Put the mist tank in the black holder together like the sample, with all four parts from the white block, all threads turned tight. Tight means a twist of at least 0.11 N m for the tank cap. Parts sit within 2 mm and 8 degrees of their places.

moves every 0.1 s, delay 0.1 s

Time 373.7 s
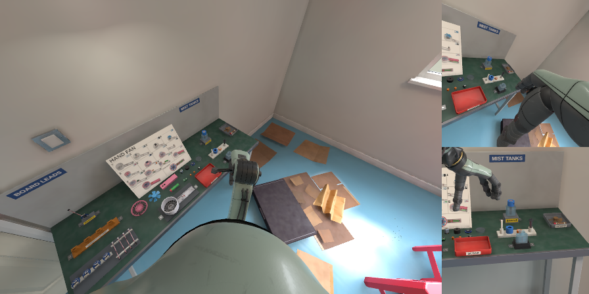C549 R515652348492599511517491598115t519487648i527625649m505626650r484626645e507666261

hold
B500500497
B500500488
B500500475
R501500500 B500500464
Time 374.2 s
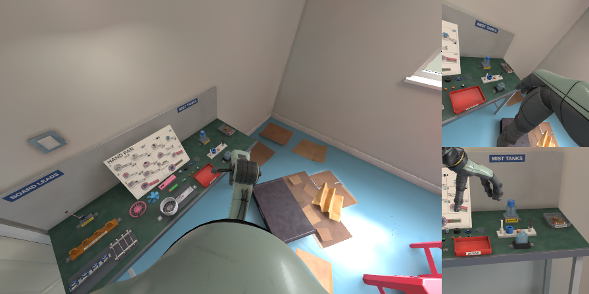C549 R515652348492599511517491598115t519487648i527625649m505626650r484626645e507666261

B500500455
B500500448
R501500500 B500500442
B500500440
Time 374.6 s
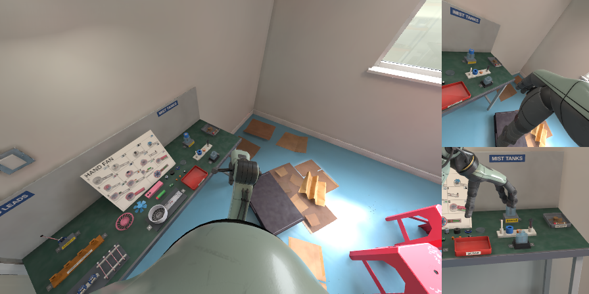C549 R515652348492599511517491598115t519487648i527625649m505626650r484626645e506666261

B500500440
B500500443
B500500448
B500500456
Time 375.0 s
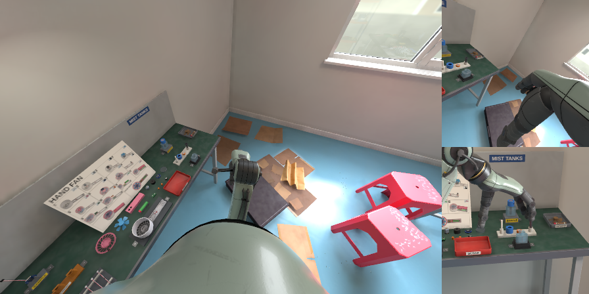C549 R515652348492599511517491598115t519487648i527625649m505626650r484626645e506666261

B500500466
R499500500 B500500476
B500500487
R498500500 B504500500
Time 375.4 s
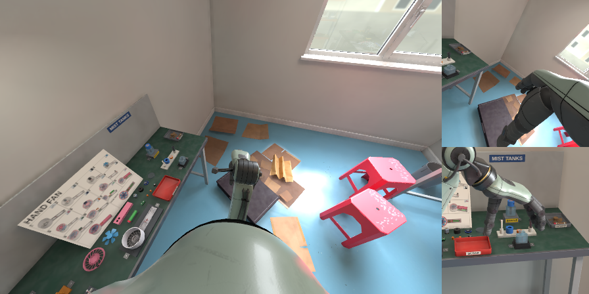C549 R515652348492599511517491598115t519487648i527625649m505626650r484626645e507666261

B513500515
B525501529
B537501541
B546502548
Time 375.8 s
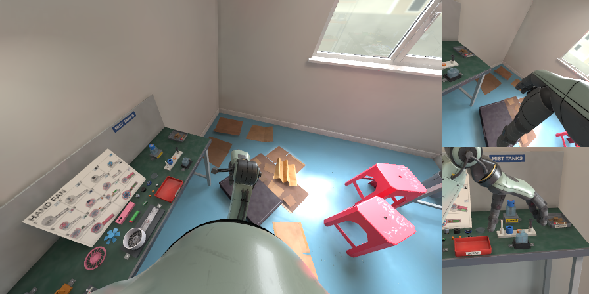C549 R515651348492599512517490598115t519487648i527625649m505626650r484626645e507667260

R499501503 B551503555
B553503557
B552503554
B547502549
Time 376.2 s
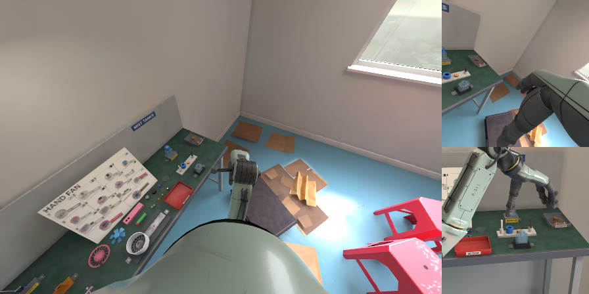C549 R514652348492599511517491598115t519487648i527625649m505626650r484626645e507666258

B539502542
B529501531
B517501518
R501498496
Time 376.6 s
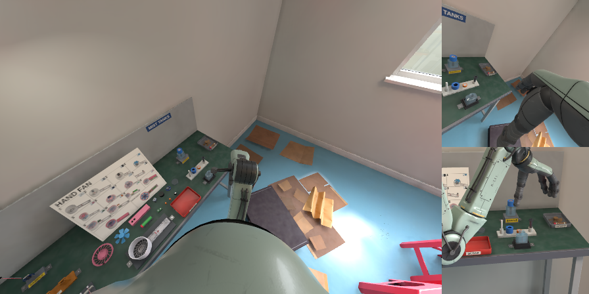C549 R515652347492599511517491598115t519487648i527625649m505626650r484626645e507666259

hold
hold
hold
hold
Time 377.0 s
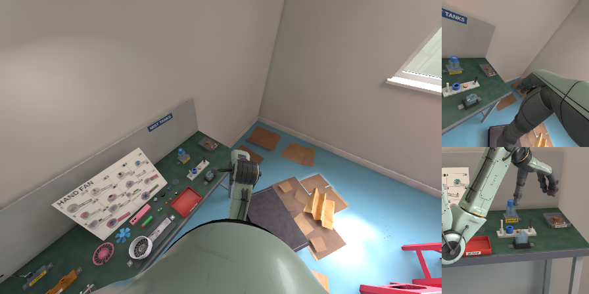C549 R515651348492599511517490598115t519487648i527625649m505626650r484626645e507667262

hold
hold
hold
hold
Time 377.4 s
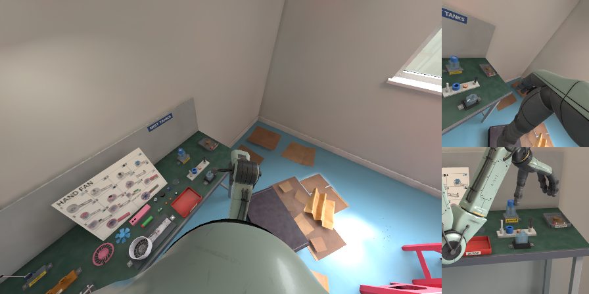C549 R515652348492599511517491598115t519487648i527625649m505626650r484626645e507666261

Ri498500500m500485500r500494501
Ri495500500m500453488r500468498
Ri494500499m502434460r501430472
Ri494500499m503447443r503432442
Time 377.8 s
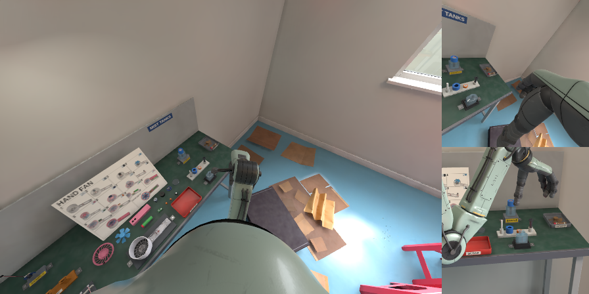C549 R515652348492599511517491598102t519487648i524625649m505592644r483604645e507666261

Rm503475455r506463442
Rr503491467
Rm500499494r500498491
Rr500499494
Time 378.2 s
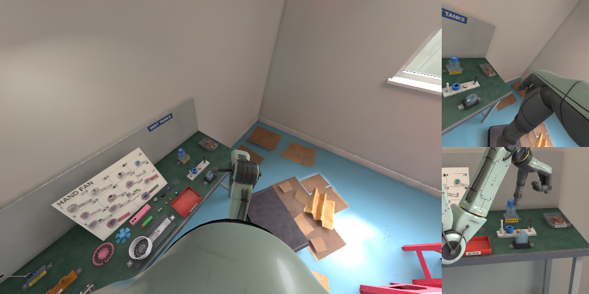C549 R515651348492599511517491598082t520487648i519625648m508552591r487549585e507666261

hold
hold
hold
hold
R496504506500497498500t500502501i500492502
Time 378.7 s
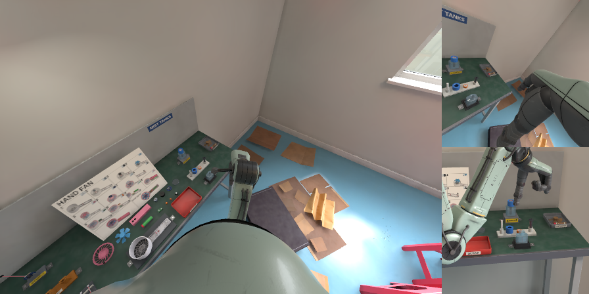C549 R515652348492599511517491598082t520487647i519625648m508552590r487548580e507666261

R491509512501493496500t500505501i500488502
R486513519502488494500t500508501i500486501
R482517524502485493500t500511501i500488500
R481519526503485492500t500510501i500490500
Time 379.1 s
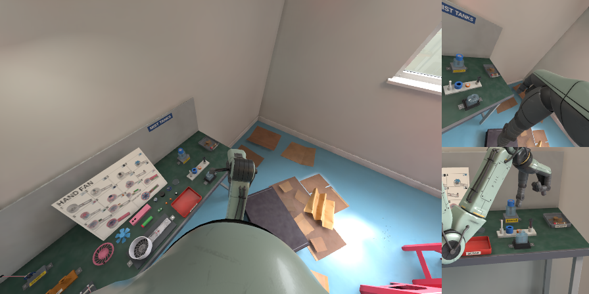C549 R512655353496599511507489599072t520491648i519613650m508552590r487548580e506667261

R481519527503484491500t500507499i500490496
R481519527503484492500t500505499i501490490
R480520527504484492500t500507499i502490485
R480520527505485492500t500509499i502491485
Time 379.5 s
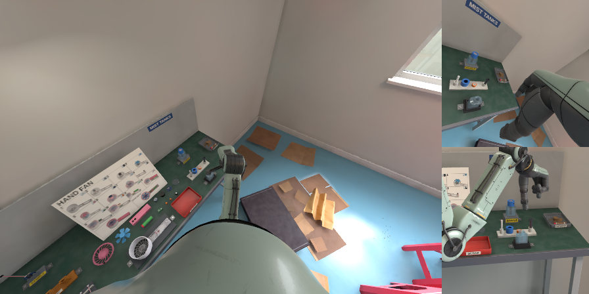C549 R504663364506599515481487597053t520502649i520598645m508552590r487548580e504666263

R480520528505485492500t500509494i502491490
R480520528505484491500t501510487i501497496
R480521528505484491500t502511482i501497499
R479521528506485491500t501511485i500497500
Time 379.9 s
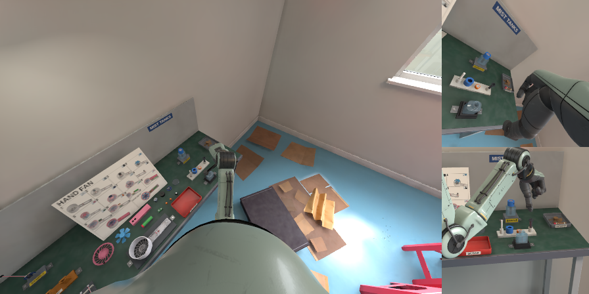C549 R495672377514596523457485589036t520515643i522587630m508552590r487548580e503666266

R479521529506485492500t501510492
R479522529506485492500t499502502i500495499m500500499r500500499
R479522529507485491500t500497500i500499500m500500499r500501500
R479522530507486491500t500499499i500501500m500501500
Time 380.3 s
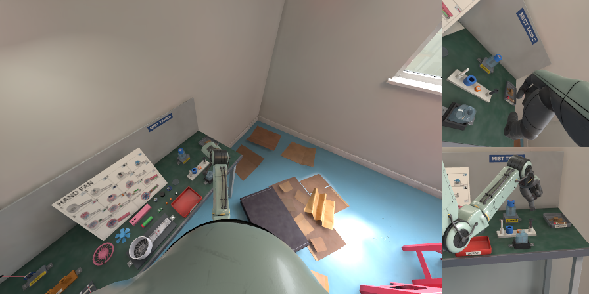C549 R486682390520592534436486576022t522527630i523583630m508552590r487548579e501664271

R479522530507486491500m500500501r500500501
R478523530507486490500t501503499
R479523529507486490500i500498499
R483518524506489493500t501508498i501492498m500500497r500500497
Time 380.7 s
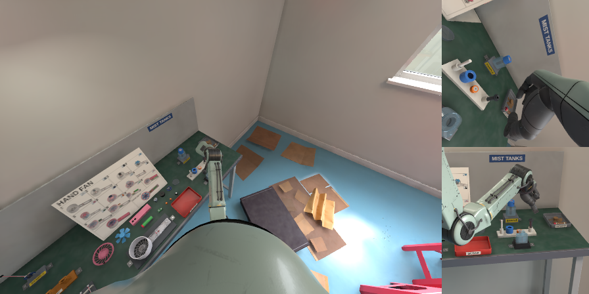C549 R477691403525585547420491560023t522526629i523584630m508553590r487548580e499662278

R488512517505492495500t500501500i500500501m500500499r500500499
R494506510t499500500
Rt499498501r500500502
R500500500t500499500i500502500m500500501r500500501
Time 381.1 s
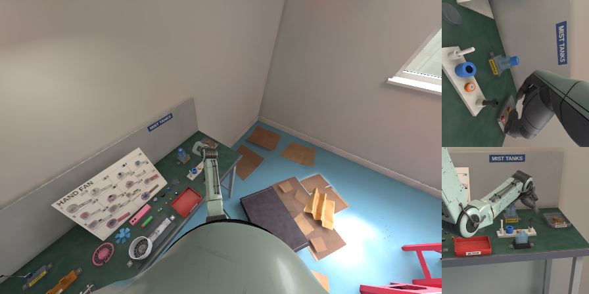C549 R471697411526579555413495549019t522529628i523582630m508552589r487548579e497659284

hold
R500501500
R500507499
R499515498501500500500
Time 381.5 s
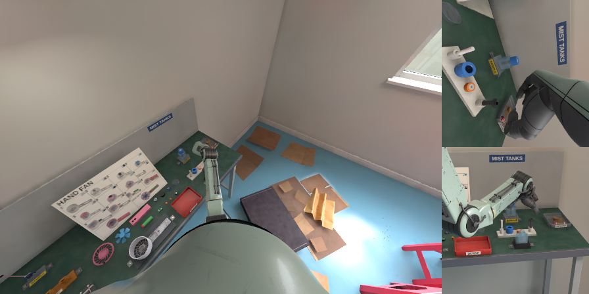C549 R471698412526579555413494549021t522529628i523584631m508552590r487548580e497659284

R498524497
R499529497
R500525498
R500517500
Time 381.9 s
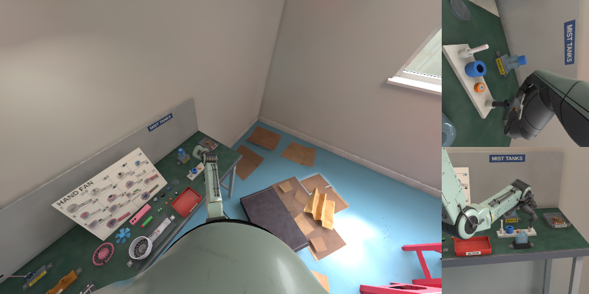C549 R471707411526579556413494549021t522529628i523584631m508552590r487548580e497660282

R500509500
hold
hold
hold
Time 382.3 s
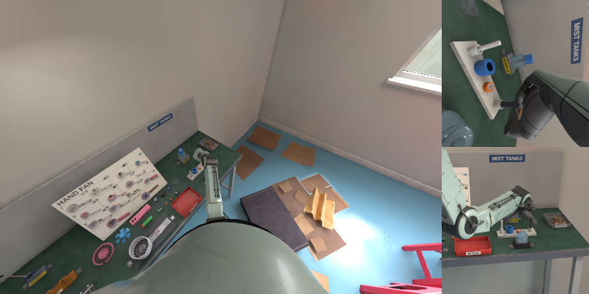C549 R471712410526579556413494549021t522529628i523584631m508552590r487548580e497660282

Rt500503500i500496500
Rt500505500i500495500
Ri501495500
Ri501495500
Ri501495500
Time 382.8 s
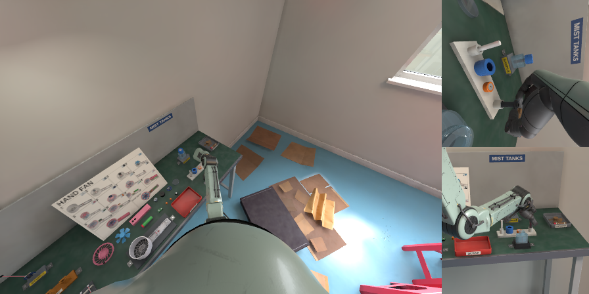C549 R471712410526579556413494549014t522532628i523580631m508552590r487548580e497660282

Rt500501500i500495500
Rt500503500i500495500
Rt500504500i500495500
Rt500500499i500499499m500500499
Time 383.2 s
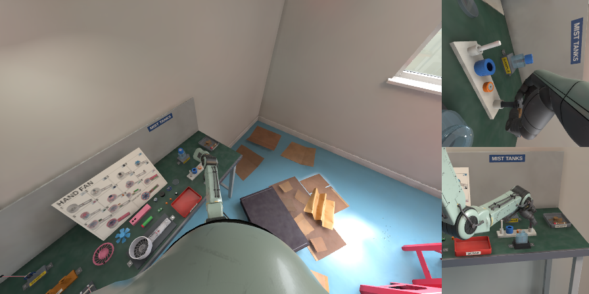C549 R471712410526579556413494549010t522534629i524574631m508552590r487548580e497660282

Rt500499500m500500498r500500498
R500496500
R500488500m500500498r500500498
R500479499t500501500r500500498
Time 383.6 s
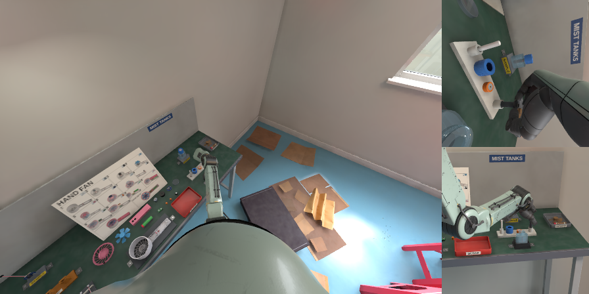C549 R471711410526579556413494549010t522534629i524574630m508552588r487548578e497660282

R501472496
R503469491m500500499
R507468484t500501499i500499500
R510475475
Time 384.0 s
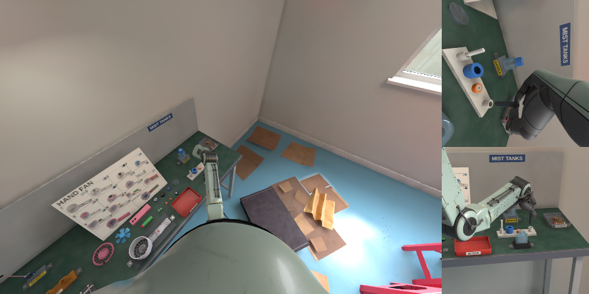C549 R471700408526579556413494549010t522534629i524574630m508553587r487548576e497661280

R513487466
R516496460
R517500458
R515503462
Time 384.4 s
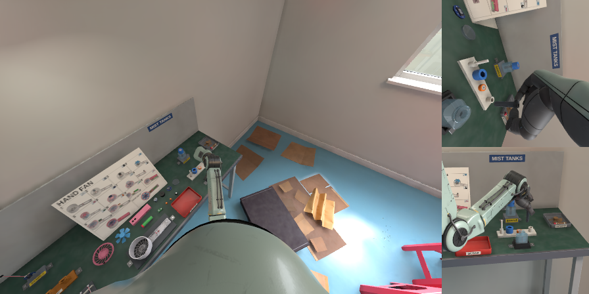C549 R477693395525579556413493548010t522535628i524574631m508553586r487548576e500665268

R513506469
R509507479
hold
hold
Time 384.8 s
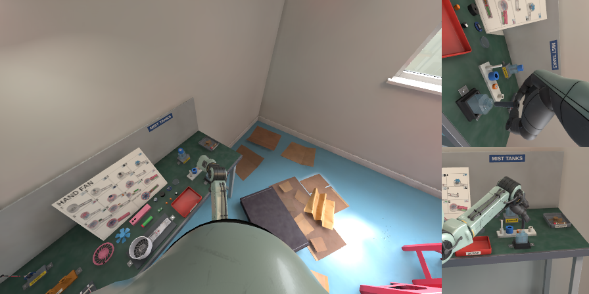C549 R482694381525579556413493548010t522535628i524574631m508553586r487548576e502668254

hold
hold
R500502499
R499504498499500500500
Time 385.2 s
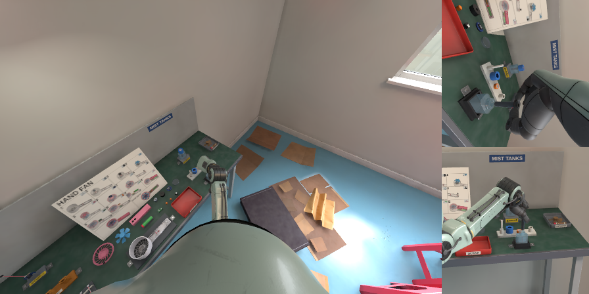C549 R483695381526579556413494549010t522535628i524574631m508553586r487548576e502668254

R499506499
R500507500
R500510500
R500514500
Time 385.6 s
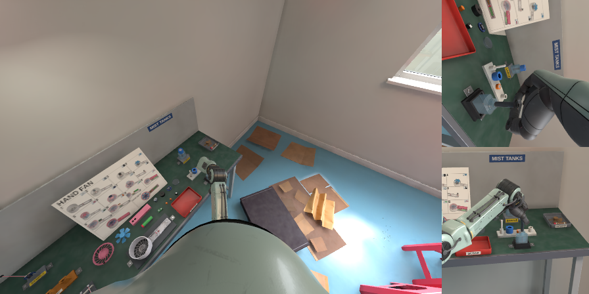C549 R482697380526579555413494549010t522535628i524574631m508553586r487548576e502668253

R500520499
R500523500
R500520500
R500515499
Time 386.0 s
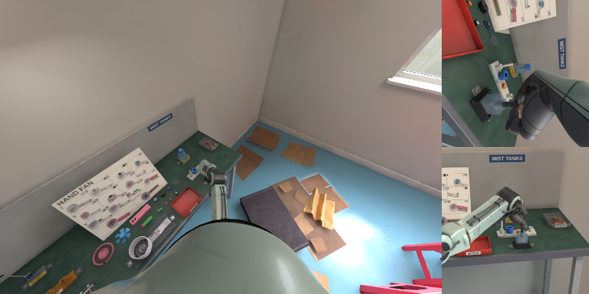C549 R482705381526579555413494549010t522535628i524574631m508553586r487548576e502668252

R500508499
hold
hold
R500500500
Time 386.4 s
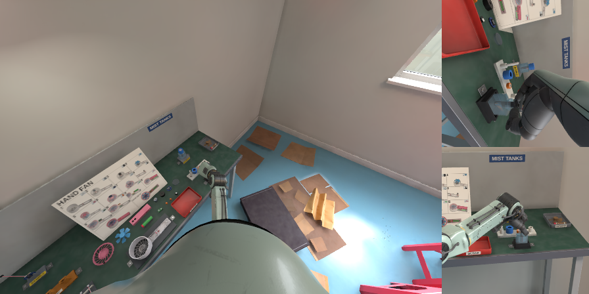C549 R482709380526579555413494549010t522535628i524574631m508553586r487548576e502668252

hold
Ri500499500
Rt500499500i500501500
hold
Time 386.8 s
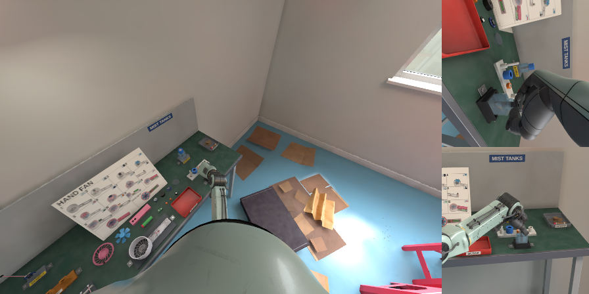C549 R482709380526579555413494549010t522535628i524574631m508553586r487548576e502668252

Rt500498500i500501500
Ri500501500
Rt500497500i499503500
Rt500494500i499508499m500500502r500500502
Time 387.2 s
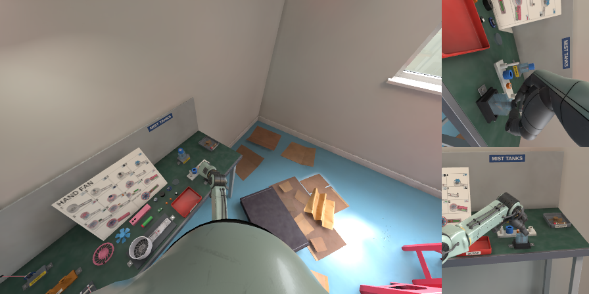C549 R482709380526579555413494549012t522533628i524576631m508553586r487548576e502668252

Rt500496500
Rm500500503r500500503
R500499500t500501500
R499493500
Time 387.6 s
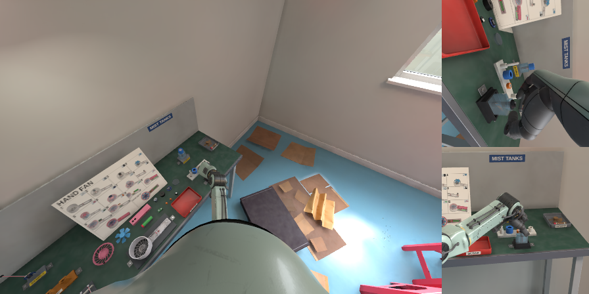C549 R482709380526579555413494549021t522528628i523583630m508552588r487548578e502668252

R497487500500499500500
R484485501500498501500
R470488503500498502500
R460494504500497502500
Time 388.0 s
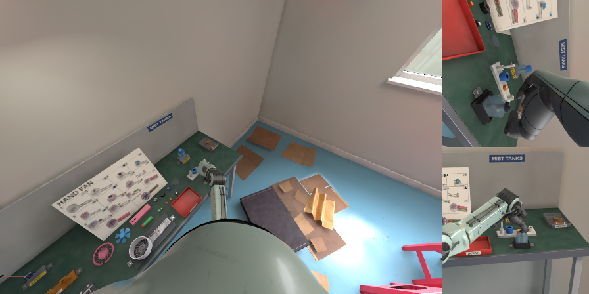C549 R479705380524579556412494547020t522529628i523584630m508552589r487548580e501668253

R456500504500496503500
R455502503501496503500
R457502502501496503500
R465501502500496503500
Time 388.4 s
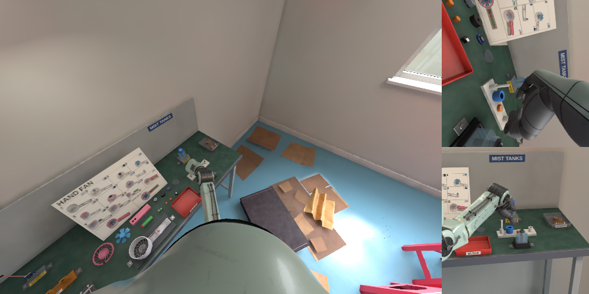C549 R461704382519580557410491543020t522529628i523584630m508552589r487548580e499667257

R475501502
R487501501
R496499500500499501500
hold
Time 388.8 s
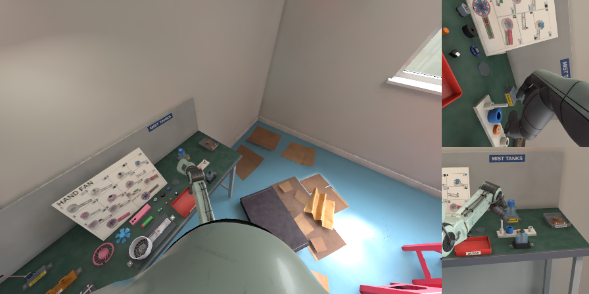C549 R449704383516580558409489540020t522529628i523584630m508552589r487548580e497667260

R501500500
R500502500t500501500i500499500
R500508501t500505500i500496500
R500515502501501501500
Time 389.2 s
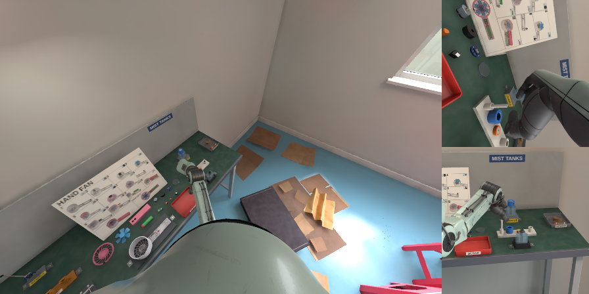C549 R449704383514580558409488540020t522529628i523584630m508552589r487548580e497667260

R500515502i500496500
R500511500i500496500
R500505500t500501500
Ri500500501
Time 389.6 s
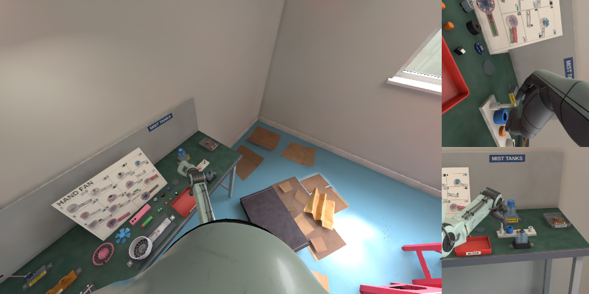C549 R449710383514580558409487540012t522534628i523579630m508552589r487548580e497667260

R500500500t500499500i500499500m500500499r500500499
Rt500500501m500500501r499500500
Rt500501500m499500500
R500500499t500501500m500500499r500500499
Rm500501500r501500500
R500499499t500501500m500500501
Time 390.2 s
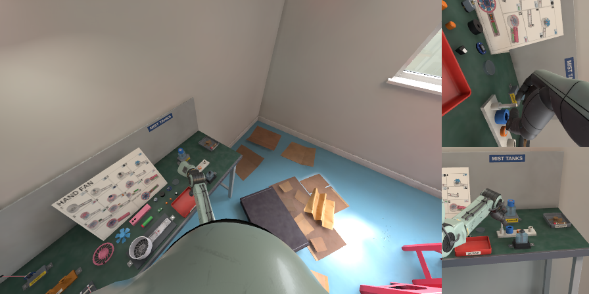C549 R449711383514580558409487540010t522535629i523577630m508552589r486548579e497667260

R500499499m500500501r500500501
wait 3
Rt500503500i500497500
Rt500504500i501495500
Rt500504500
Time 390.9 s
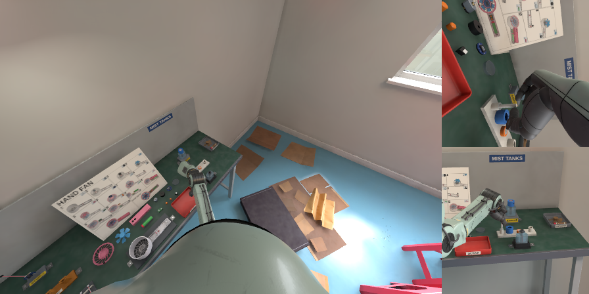C549 R449711383514580558409487540009t522536629i523576630m508552590r487548580e497667259

Ri501495500
Rt500502500i500495500
Ri500495500
Rt500503500i500495500
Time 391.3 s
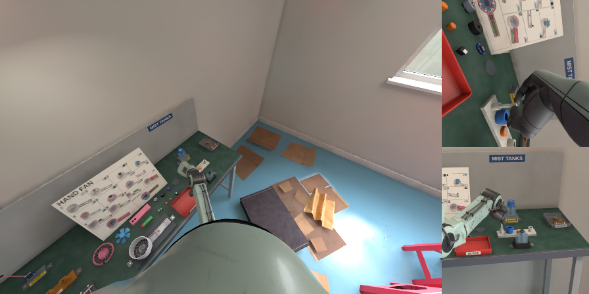C549 R449711383514580558409487540002t522540629i525570631m508553590r487548580e497667259

Rt500504500i501495500
Rt500504500i501495500
Rt500501499i500499499m500500499r500500499
R500496500m500500497r500500497
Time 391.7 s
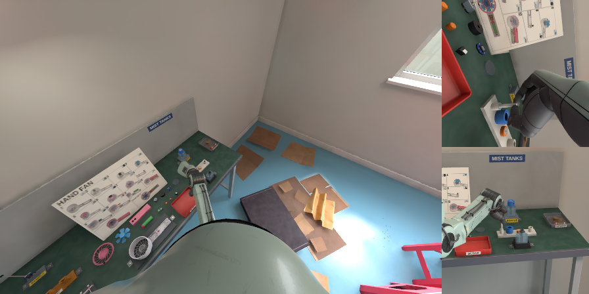C549 R449710383514580558409487540000t522542629i525566631m508552590r487548580e497667259

R500487500m500500496
R501478500t501503499i501497499m500500496r500500497
R504471499r500501497
R510466499
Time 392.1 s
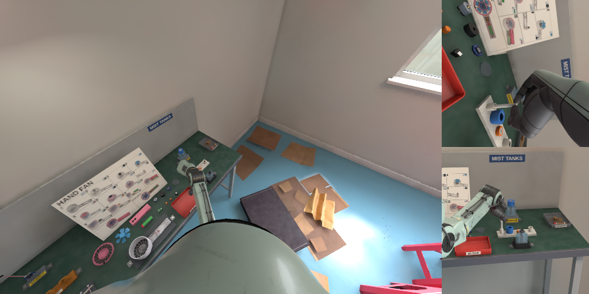C549 R449705383514580558409487540000t522542629i525566631m508553586r487548577e497667259

R516465499
R526471499
R537484498
R545495498
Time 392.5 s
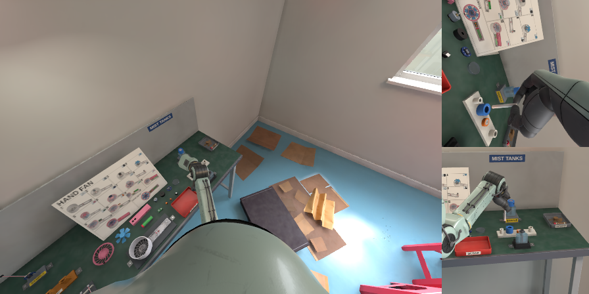C549 R456691382514580558409487540000t522542629i525565631m508553585r487549574e498667259

R547499497
R543502497
R535505498
R523506499
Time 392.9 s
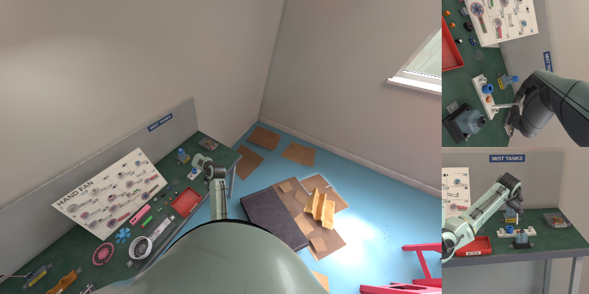C549 R475690381514580559409486540000t522542629i525565631m508553585r487549574e501667256

R510504500
hold
hold
hold
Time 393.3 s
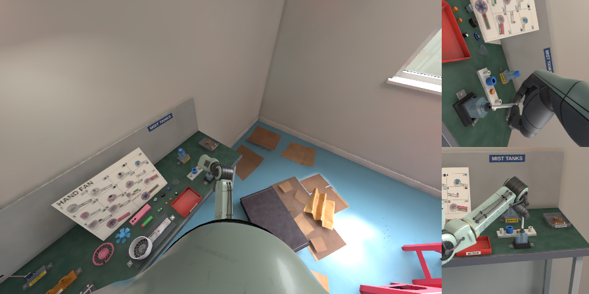C549 R482691381514580558409486540000t522542629i525565631m508553585r487549574e502667256

R501501499500500501500
R501502499501500502500
R501504499
R500506499
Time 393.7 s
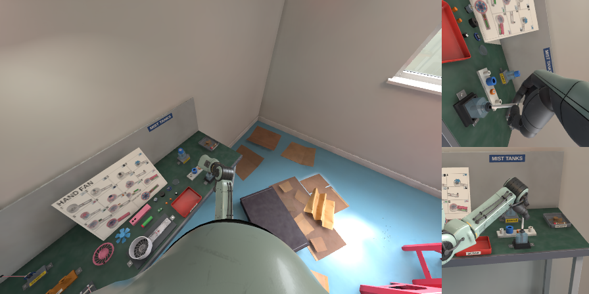C549 R482692381513580559410485540000t522542629i525565631m508553585r487549574e503667255

R500507500
R500509500
R500514500
R500519500
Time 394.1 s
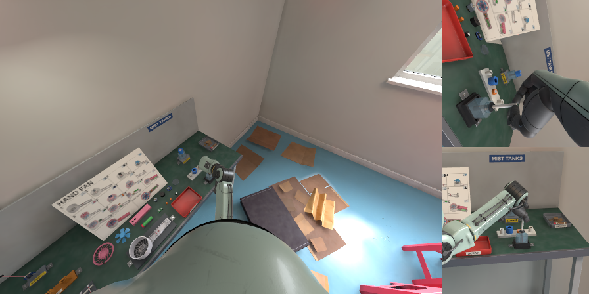C549 R482695380513580559410485540000t522542629i525565631m508553585r487549574e503668254

R500521500
R500521500
R500516500
R500511499
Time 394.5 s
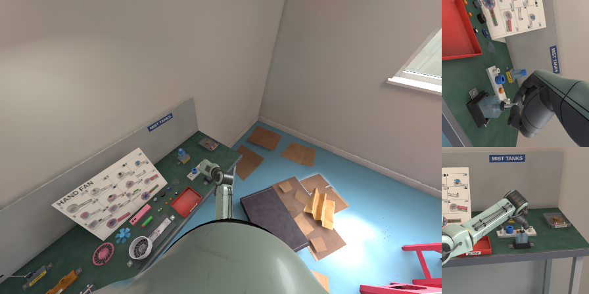C549 R482704381513580559410485540000t522542629i525565631m508553585r487549574e503668253

R500505500
hold
hold
hold
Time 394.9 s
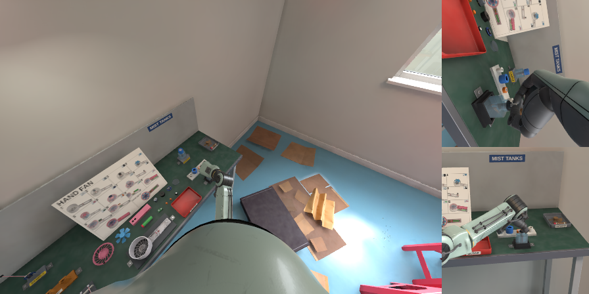C549 R482707381513580559410485540000t522542629i525565631m508553585r487549574e503668253

hold
Rt500501500i500499500
Rt499500500i500499500
Rt500499500i500501500
hold
Rt501499500i500502500
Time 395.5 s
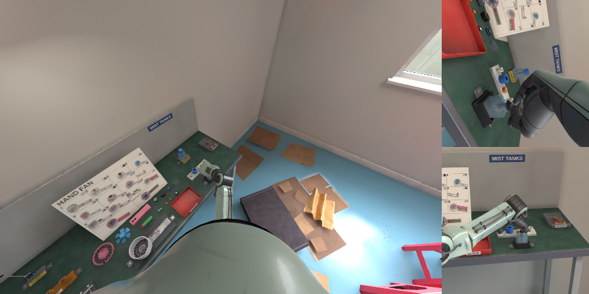C549 R482707381513580559410485540000t522541629i525566631m508553585r487549574e503668253

Rt500498500
Rt500495500i499505500
Rt500492500i499510499m500500502r500499503
Rt500490500i498512499m500500504r500499504
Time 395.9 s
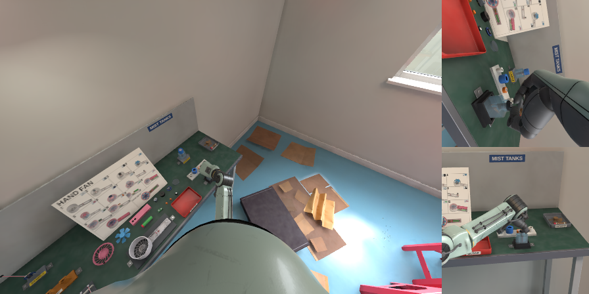C549 R482707381513580559410485540002t522539629i525569631m508553585r487549574e503668253

Rt500491501i498510500m500500504r500499504
Rt500496500i499506500
Rt500500499
R500496500m500500501r500500501
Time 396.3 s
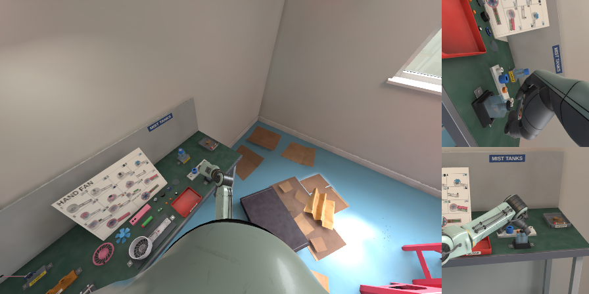C549 R482707381513580559410485540019t522529630i523581631m508552589r487548579e503668253

R499490500
R493486507500503498500
R481486518499507495500
R471492527499511493500
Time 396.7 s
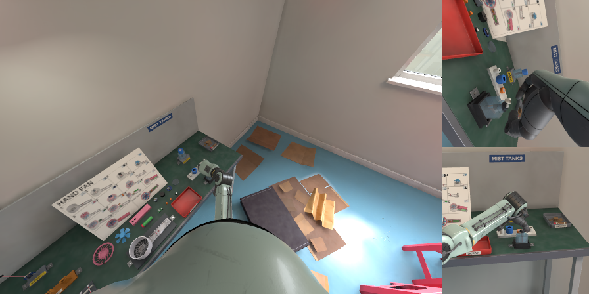C549 R481703382515580559410486542018t522530628i523582631m508552589r487548579e502668254

R467504530499512492500
R468516529500510493500
R475528523500506495500
R483533515
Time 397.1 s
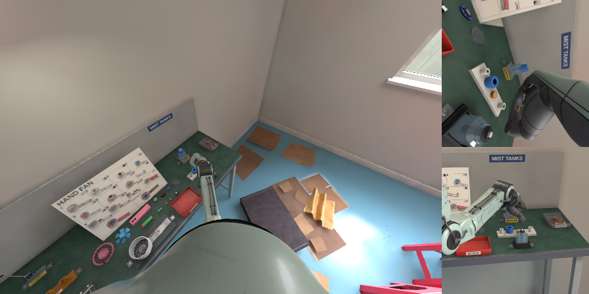C549 R469704394533578554417496556018t522530628i523582631m508552589r487548580e497665266

R490529509
R495519504501500500500
hold
hold
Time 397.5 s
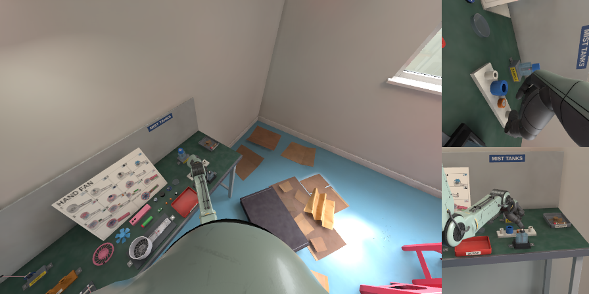C549 R463716399536577553418498558018t522530628i523582631m508552589r487548580e494664272

hold
hold
R500510501500500501500
R500519502
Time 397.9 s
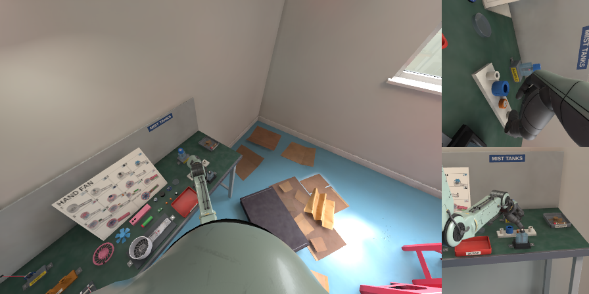C549 R463716399536577553418498558018t522530628i523582631m508552589r487548580e494664271

R500520501
R500515500
R500508499
hold
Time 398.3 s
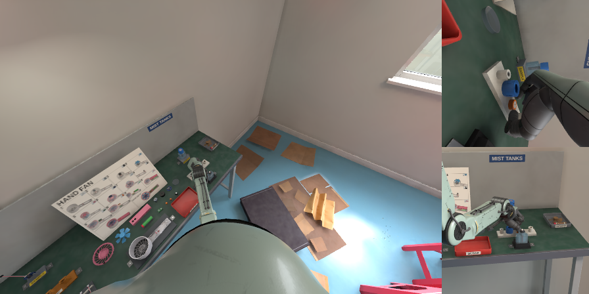C549 R463724399535577553418497558018t522530628i523582631m508552589r487548580e494663273

hold
Rt500501500i500498500
R501501500t500505500i500495500
hold
R500500500i500495500
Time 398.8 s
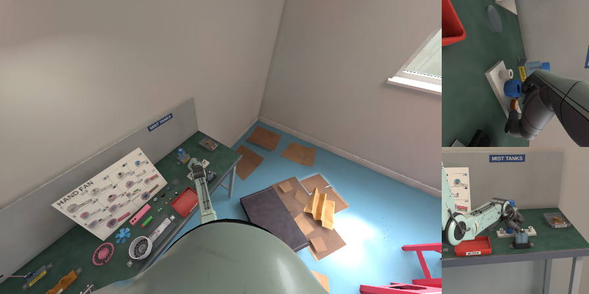C549 R463724399535577553418497558016t522531628i523580631m508552589r487548580e494663273

Ri500495500
Rt500501500i501495500
Rt500497500i500499500
Rt500500499i500499499m500500498r500500498
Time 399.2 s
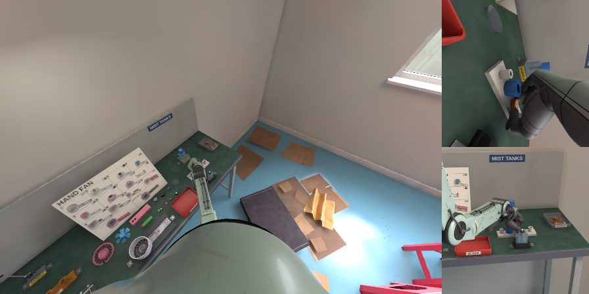C549 R463724399535577553418497558010t522535629i524575631m508552589r487548580e494663273

R501498499m500500496r500500497
R502485499t500502500i500497499r500500496
R503469498m500500496
R504460497m500500497r500501497
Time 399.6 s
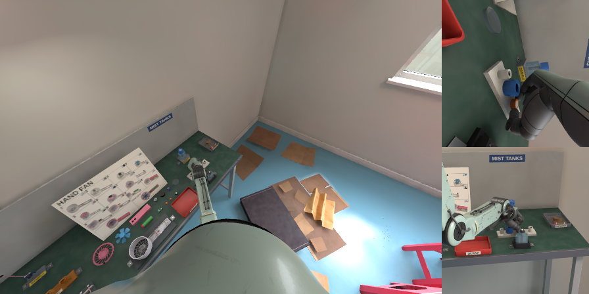C549 R464722399535577553418497558010t522534628i524575630m508553586r487548577e494664272

R506460494t500502499
R514468486
R523478479m500500499
R530489473
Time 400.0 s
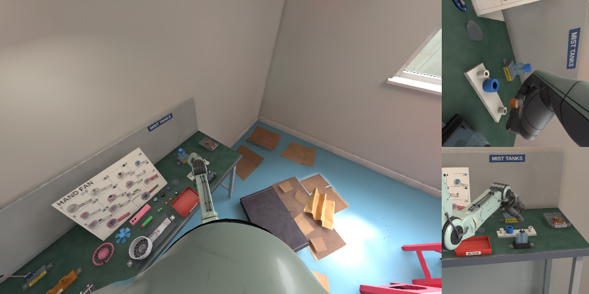C549 R467706395535577553418497558009t522535628i524574630m508553583r487549574e496665267

R532497470
R528504473
R522507480
R512505489
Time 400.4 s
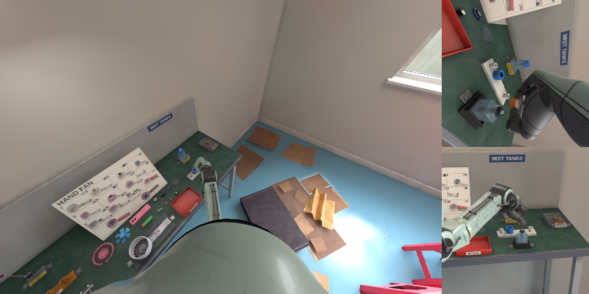C549 R479703383534577554418497557009t522536628i524574631m508553582r487549574e500668255

R504502497
hold
hold
R501501500500500501500
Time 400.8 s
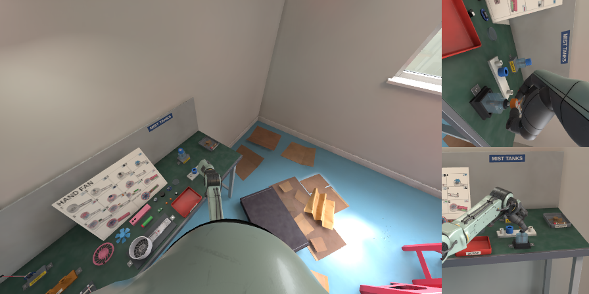C549 R483705380535577553418497558009t522536628i524574631m508553582r487549574e501668251

R503502501501500502500
R502504501
R501506500
R500506500
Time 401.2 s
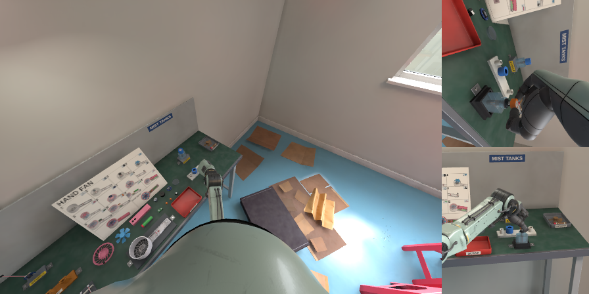C549 R483706381533577554418495558009t522536628i524574631m508553582r487549574e501668251

R500506500
R500506500
R500505500
R500503500
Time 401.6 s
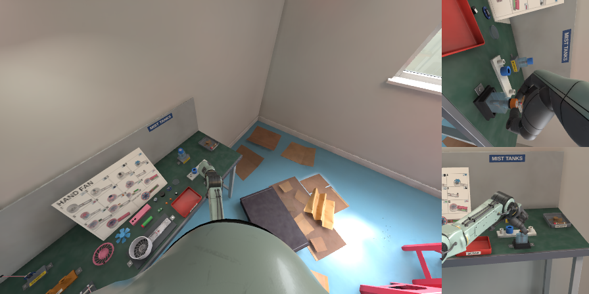C549 R483708381534577554418495558009t522536628i524574631m508553582r487549574e501668251

hold
hold
hold
hold
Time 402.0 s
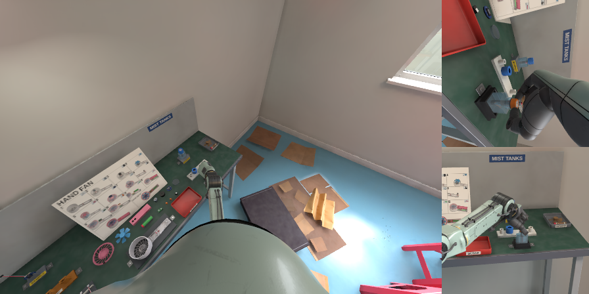C549 R483709381533577554418495558008t522536628i524574631m508553582r487549574e501668251

hold
hold
hold
Ri500498499
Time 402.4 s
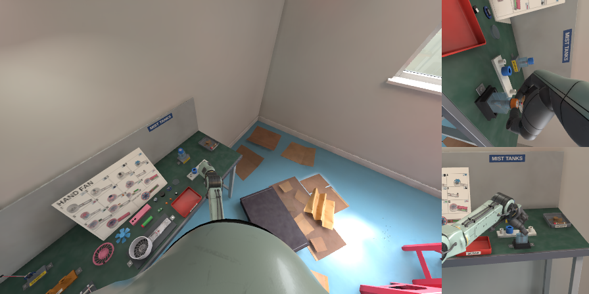C549 R483709381533577554418495558008t522536628i524574631m508553582r487549574e501668251

Ri500499500
Rt500499500i500501500
hold
Rt500498500i500501500
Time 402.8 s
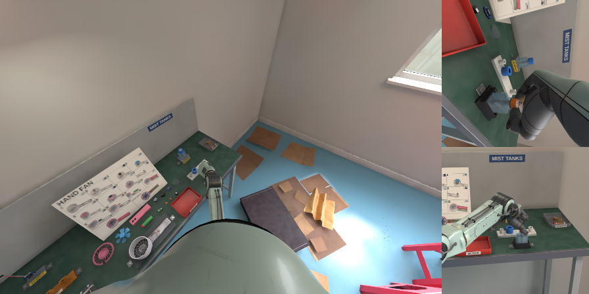C549 R483709381533577554418495558009t522536628i524575631m508553582r487549574e501668251

R500500500t500498500i500501500
Rt500495502i499504500
Rt500492502i499509500m500500503r500500503
Rt500491501i499511500m500500505r500499504
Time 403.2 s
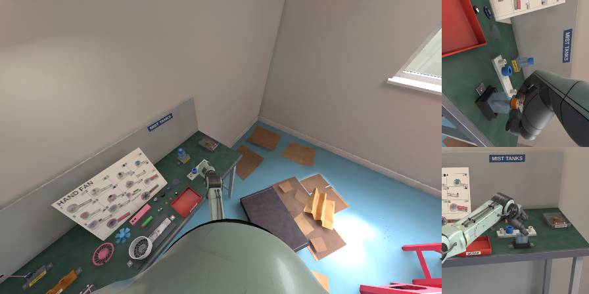C549 R483709381534577554418495558013t522533628i523577631m508553582r487549574e501668250

Rt500493500i499509499m500500505r500499504
Rt500497499m500500504r500500503
Rr500500502
R500497500
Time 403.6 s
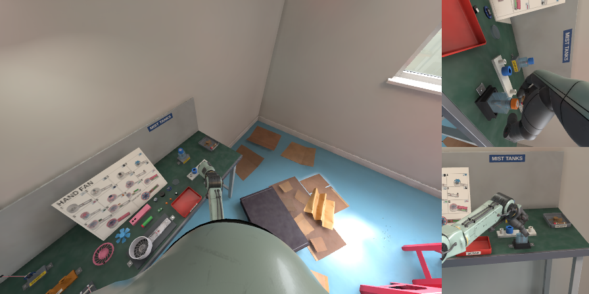C549 R483709381534577554418495558028t522523629i522589630m508552588r487548578e501668250

R499491500
R497486502497498501500
R492485504493494502500
R487487506490490502500
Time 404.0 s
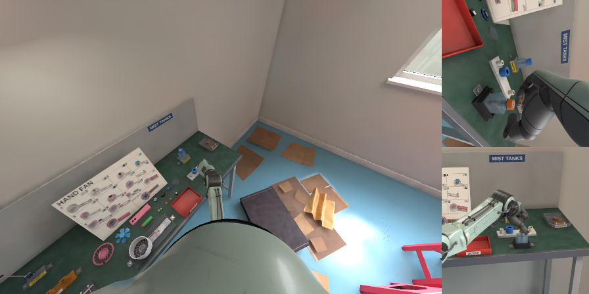C549 R483706381532578553418496557028t522523629i522589630m508552589r487548579e501668252

R484493507488488502500
R484498506487488503500
R484499506487489503500
R484498507488489503500
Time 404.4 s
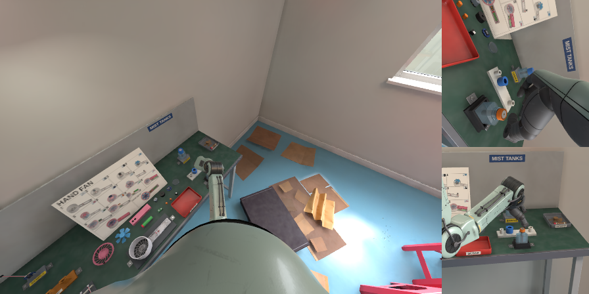C549 R476703383522587544410501543028t522523629i522589630m508552589r487548579e500666265

R484499507488488503500
R485500507488488503500
R484502507487489503500
R483504507487489503500
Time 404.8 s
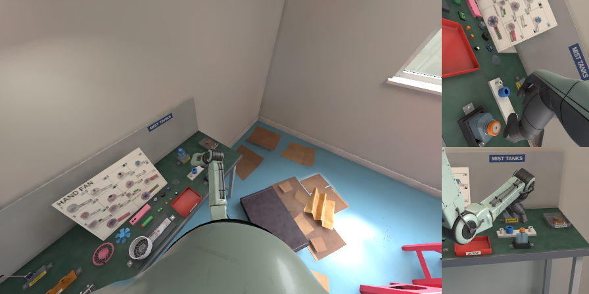C549 R468703385512594530403504525028t522523629i522589630m508552589r487548579e499661281

R483506507488489503500
R484509507489489503500
R485513506490490503500
R486515506491492502500
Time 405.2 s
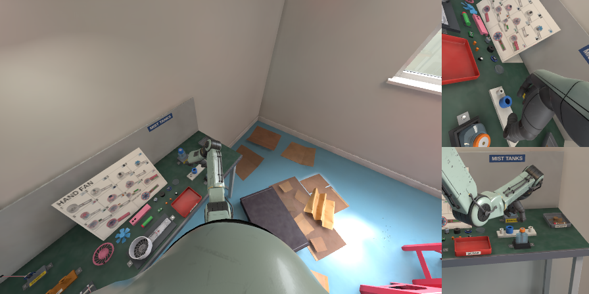C549 R461706388504599514400503508028t522523629i522589630m508552589r487548579e497652297

R487516505493493502500
R488516505494494502500
R491514503495495501500
R496508501
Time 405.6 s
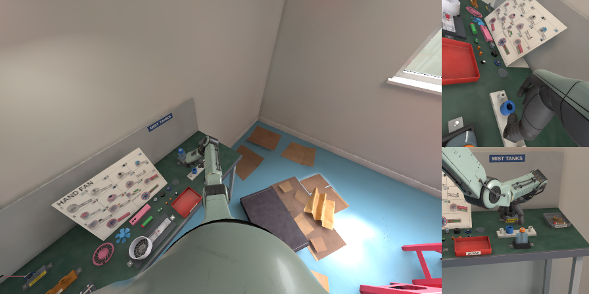C549 R455713389500600502400501496028t522523629i522589630m508552589r487548579e494642310

hold
hold
R500499500
R500503501
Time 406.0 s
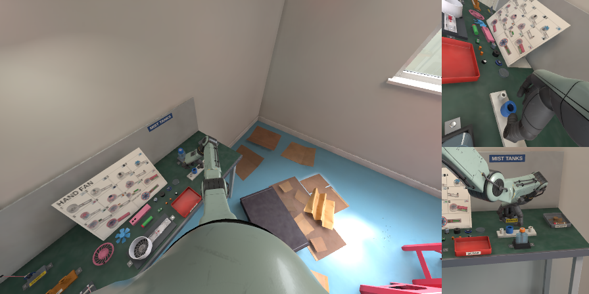C549 R454715390500600500400500494028t522523629i522589630m508552589r487548579e494639314

R499512501
R499518500
R499517499500500501500
R499513500
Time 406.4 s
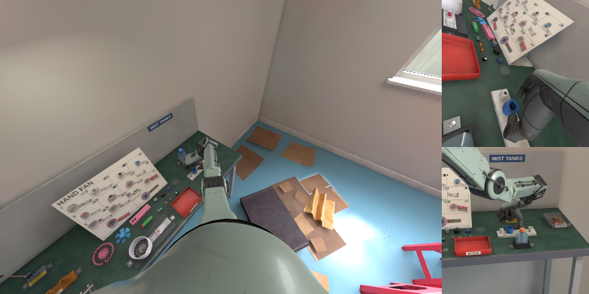C549 R453720390500600500400500494028t522523629i522589630m508552589r487548579e493637315

R500506500
hold
hold
R500500500t500503500i500498500
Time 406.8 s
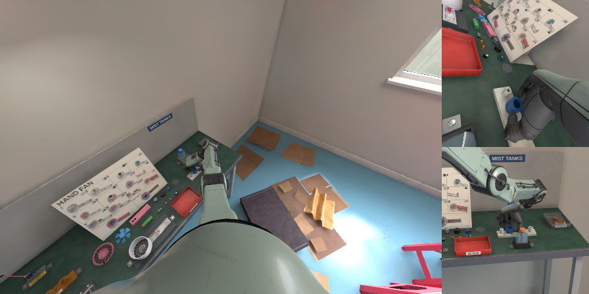C549 R453723390499600500400499494028t522523629i522589630m508552589r487548579e493636317

Rt500505500i500496501
Ri500496501
Rt500504500i500495500
Ri501495500
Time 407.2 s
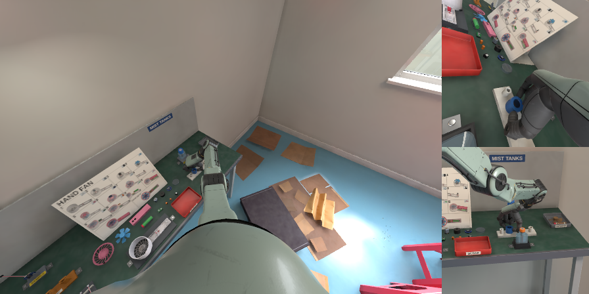C549 R453723390499600500400499494022t522528629i522585631m508552589r487548579e493636317

Ri501495500
Rt501502500i501495500
Rt501498500i500499500
Rt500502499i500497499m500500499r500500499
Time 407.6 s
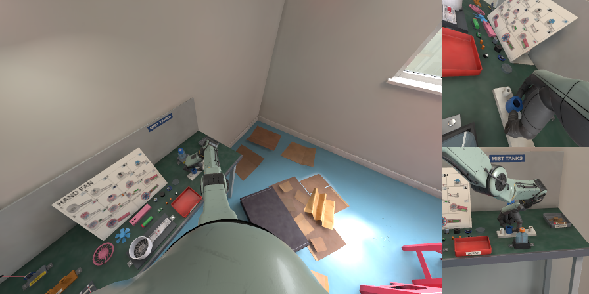C549 R453723390499600500400499494018t522530629i523580631m508552589r487548579e493636317

Rt500505498i500495497m500500496r500500496
R501496500t500508498i501493497
R502483499m500500496r500500496
R503471498t500508498i501492498m500500496r500500497
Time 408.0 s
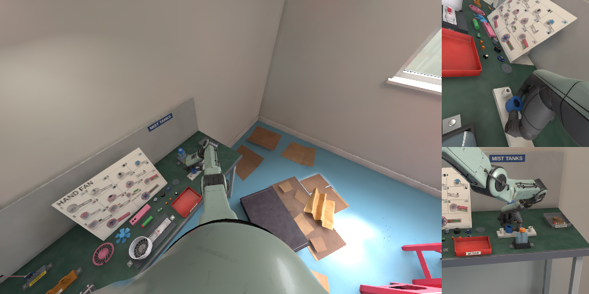C549 R453721390500600500400500494016t522531628i523579630m508552585r487548576e493636316

R505463497500499500500i502491497m500500496r500500497
R509459496t501508497m500500496r500501497
R519466493499498500500m500500496r500501497
R532478489499498500500r500501497
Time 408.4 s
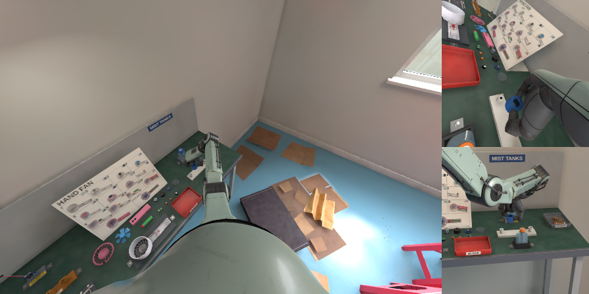C549 R457705388500600501400500493015t522532628i524579630m508553580r487549572e495642311

R541489485499498500500m500500497r500501497
R544496483499498500500
R540502484499498500500m500501498r500501498
R533506487499498499500
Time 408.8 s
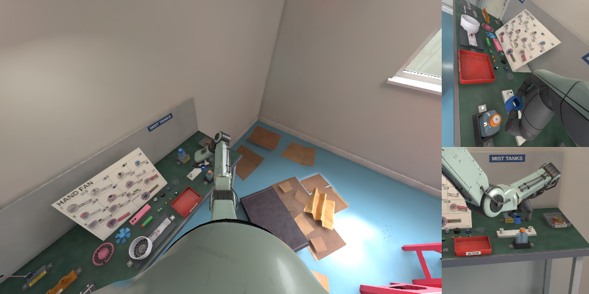C549 R474701382499600500400499490015t523532628i524579631m508553577r487550568e502647305

R520505493
R507503498
R501501500500500500500
hold
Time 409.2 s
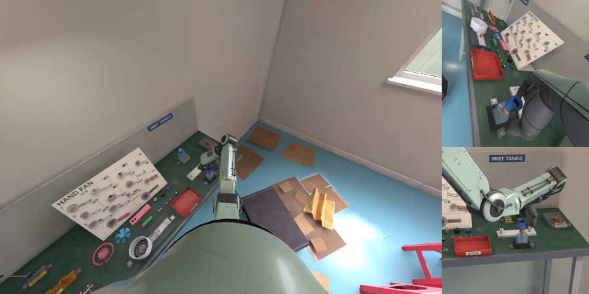C549 R481703379500600500401500489015t523532628i524579631m508554576r487551567e506649302

hold
R500500501
R501502502
R501506502
R501510501
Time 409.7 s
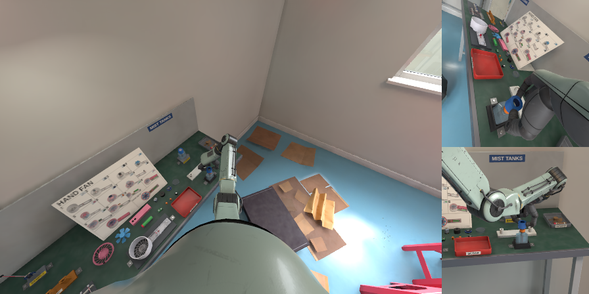C549 R481703380500600500401500489015t523532628i524579631m508554576r487551567e506649303

R501511500
R500510499
R500508500
R500507500
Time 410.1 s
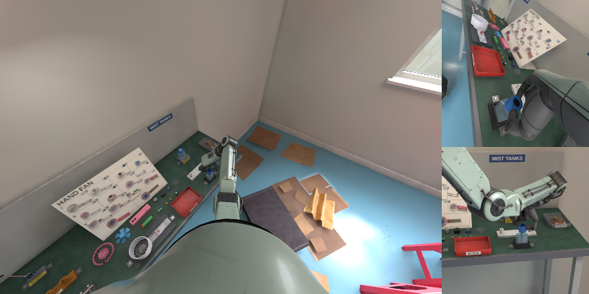C549 R481708380500600500401500489015t523532628i524579631m508554576r487551567e506649303

R500504500500506499500
R501502500500514499500
R502501499500524500500
R502501499501532500500
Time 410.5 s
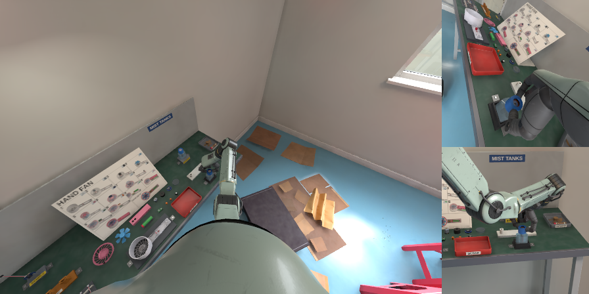C549 R481709380500600500400500498015t523532628i524579630m508554576r487551567e506651300

R502501499501536500500
R502501499500537500500
R501501498500538500500
R501501498501538500500
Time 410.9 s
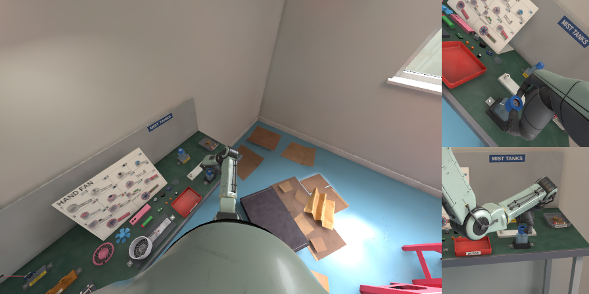C549 R482709380500600500412501548015t523532628i524579630m508554576r487551567e505659285

R501501498501536500500
R500501498501533500500
R500501498501532500500
R500501498500531500500
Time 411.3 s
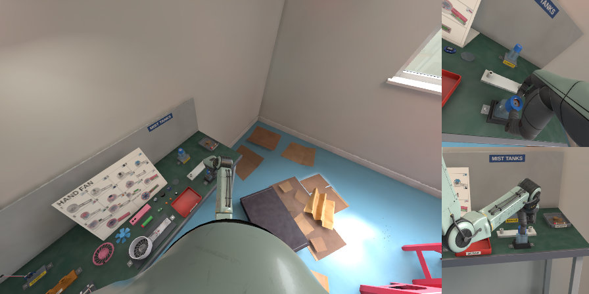C549 R483709379500600500449500586015t523532628i524579630m508554576r487551567e502664271

R499501498500530500500
R499501498501529499500
R499501498500529499500
R498501499500530500500
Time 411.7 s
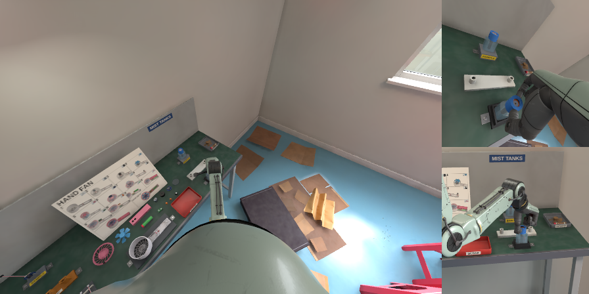C549 R483709378500600500492500600015t523532628i524579630m508554576r487551567e500666264

R498501499500531500500
R498501499500531500500
R498501499500532499500
R498501499500533499500
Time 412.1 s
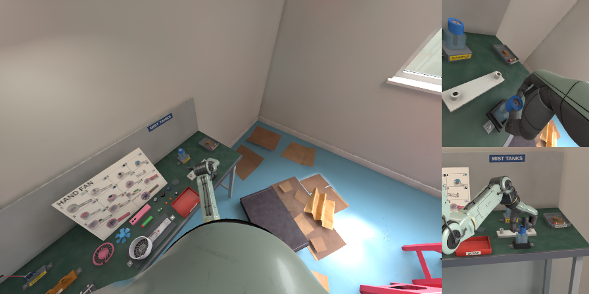C549 R483709378499600500537500593015t522532628i524580630m508554576r487551567e497666265

R498501499500535500500
R498501499499537500500
R497502499499537499500
R497501500499536499500
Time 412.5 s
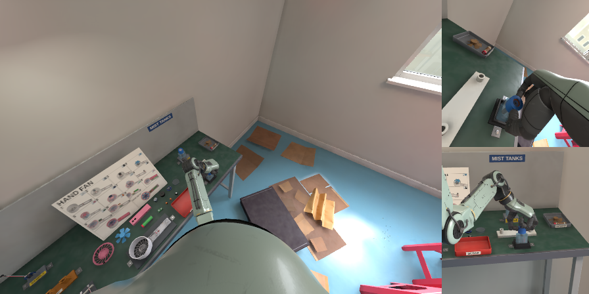C549 R482709377499600501578500562015t522532628i524580630m508554576r487551567e491663274

R498501500499530500500
R498501500499522500500
R499501500499513500500
R499501500
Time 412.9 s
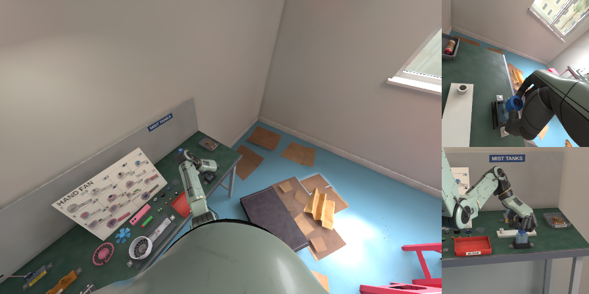C549 R482709377500600501597500523015t522532628i524580630m508554576r487551567e485657286

hold
hold
Rt500505498i500492497r500501500
Rt500502499i500497499
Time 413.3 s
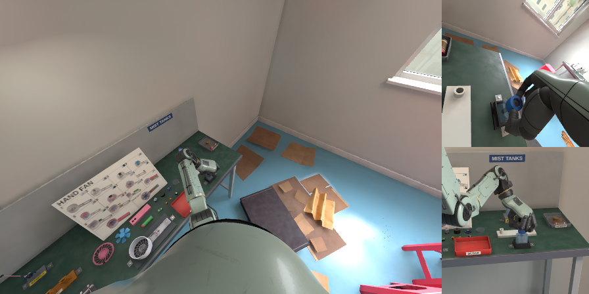C549 R481709377500600500598500518015t522532628i524580630m508554576r487551567e484656287

Rt500499500i501500500r500499500
Ri501500500r500499500
Rt500499500i501500500
Rt500499500i500501500
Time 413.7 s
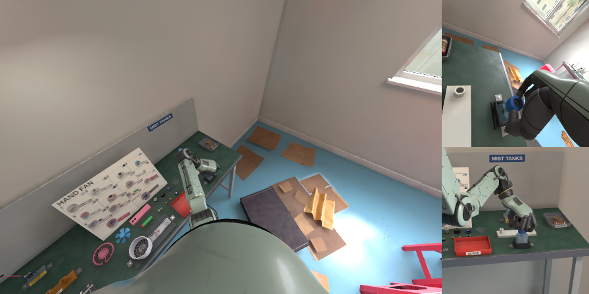C549 R481709377500600500598500519017t522531629i524581630m508554576r487551567e484656287

Rt500497500i499502500
Rt500492501i499507499m500499503r500499503
Rt500492501i498508500m500500507r500499506
Rt500496500i499505500m500500507r500497508
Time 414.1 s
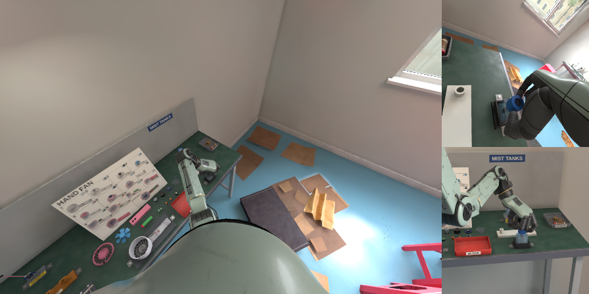C549 R481710377500600500598500519025t522526629i523586630m508553578r487550569e484656287

R500500500500499500500m500500507r500499507
R500500500500493500500i500499500m500499506r500500506
R500500500500484500500m500499505
R501500500500474500500m500500503
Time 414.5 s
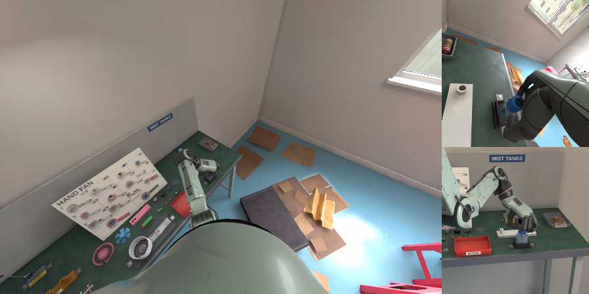C549 R481710377500600500597500526028t522523629i522589630m508552587r487548578e485657286

R502500500500466500500r500500501
R501500501501462500500m500500501
R501500501501461500500
R501500501501463500500
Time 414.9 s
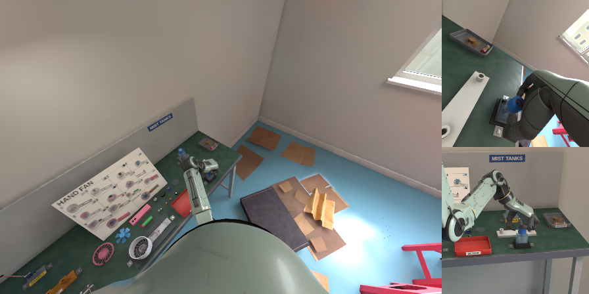C549 R481710377501600499571500570028t522523629i522589630m508552589r487549579e490662275

R501500501501465501500
R501500501500467501500
R501499501500469500500
R501499501501470501500
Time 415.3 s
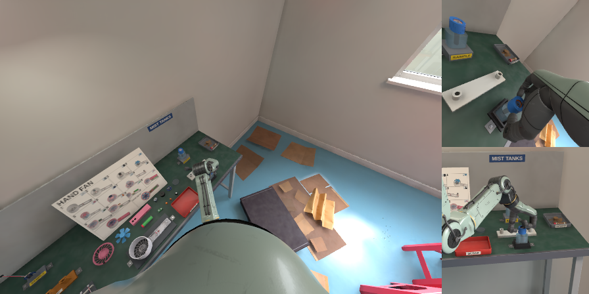C549 R482710378501600499526501597028t522523629i522589630m508552589r487549579e497665265

R501500501501470501500
R501500501500470500500
R501500501500471500500
R501500501500471501500
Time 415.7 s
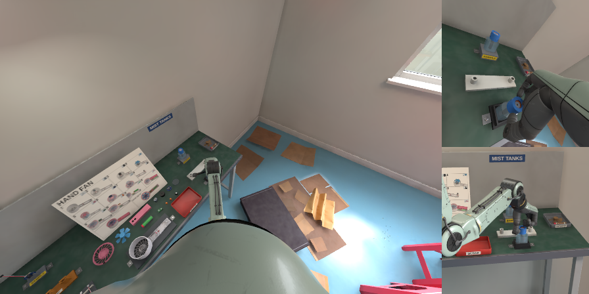C549 R482709378501600500481500598028t522523629i522589630m508552589r487549579e500666265

R500501501500470501500
R500500501500469500500
R500500500499467500500
R500500501499465500500
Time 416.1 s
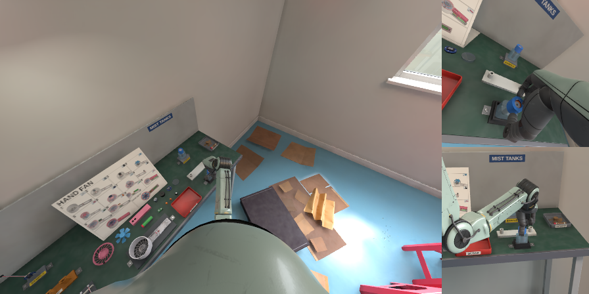C549 R482710378501600501439500579028t522523629i522589630m508552589r487549579e502664271

R500500502499463500500
R500500501499462500500
R500500501499461500500
R500500500499461500500
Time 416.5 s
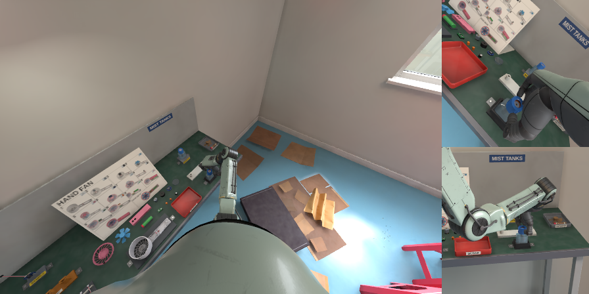C549 R482710379500600501406500534028t522523629i522589630m508552589r487549579e505659285

R499499500499461500500
R499500500499461500500
R499500501499461499500
R499499500500466499500
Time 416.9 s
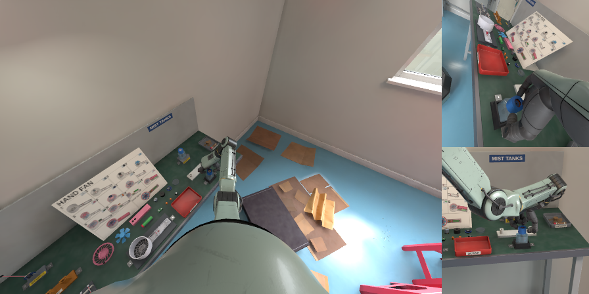C549 R481710379500600500403500475028t522523629i522589630m508552589r487549579e506648304

R499499500500474500500
R499500499499483500500
R500499500
R501499500500499499500
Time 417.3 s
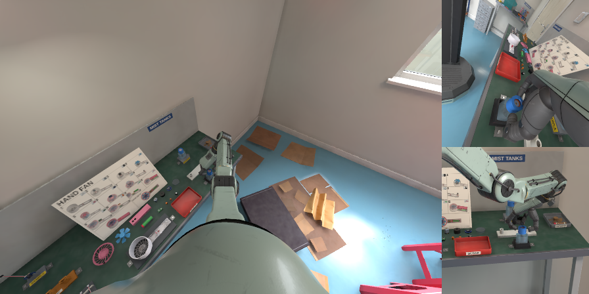C549 R481710379499600500417499444028t522523629i522589630m508552589r487549579e503637316

hold
hold
Rt500504500i500497500
Rt500505500i500495500
Rt500505500
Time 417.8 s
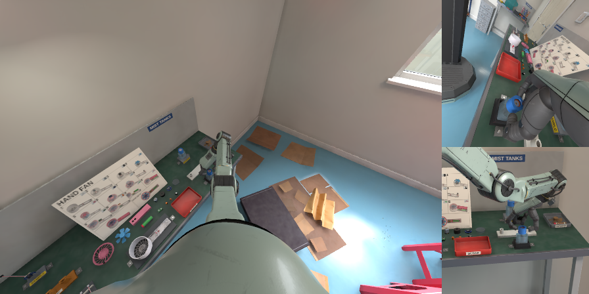C549 R481709379500600500417500444027t522524629i522588630m508552589r487549579e503637316

Rt500504500i501495500
Ri501495500
Rt500502500i501495500
Rt500499500i499500500
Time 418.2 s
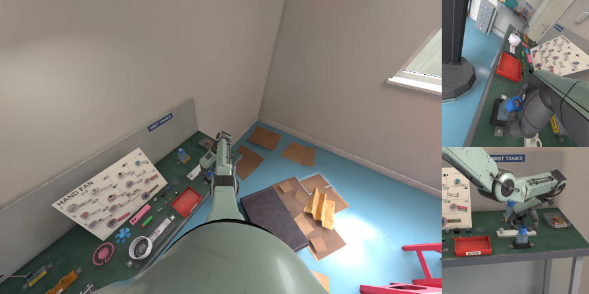C549 R481709379500600500417500444018t522530629i523582630m508552589r487549579e503637316

Rt500504498i500495498m500500499r500500499
Rt501510496i502490495m500500496r500500496
Rt502515495i503485494
R500500500500504500500m500500496r500500496
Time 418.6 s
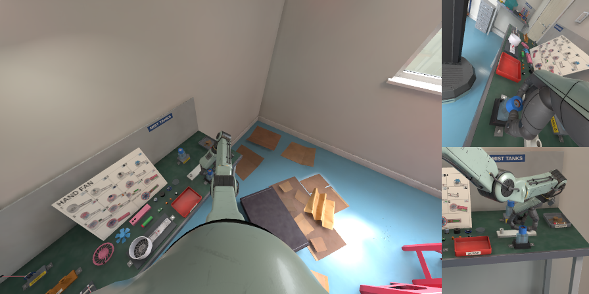C549 R481710379500600500417500444016t522531628i523580629m508552587r487549577e503637316

R500500500500512500500t501515495i502485494m500500496r500500497
R501501500500522500500m500500496r500500497
R501501499500532500500i502484494m500500496r500501497
R501501499501537500500m500500496r500501497
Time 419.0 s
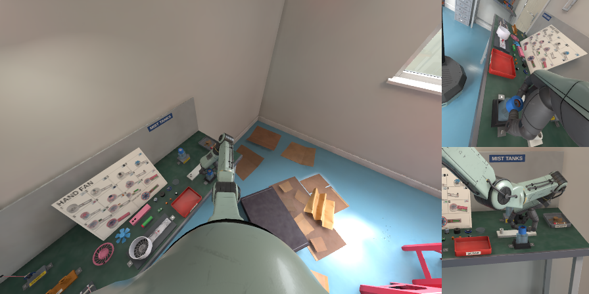C549 R481710379501600500406500466015t522532628i523580630m508552582r487549573e505642311

R501501499501539500500
R501501498500539500500i503484493m500500497r500501497
R501501498500539500500
R501502499501539500500m500501498r500501498
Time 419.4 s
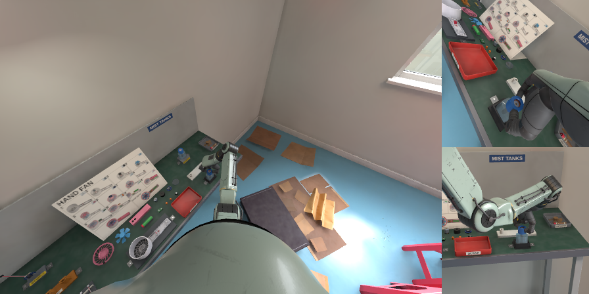C549 R482710379501600499403501524015t522532628i523580631m508552578r487550569e506654294

R500502498501539500500
R500501498501538500500
R500501498501535500500
R500502499501533500500
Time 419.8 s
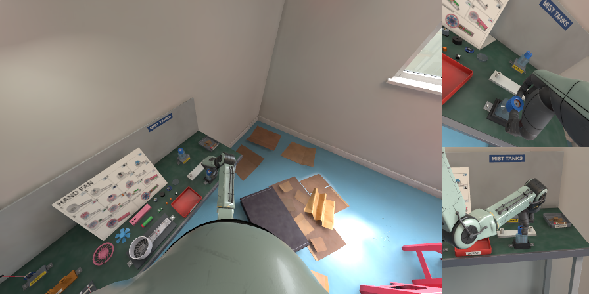C549 R482710378500600500432500573015t522532628i523580631m508553576r487551568e504662277

R499502499500532499500
R499501498500531499500
R499501499501530499500
R499502499501529499500
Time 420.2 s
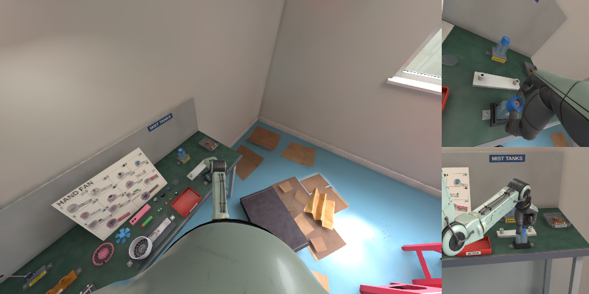C549 R482710378500600500473500596015t522532628i523580631m508553576r487551568e501665266

R498502499500529500500
R498502499500529500500
R498502499500529499500
R498502499500530499500
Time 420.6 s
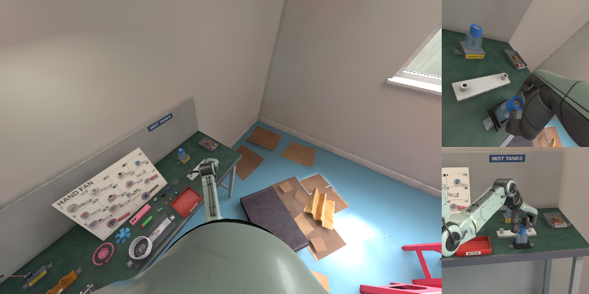C549 R482710378499600500517500599015t522532628i523580631m508553576r487551568e498666264

R498502500499532499500
R498502500499534499500
R498502500499536499500
R498502499499538500500
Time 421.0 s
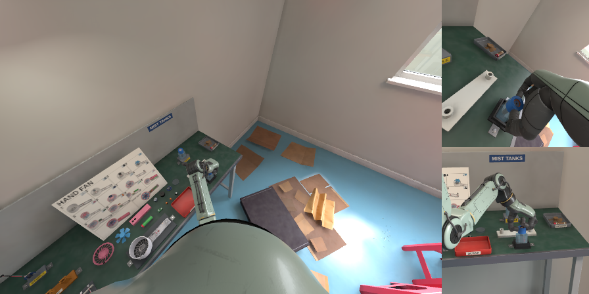C549 R482710378500600501562500578015t522532628i523580631m508553576r487551568e494665269

R498502500499539500500
R497502500499537499500
R497501500499530499500
R498501500499522499500
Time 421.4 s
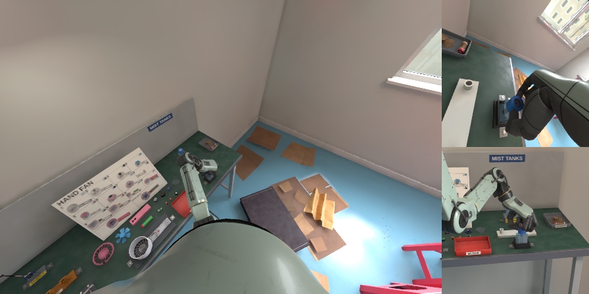C549 R481710377500600501594500533015t522532628i523580630m508553576r487551568e487659282

R499501500499512500500
hold
hold
R499501500499500500500t502511497i502487495m500501499r500501499
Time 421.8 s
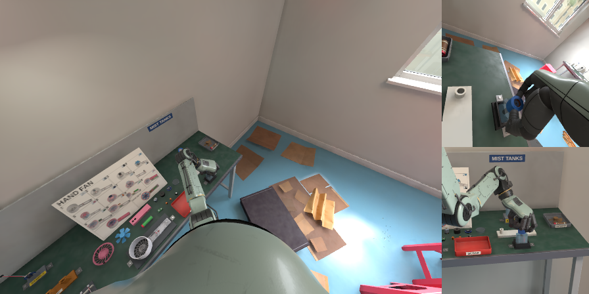C549 R481710377500600501598500518015t522532628i523580630m508553576r487551568e484656287

Rt501504499i501495499m500500499r500500499
Rt500499500i500500501m500499500r500499500
Ri500501500m500499501r500499501
Rt500499500r500500501
Rt500499499i500500499
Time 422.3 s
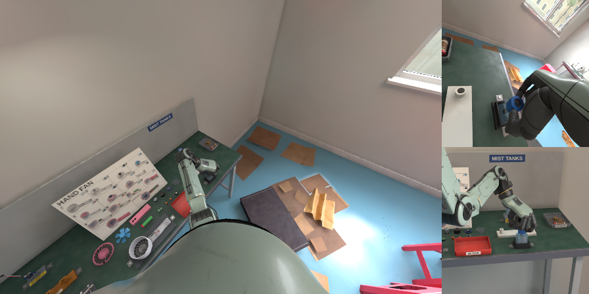C549 R481710377500600500598500518017t522531629i523582631m508553576r487550568e484656288

Rt500496500i500502499
Rt500492500i499507499m500500504r500499503
Rt500492501i499509500m500500507r500499506
Rt500497500i499505500m500499508r500499506
R500500500500499500500i500501500m500500507r500499507
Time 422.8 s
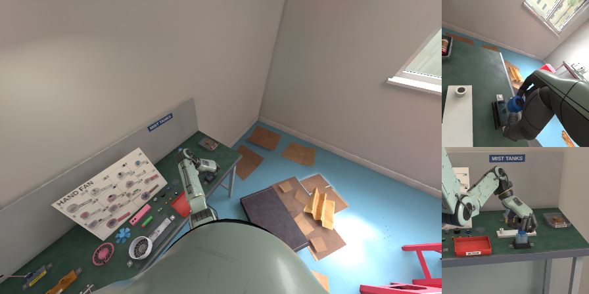C549 R481710377500600500598500518028t522524629i522588630m508553580r487550571e484656288

R500500500500492500500m500500506r500499505
R500500500500483500500r500499504
R501500500500473500500
R502500500500465500500
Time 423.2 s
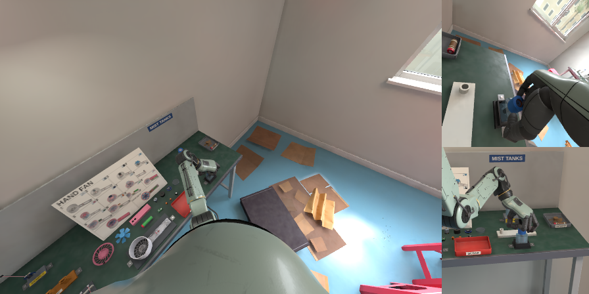C549 R481710377500600500595500531028t522524628i522589630m508552589r487549579e485658284

R502499499500462500500
R501499500501461500500
R501500501501463500500
R501500500500465500500
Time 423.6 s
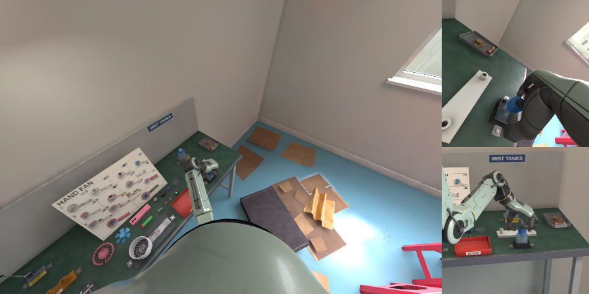C549 R481710377501600499564500576028t522524628i522589630m508552589r487548579e492664271

R501500500500467501500
R501500501501469501500
R501499501501470501500
R501500500500471501500
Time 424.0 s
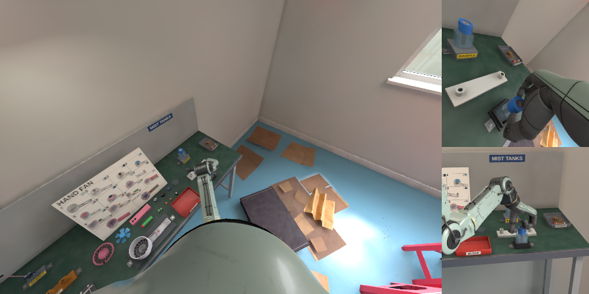C549 R482710378501600500519500598028t522524628i522589630m508552589r487548579e498666264

R501500501500471501500
R501500501500470500500
R501500501500470500500
R500500501500470500500
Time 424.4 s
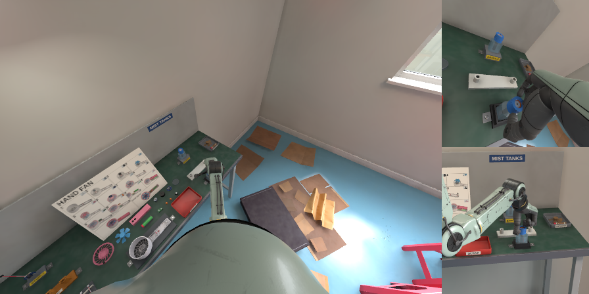C549 R482710378501600500474500597028t522524628i522589630m508552589r487548579e501666265

R500500502500469501500
R500500501499467501500
R500500501499465500500
R500500501500463500500
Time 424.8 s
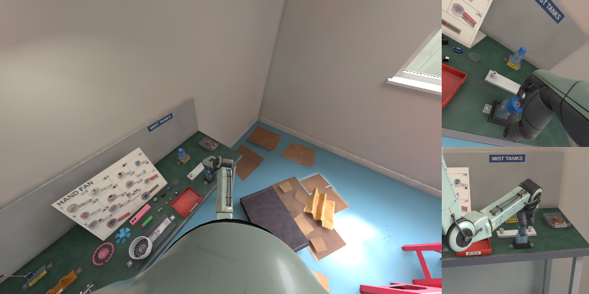C549 R482710378500600500432500574028t522524628i522589630m508552589r487548579e503663274

R500500501499462500500
R500500501499461500500
R500500501499461500500
R499500500499461500500
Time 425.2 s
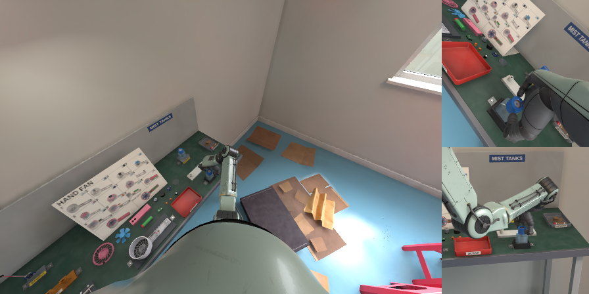C549 R482710379500600501403500525028t522524628i522589630m508552589r487548579e506656290

R499499500499461499500
R499499500499461499500
R499499500499467499500
R499500500499475500500
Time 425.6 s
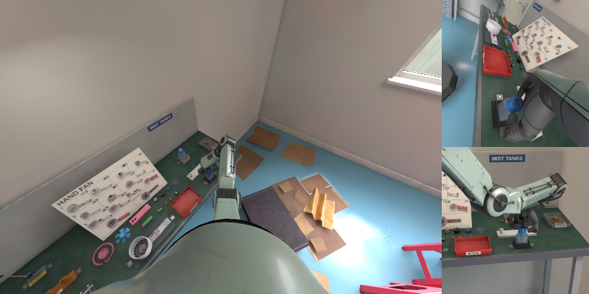C549 R481710379500600501406500467028t522524628i522589630m508552589r487548579e505644308

R499500500499484500500
hold
R501499499500499499500
hold
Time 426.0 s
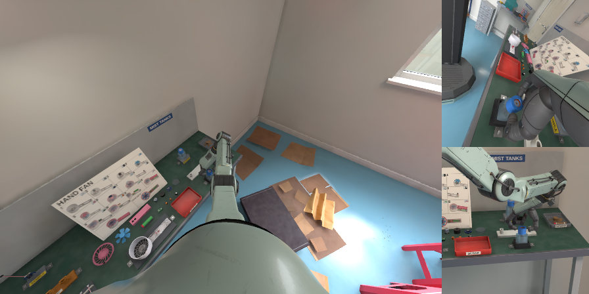C549 R481710379500600500417500444028t522524628i522589630m508552589r487548579e503637316

R500500500
hold
hold
Rt500504500i500496500
Rt500505500i500495500
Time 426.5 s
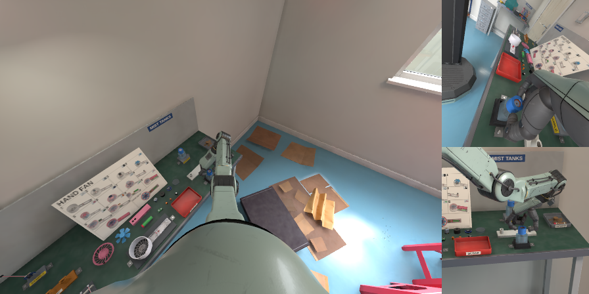C549 R481710379500600500417500444028t522524628i522589630m508552589r487548579e503637316

hold
Rt500503500i500495500
Ri500495500
Rt500502500
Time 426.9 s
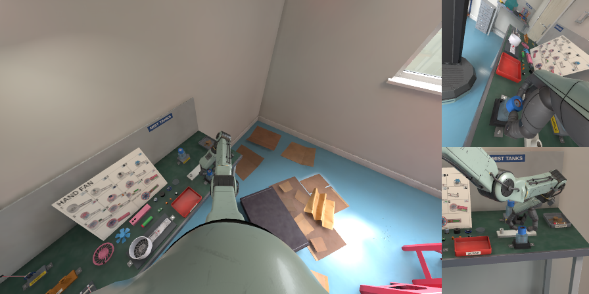C549 R481710379500600500417500444020t522529628i523584630m508552589r487548579e503637316

Rt501502500i500501500
Rt501502499i501497499
Rt501507497i502491496m500500497r500501497
Rt501513496i503485494m500500496r500500496
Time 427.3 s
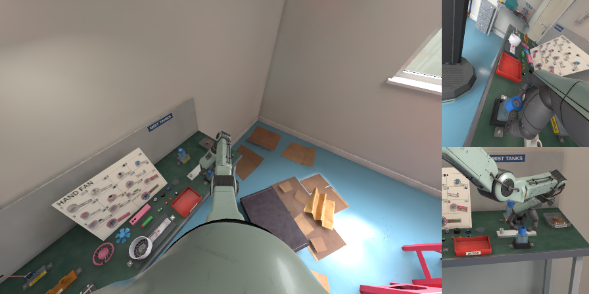C549 R481710379500600500417500444017t522531628i523582630m508552589r487548579e503637316

R500500500500505500500t501513495i502486494
R500500500501513500500t501515495i502485494m500500496r500500497
R501500500501523500500m500500496r500500497
R501501499500533501500m500500496r500500497
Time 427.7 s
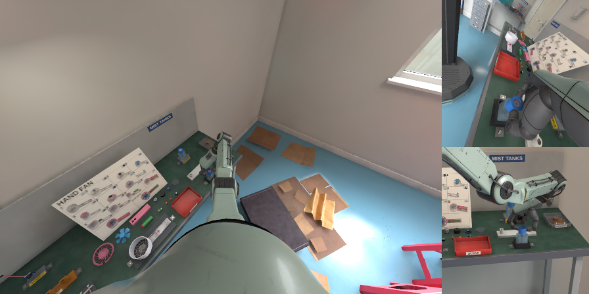C549 R481710379501600500412501452015t522532628i523580630m508552585r487548575e504640313

R500501499500538501500i503484494m500500496r500501497
R500501499501539500500m500500496r500501497
R500501499501538500500
R500502498500538500500m500501497r500501497
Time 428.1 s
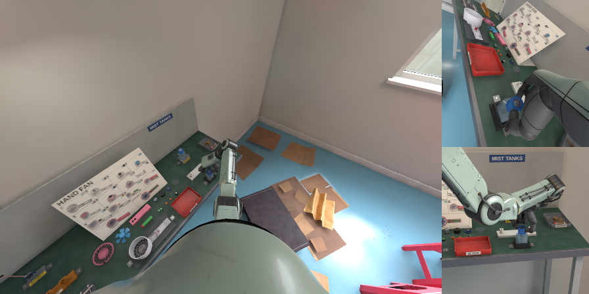C549 R481710379500600500400500504015t522532628i524580630m508553579r487549571e506652297

R500502498500539500500
R500502498501539500500
R500502498501538500500i502484493m500501499r500501499
R500502498501535500500
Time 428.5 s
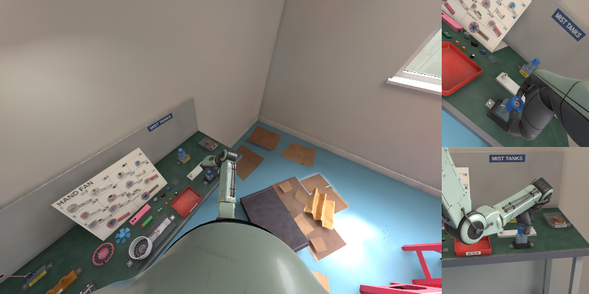C549 R482710378500600500419500559015t522532628i524580631m508554576r487550568e504661280

R500502499500533500500
R499502499500531500500
R499502499500530499500
R499502498500530499500
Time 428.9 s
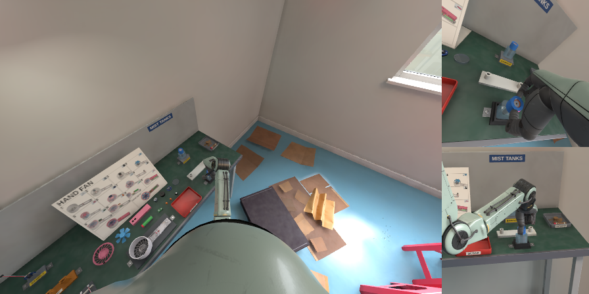C549 R482710378499600500458500591016t522532628i523580631m508554576r487551568e502665268

R499502498500529499500
R499502499500529499500
R498502499500529499500
R498502499500529499500
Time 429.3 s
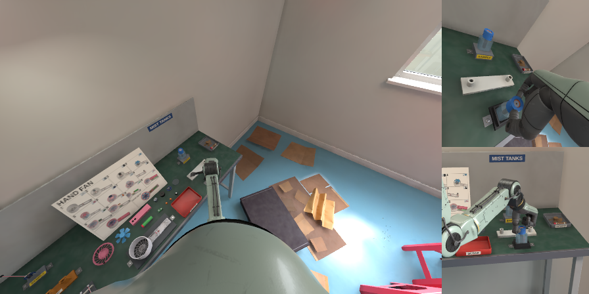C549 R482710378499600500502500600016t522532628i523580631m508554576r487551568e499666263

R498502499499530500500
R498503499499532500500
R498503498499534499500
R498502498499536499500
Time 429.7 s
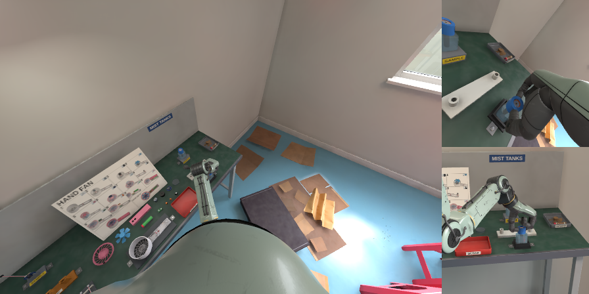C549 R482710378499600501546500589016t522532628i523580631m508554576r487551568e495665266

R497502499498538499500
R497502499498539500500
R497502499499537500500
R497502499498530499500
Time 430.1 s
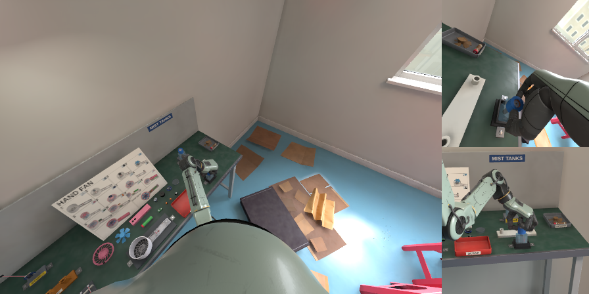C549 R481710377499600501587500549016t522532628i523580630m508554576r487551568e488661278

R497502500498521499500
R498502500498510500500
hold
R498502499499500500500
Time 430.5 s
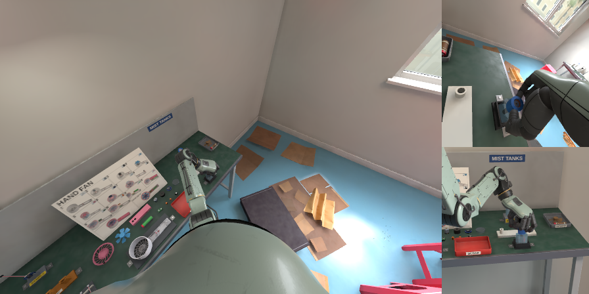C549 R481710377500600501598499519016t522532628i523580630m508554576r487551568e484656287

hold
R498502500
Rt501510496i502488495
Rt501503499i501496499
Rt500499500i500500501
Ri500501500
Rt500498500
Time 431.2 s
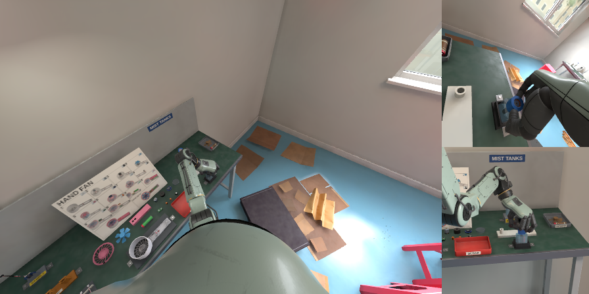C549 R481710377501600501598499518017t522532629i523581631m508554576r487551568e484656287

Ri500500499
Rt500496501i499502500
Rt500493501i499507500m500499505r500499504
Rt500494500i499508499m500499507r500499506
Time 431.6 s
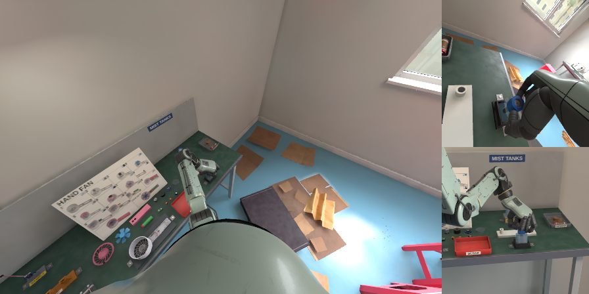C549 R481710377500600500598499518021t522528629i523583631m508554576r487551568e484656287

Ri499505499m500500507r500499506
Ri500501500m500500507r500499506
Rm500499506r500499506
R500500500500498500500m500499505r500499505
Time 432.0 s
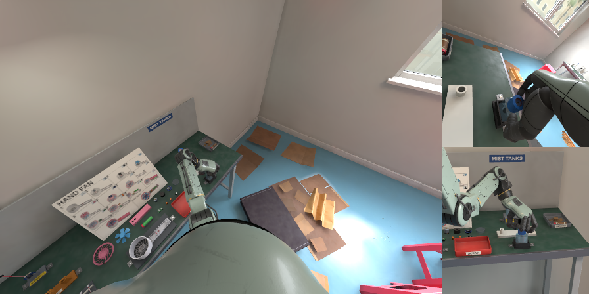C549 R481710377500600500598499519029t522524629i522590630m508553585r487549576e484656287

R500500500500491500500
R500500500500482500500m500500502
R501500500500472500500
R502500500500465500500
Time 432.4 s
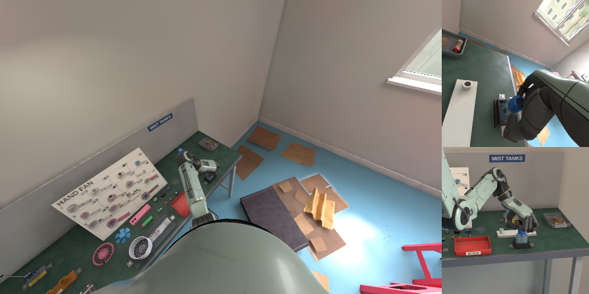C549 R481710377500600500593500537028t522524629i522589630m508552589r487549580e486658283

R502500500500462500500
R501500500501462501500
R501500500501463501500
R501500500501465500500
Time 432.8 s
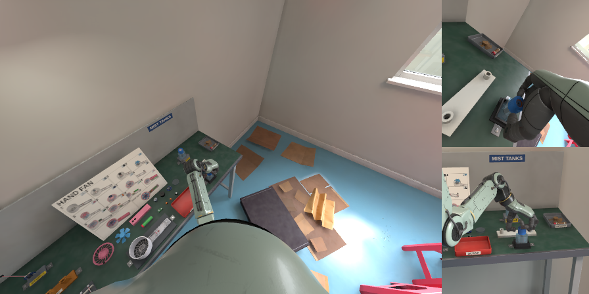C549 R481710377500600500558500581028t522524629i522589630m508552590r487549580e493664271

R501499501501468500500
R501500501500469500500
R500500501500470501500
R500501501500471501500
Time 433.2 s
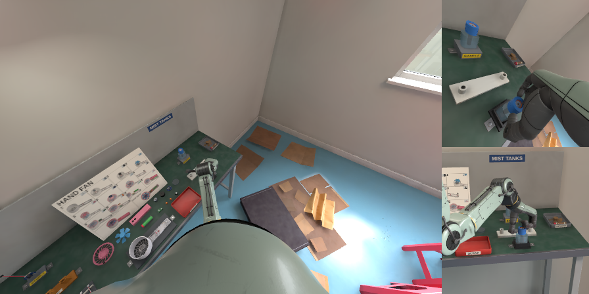C549 R481710378501600500512500599028t522524629i522589630m508552590r487549580e498666264

R501500501501472501500
R501500501500472500500
R501500500500471500500
R500500501500470500500
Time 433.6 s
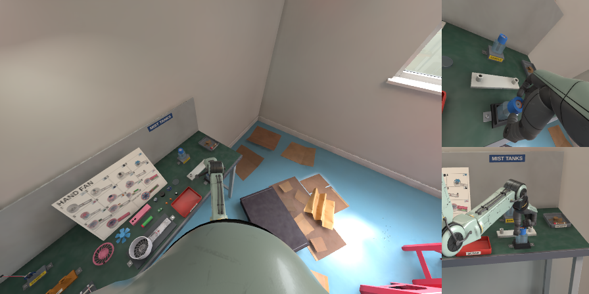C549 R481710378501600500469500595028t522524629i522589630m508552590r487549580e500666265

R500500501500469500500
R500500501499467500500
R500500501499465501500
R500500501499463501500
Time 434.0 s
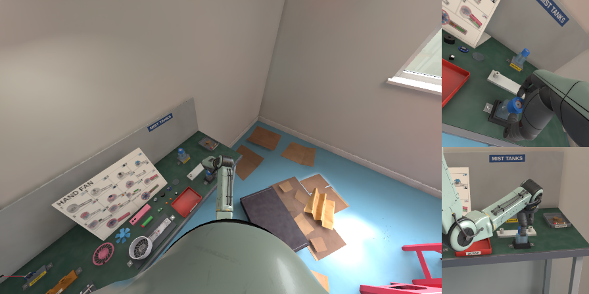C549 R481710378501600501428500570028t522524629i522589630m508552590r487549580e503663274

R500500501499462500500
R500500501500461500500
R500500501499461500500
R499500501499461499500
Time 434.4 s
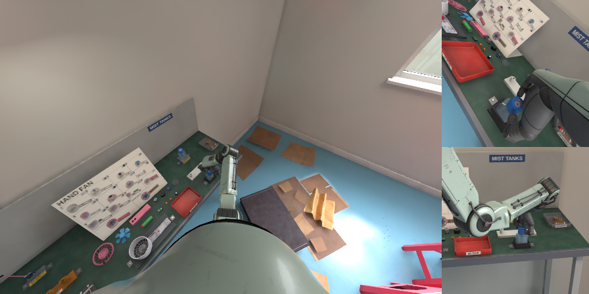C549 R481710379500600501402499518028t522524629i522589630m508552590r487549580e506657290

R499499500499461499500
R499499500499462499500
R499499500499466500500
R499500500499474500500
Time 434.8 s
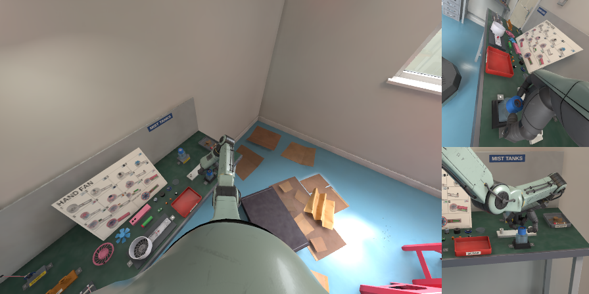C549 R481710379500600501408500462028t522524629i522589630m508552590r487549580e505645308

R499500500500485499500
R500499499500494499500
hold
hold
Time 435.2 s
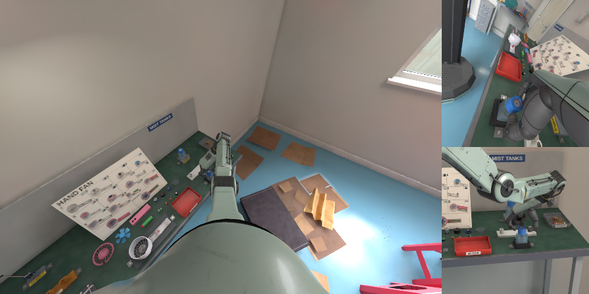C549 R481710379500600500417500444028t522524629i522589630m508552590r487549580e503638315

hold
Rt500504500i500496500
Rt500505500i500495500
Ri500495500
Rt500503500i500495500
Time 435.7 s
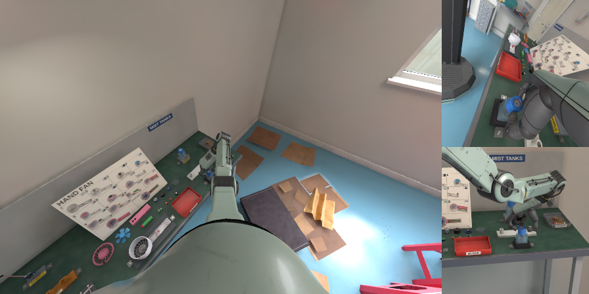C549 R481710379500600500417500444024t522526629i522586630m508552590r487549580e503638315

Rt500502500i500495500
Rt500502500i500495500
Rt500503500i500498500
Rt501502499i501497499m500500499
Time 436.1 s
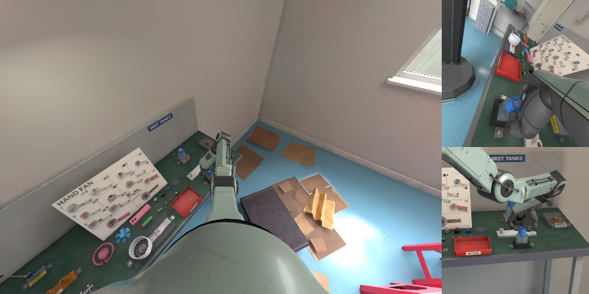C549 R481710379500600500417500444018t522529629i523581631m508552590r487549580e503638316

Rt501508497i501491496m500500496r500500497
Rt502513495i503486493
R500500500500505500500t501514495i502486493m500500496r500500496
R500500500500513500500t501516495i503484494m500500496r500500497
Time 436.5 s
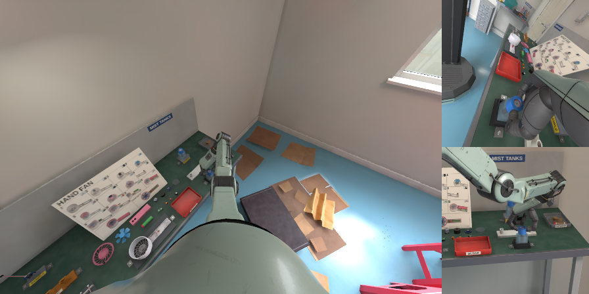C549 R481710379500600500416500445015t522531628i523579630m508553586r487549577e503638315

R501500499500523500500m500500496r500500497
R502500499500532500500m500500496r500500497
R502501499500538500500i503484493m500500496r500500497
R502502499501539500500m500500496r500501497
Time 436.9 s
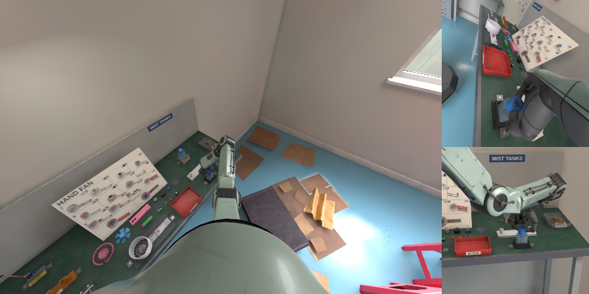C549 R481710379501600500402501481015t521532629i524579631m508553581r487549573e505646306

R501502498501539500500m500500497r500501497
R501502498500539500500t503515494m500501497r500501497
R501502498500539500500
R501502498501539500500r500501498
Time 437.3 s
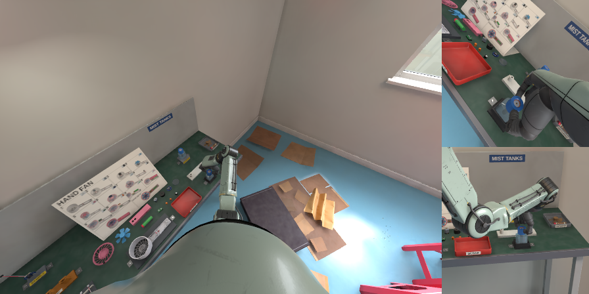C549 R482710379500600499408500539015t521532629i524579631m508553577r487550569e506657288

R501502497501538500500
R500502497500535500500
R500502497500533500500
R500502498500532499500
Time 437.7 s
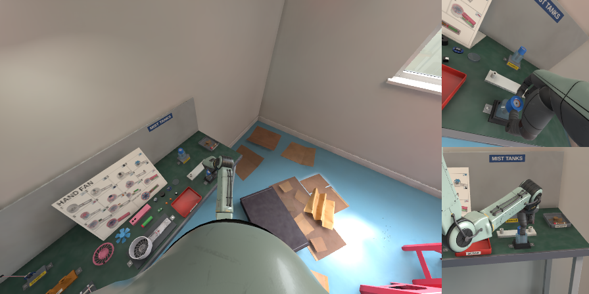C549 R482710378499600500443500582015t522532629i524579631m508554576r487551568e503664273

R499502498500530499500
R499502498500529499500
R499502497500529499500
R499503498500529499500
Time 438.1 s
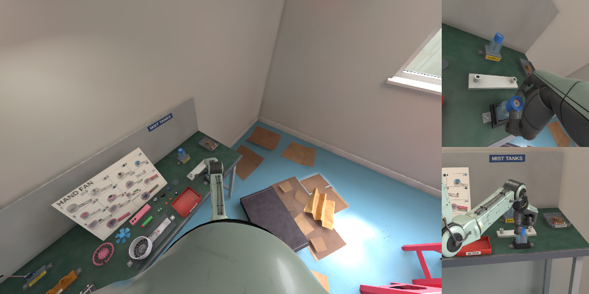C549 R482710378499600500485499599015t522532629i524579631m508554576r487551568e500666264

R499503498499529499500
R498502498499530500500
R498502498499531500500
R498503498499532499500
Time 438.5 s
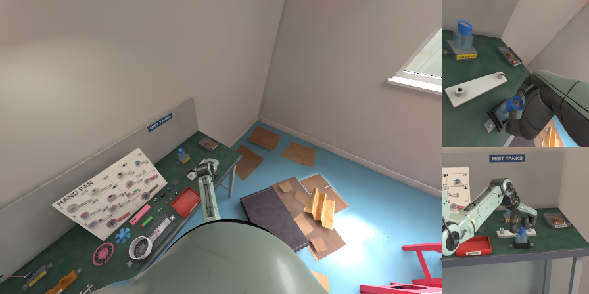C549 R482710377499600501530499595015t522532629i524579631m508554576r487551568e498666263

R498503498499533499500
R497502498498536500500
R497502499498538500500
R497502499498539499500
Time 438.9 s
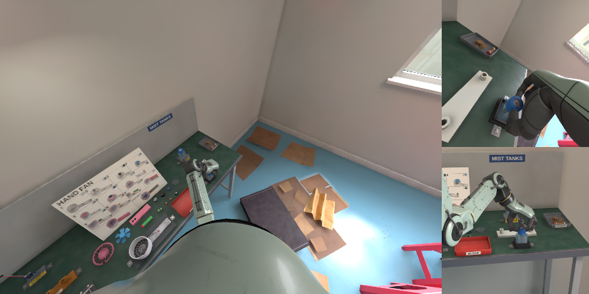C549 R482710377499600501574500567015t522532629i524580631m508554576r487551568e492664271

R497502499499537499500
R497502500499530500500
R497501500498521500500
R498501500498511500500
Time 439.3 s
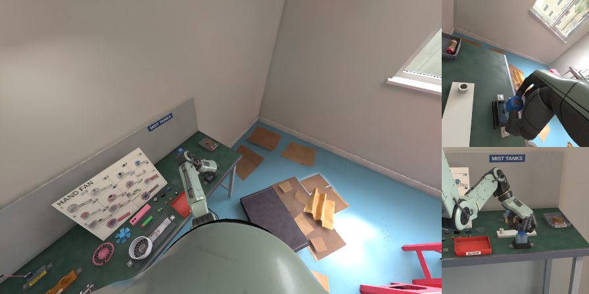C549 R482710377500600501597500524015t522532629i524579631m508554576r487551568e486658284

hold
hold
Rt502510496i501488495r500501500
Rt500503499i500496499r500501500
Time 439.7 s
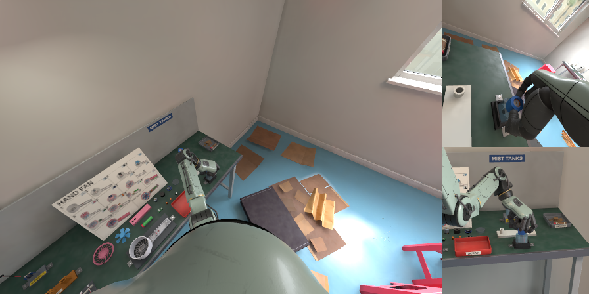C549 R481710377500600501598499518015t522532629i524579631m508554576r487551568e484656287

Rt500499500i501500500r500499500
Ri501500500r500499500
Rt500499500i501500500
Rt500499500i499500500
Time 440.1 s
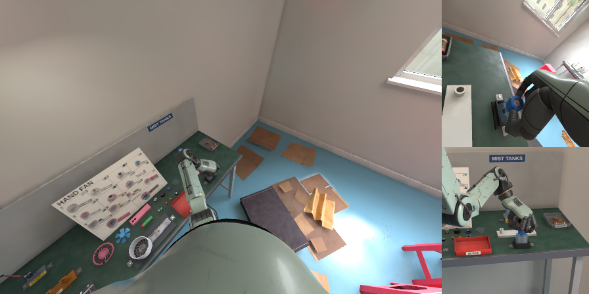C549 R481710377500600500598500518018t522531629i525581631m508554576r487551568e484656287

Rt500496500i499503500
Rt500492501i498508499m500499504r500499504
Rt500492500i498509499m500500507r500499506
Rt500497499i499505499m500500507r500498509
Rt500500499i499500500m500500507r500499507
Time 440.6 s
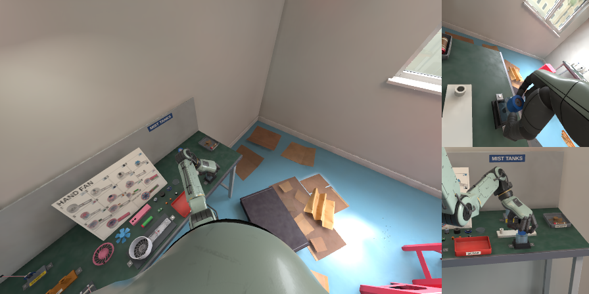C549 R481711377500600500598500518028t522524629i523589630m508553580r487550571e484656287

Rm500499506r500499505
R500500500500498500500m500499505r500500503
R500500500500491500500
R500500500500482500500
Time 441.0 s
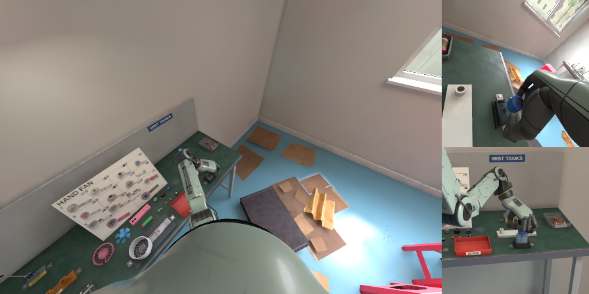C549 R481711377500600500598500519028t522524628i522589630m508552588r487548579e484656287

R501500500500472500500
R501500500500465500500
R501500500501462500500
R501499500501463501500
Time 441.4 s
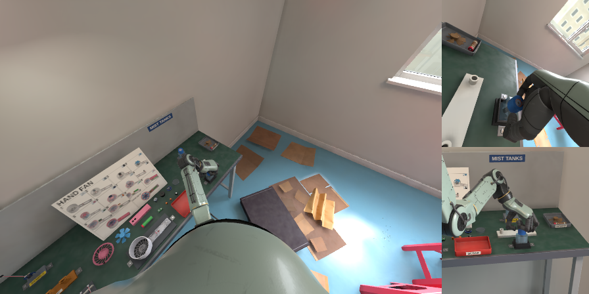C549 R481711377500600499583500556028t522524628i522589630m508552589r487548580e489661277

R501499500501464501500
R501500501501465500500
R501500501501467500500
R501500501500469501500
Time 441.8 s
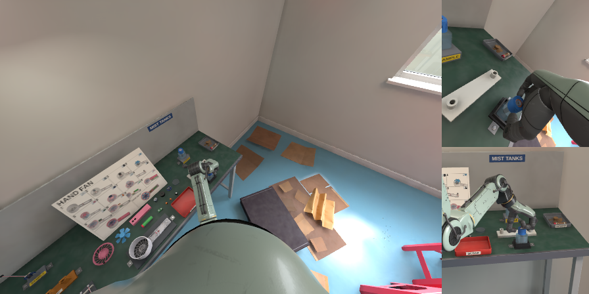C549 R481710377501600500542500591028t522524628i522589630m508552589r487548580e496665266

R501499501500471501500
R501500500500471500500
R500500501501471500500
R500500501500471501500
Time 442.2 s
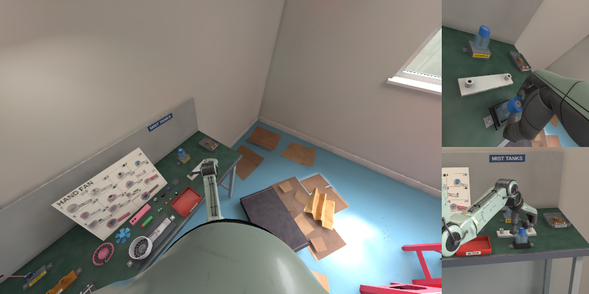C549 R482710377501600499497501600028t522524628i522589630m508552589r487548580e499666264

R501500501500471501500
R501500501500471500500
R500500501500469500500
R500500501499467500500
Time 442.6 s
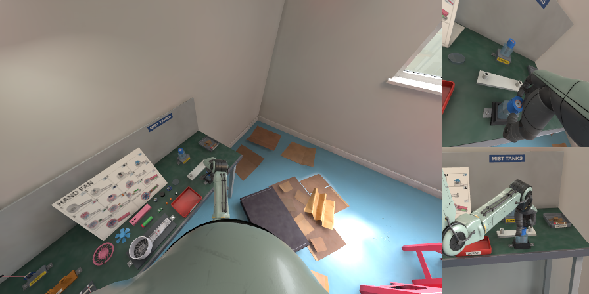C549 R482710378501600500454500589028t522524628i522589630m508552589r487548580e502665268

R500500501499465500500
R500500501499463500500
R500500501499462500500
R500500501499461500500
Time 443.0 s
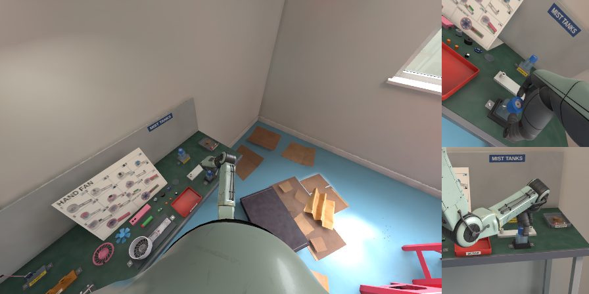C549 R482710378501600500416500553028t522524628i522589630m508552589r487548580e505661281

R499500501499461500500
R499500500499461500500
R499500500499461500500
R499500500499461500500
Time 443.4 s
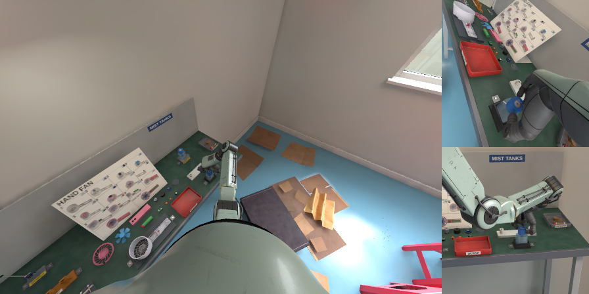C549 R481710378500600501400500497028t522524628i522589630m508552589r487548580e506651298

R499499500499465499500
R499499500499473499500
R499499500500484500500
R500499499500493500500
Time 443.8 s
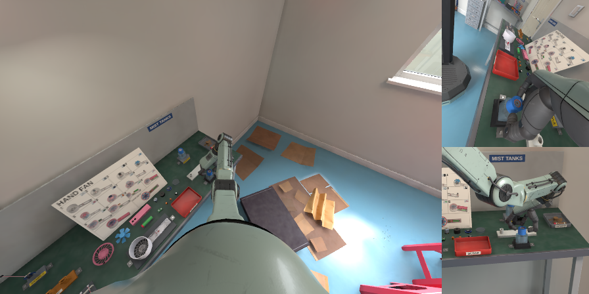C549 R481710378500600500414500448028t522524628i522589630m508552589r487548580e503639314

hold
hold
hold
Rt500503500i500497500
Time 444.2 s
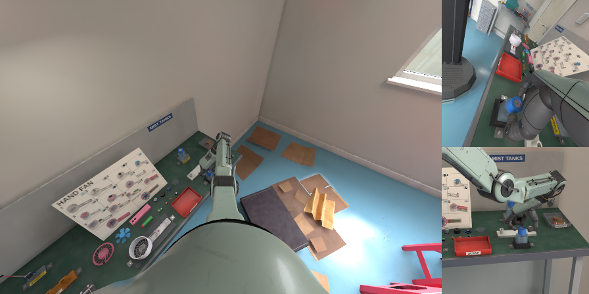C549 R481710378500600500418500443028t522524628i522589630m508552589r487548580e503637316

Rt500505500i501495500
hold
Rt500504500i501495500
Ri500495500
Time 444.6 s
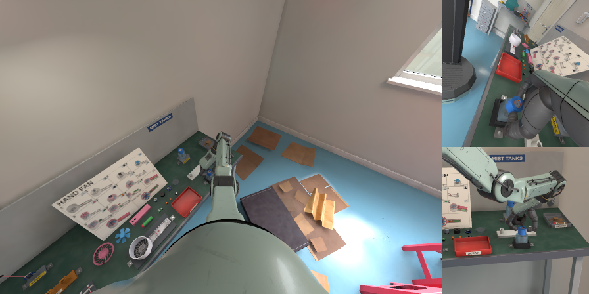C549 R481710378500600500418500443022t522528628i523584630m508552589r487548580e503637316

Rt500502500i500495500
Ri499500500
Rt501504499i501496498m500500499r500500499
Rt501510497i502490496m500500496r500500496
Rt501514495i503485493
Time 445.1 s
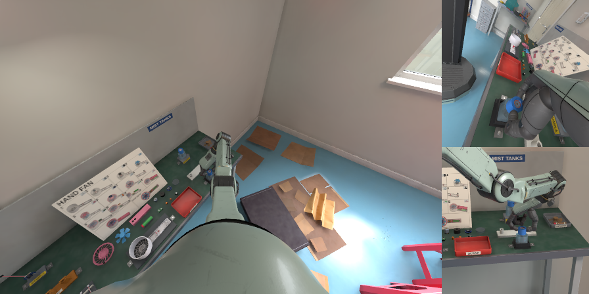C549 R481710378500600500418500443017t522530629i523581630m508552589r487548579e503637316

R500500500500505500500i502486494m500500496r500500496
R500500500500513499500t501516495i502484494m500500496r500500497
R501501500500522499500m500500496r500500497
R501501500500531500500m500500496r500500497
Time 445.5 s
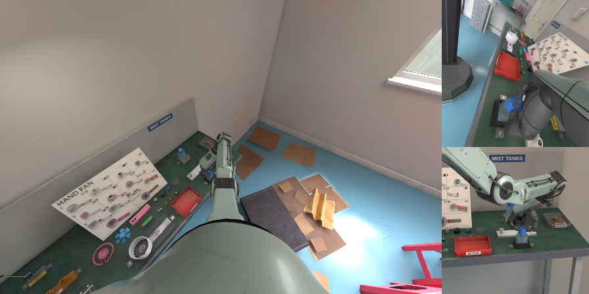C549 R481710378501600500413501451015t522532628i523579630m508552584r487549574e504640313

R502501500500538500500i503484493m500500496r500501497
R502502499501540500500
R501502499501539500500m500501497r500501497
R501502498501539500500
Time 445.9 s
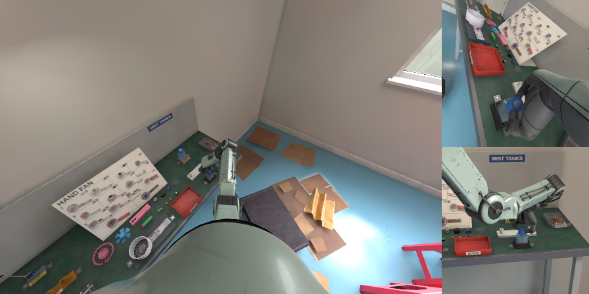C549 R481710379501600500400501502015t522532629i523579630m508552579r487549571e506652298

R501502498501539500500
R501502498500539500500t502515494m500501499r499502498
R501502498500537500500
R500502498501535500500
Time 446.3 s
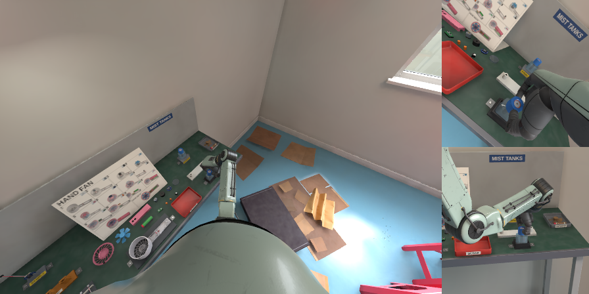C549 R482710378500600499418501557015t522532629i523579630m508553577r487550568e505661280

R500502498501534499500
R499502497500532499500
R499502498500531499500
R499502498500530499500
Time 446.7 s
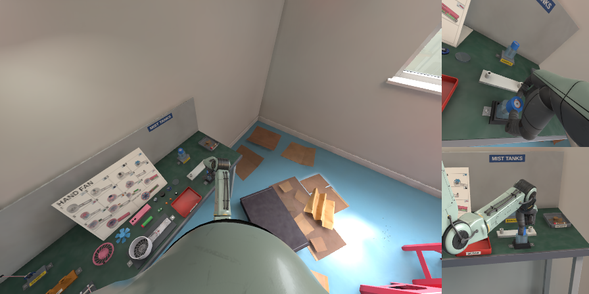C549 R482710378500600500456500590016t522532629i523579630m508554576r486552567e502665268

R499502497500529500500
R499502498500529500500
R499502498500530499500
R498502498500530499500
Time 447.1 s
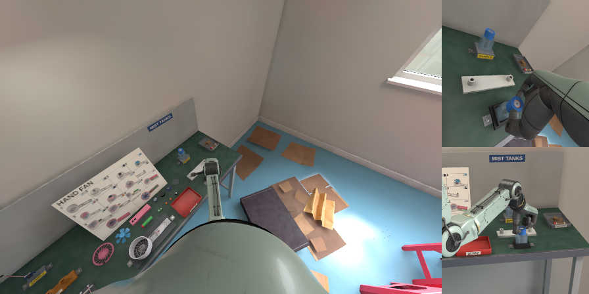C549 R482710378500600500500500600016t522532629i523579630m508554576r486552567e499666264

R498502498500529499500
R499502498499525499500
R499502498499521500500
R498502499499519500500
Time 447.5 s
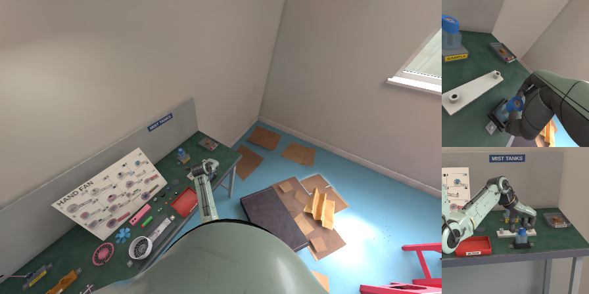C549 R482710377500600501541499591016t522532629i523579630m508554576r486552567e496665266

R498502498499518499500
R498502498499518499500
R498502499499519500500
R498502499499519500500
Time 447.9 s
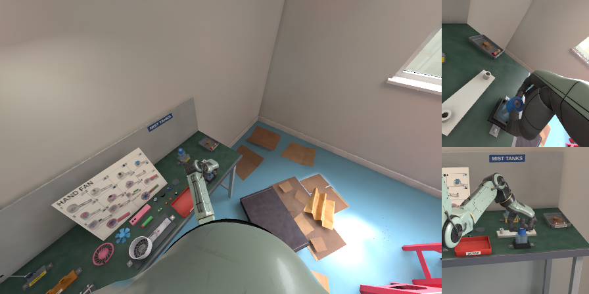C549 R482710377501600501564499576016t521532629i523579631m508554576r486552567e493664270

R498502498499519500500
R498501498499518500500
R498501498499517500500
R498501499499511500500
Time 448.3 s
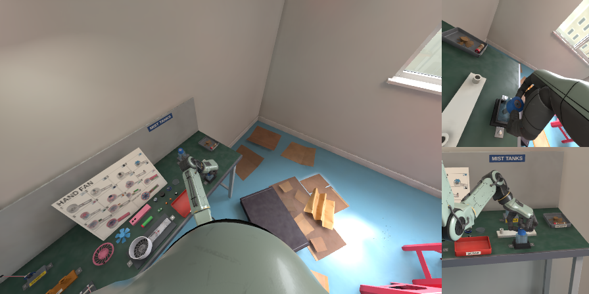C549 R482710377501600501583499556015t520532629i524580631m508554576r486552567e489662276

hold
Rt506515494
R499501498
Rt504511496i501488495
Rt501503499i500496499
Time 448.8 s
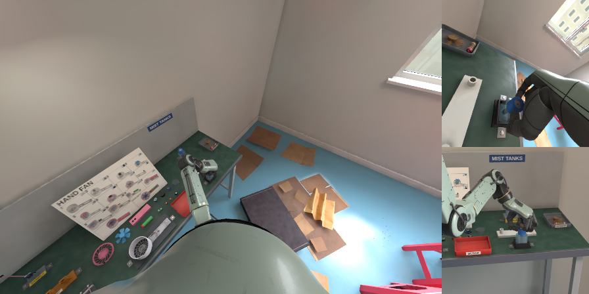C549 R482710377501600501588499548015t519532629i524580631m508554576r486552567e488661278

Rt500499500i500500501
Rt500499500i500501500
Rt500498500
Ri500500499
Rt500496500i500502500
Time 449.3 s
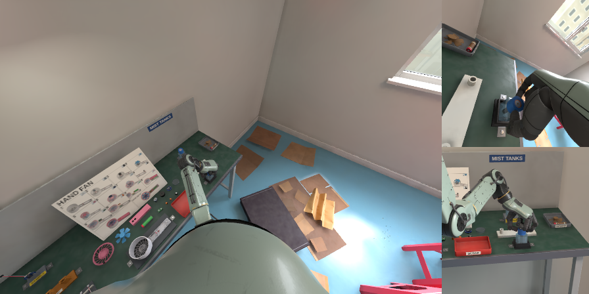C549 R482711377501600500588499548018t519531629i523582631m508554576r486552567e488661278

Rt501492501i499508500m500499504r500498504
Rt502493500i498510499m500498508r500499506
Ri499506499m500498509r501499506
Rt502499500i499501500m500500507r501499507
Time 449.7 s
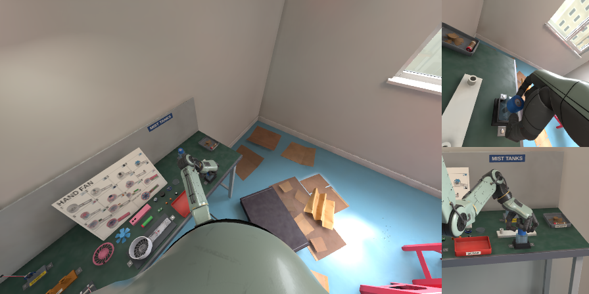C549 R481711377501600500588499548028t519524629i523589631m508553580r486550571e488661279

Rt502500500m500500505r500499506
R500499500500499500500r500499505
R500494500500496500500m500500502
R500488500500493500500
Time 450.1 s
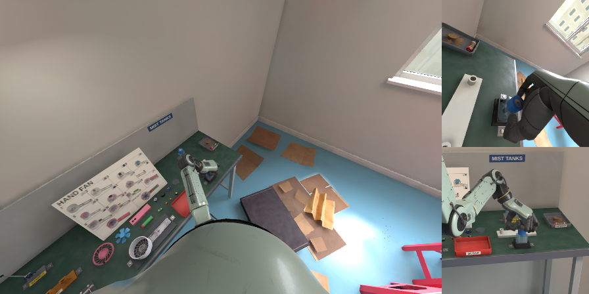C549 R481711377501600500588499548029t522523629i522590631m508552588r486549578e488661278

R500482499499489500500
R501478497497486500500m500500501
R501476495493487501500
R501476493490489501500
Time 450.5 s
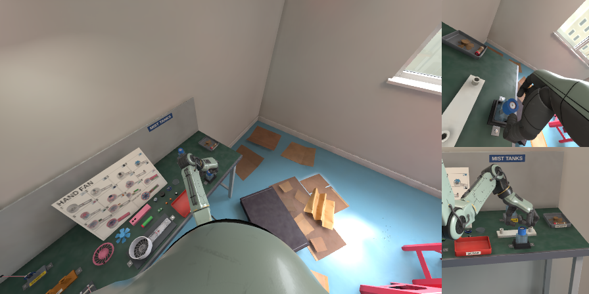C549 R481703376501600498579500562029t522523629i522590631m508552589r487549579e490662276

R501478492488490500500
R501479490487491500500
R501480489486491500500
R501480490487492500500
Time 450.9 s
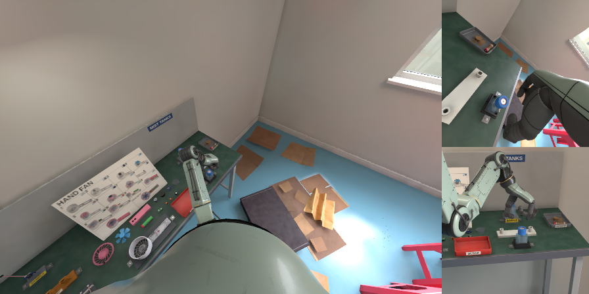C549 R482693371502598482568512572029t522523629i522590631m508552590r487549579e490660280

R501484492490494500500
R500489495493495500500
R500495498496498500500
R500498500498500500500
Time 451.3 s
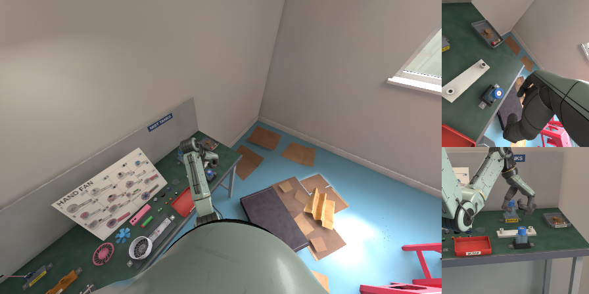C549 R482686367504594467560523576029t522523629i522590631m508552590r487549579e489658285

R500500500
hold
hold
hold
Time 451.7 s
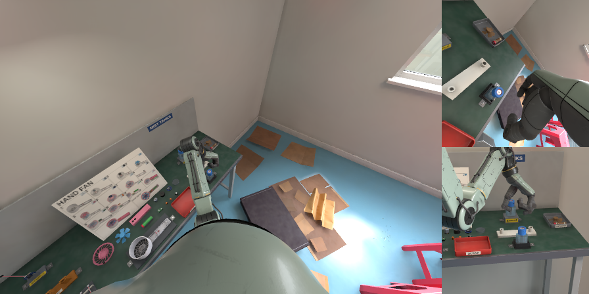C549 R482686367504594466560525576029t522523629i522590631m508552590r487549579e489657286

hold
hold
hold
hold
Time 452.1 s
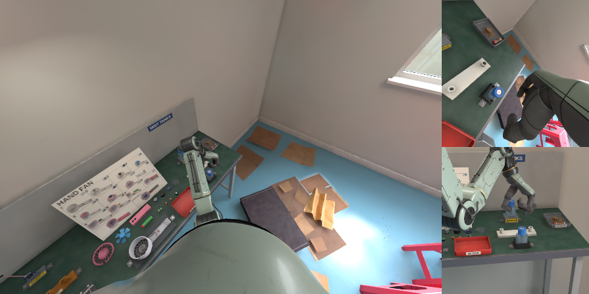C549 R482686367504594466560525576029t522523629i522590631m508552590r487549579e489657286

hold
hold
hold
hold
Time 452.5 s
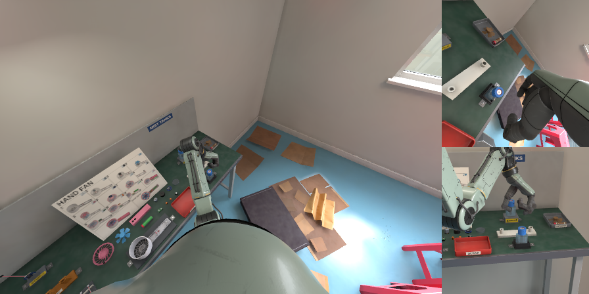C549 R482686367504594466560525576029t522523629i522590631m508552590r487549579e489657286

done
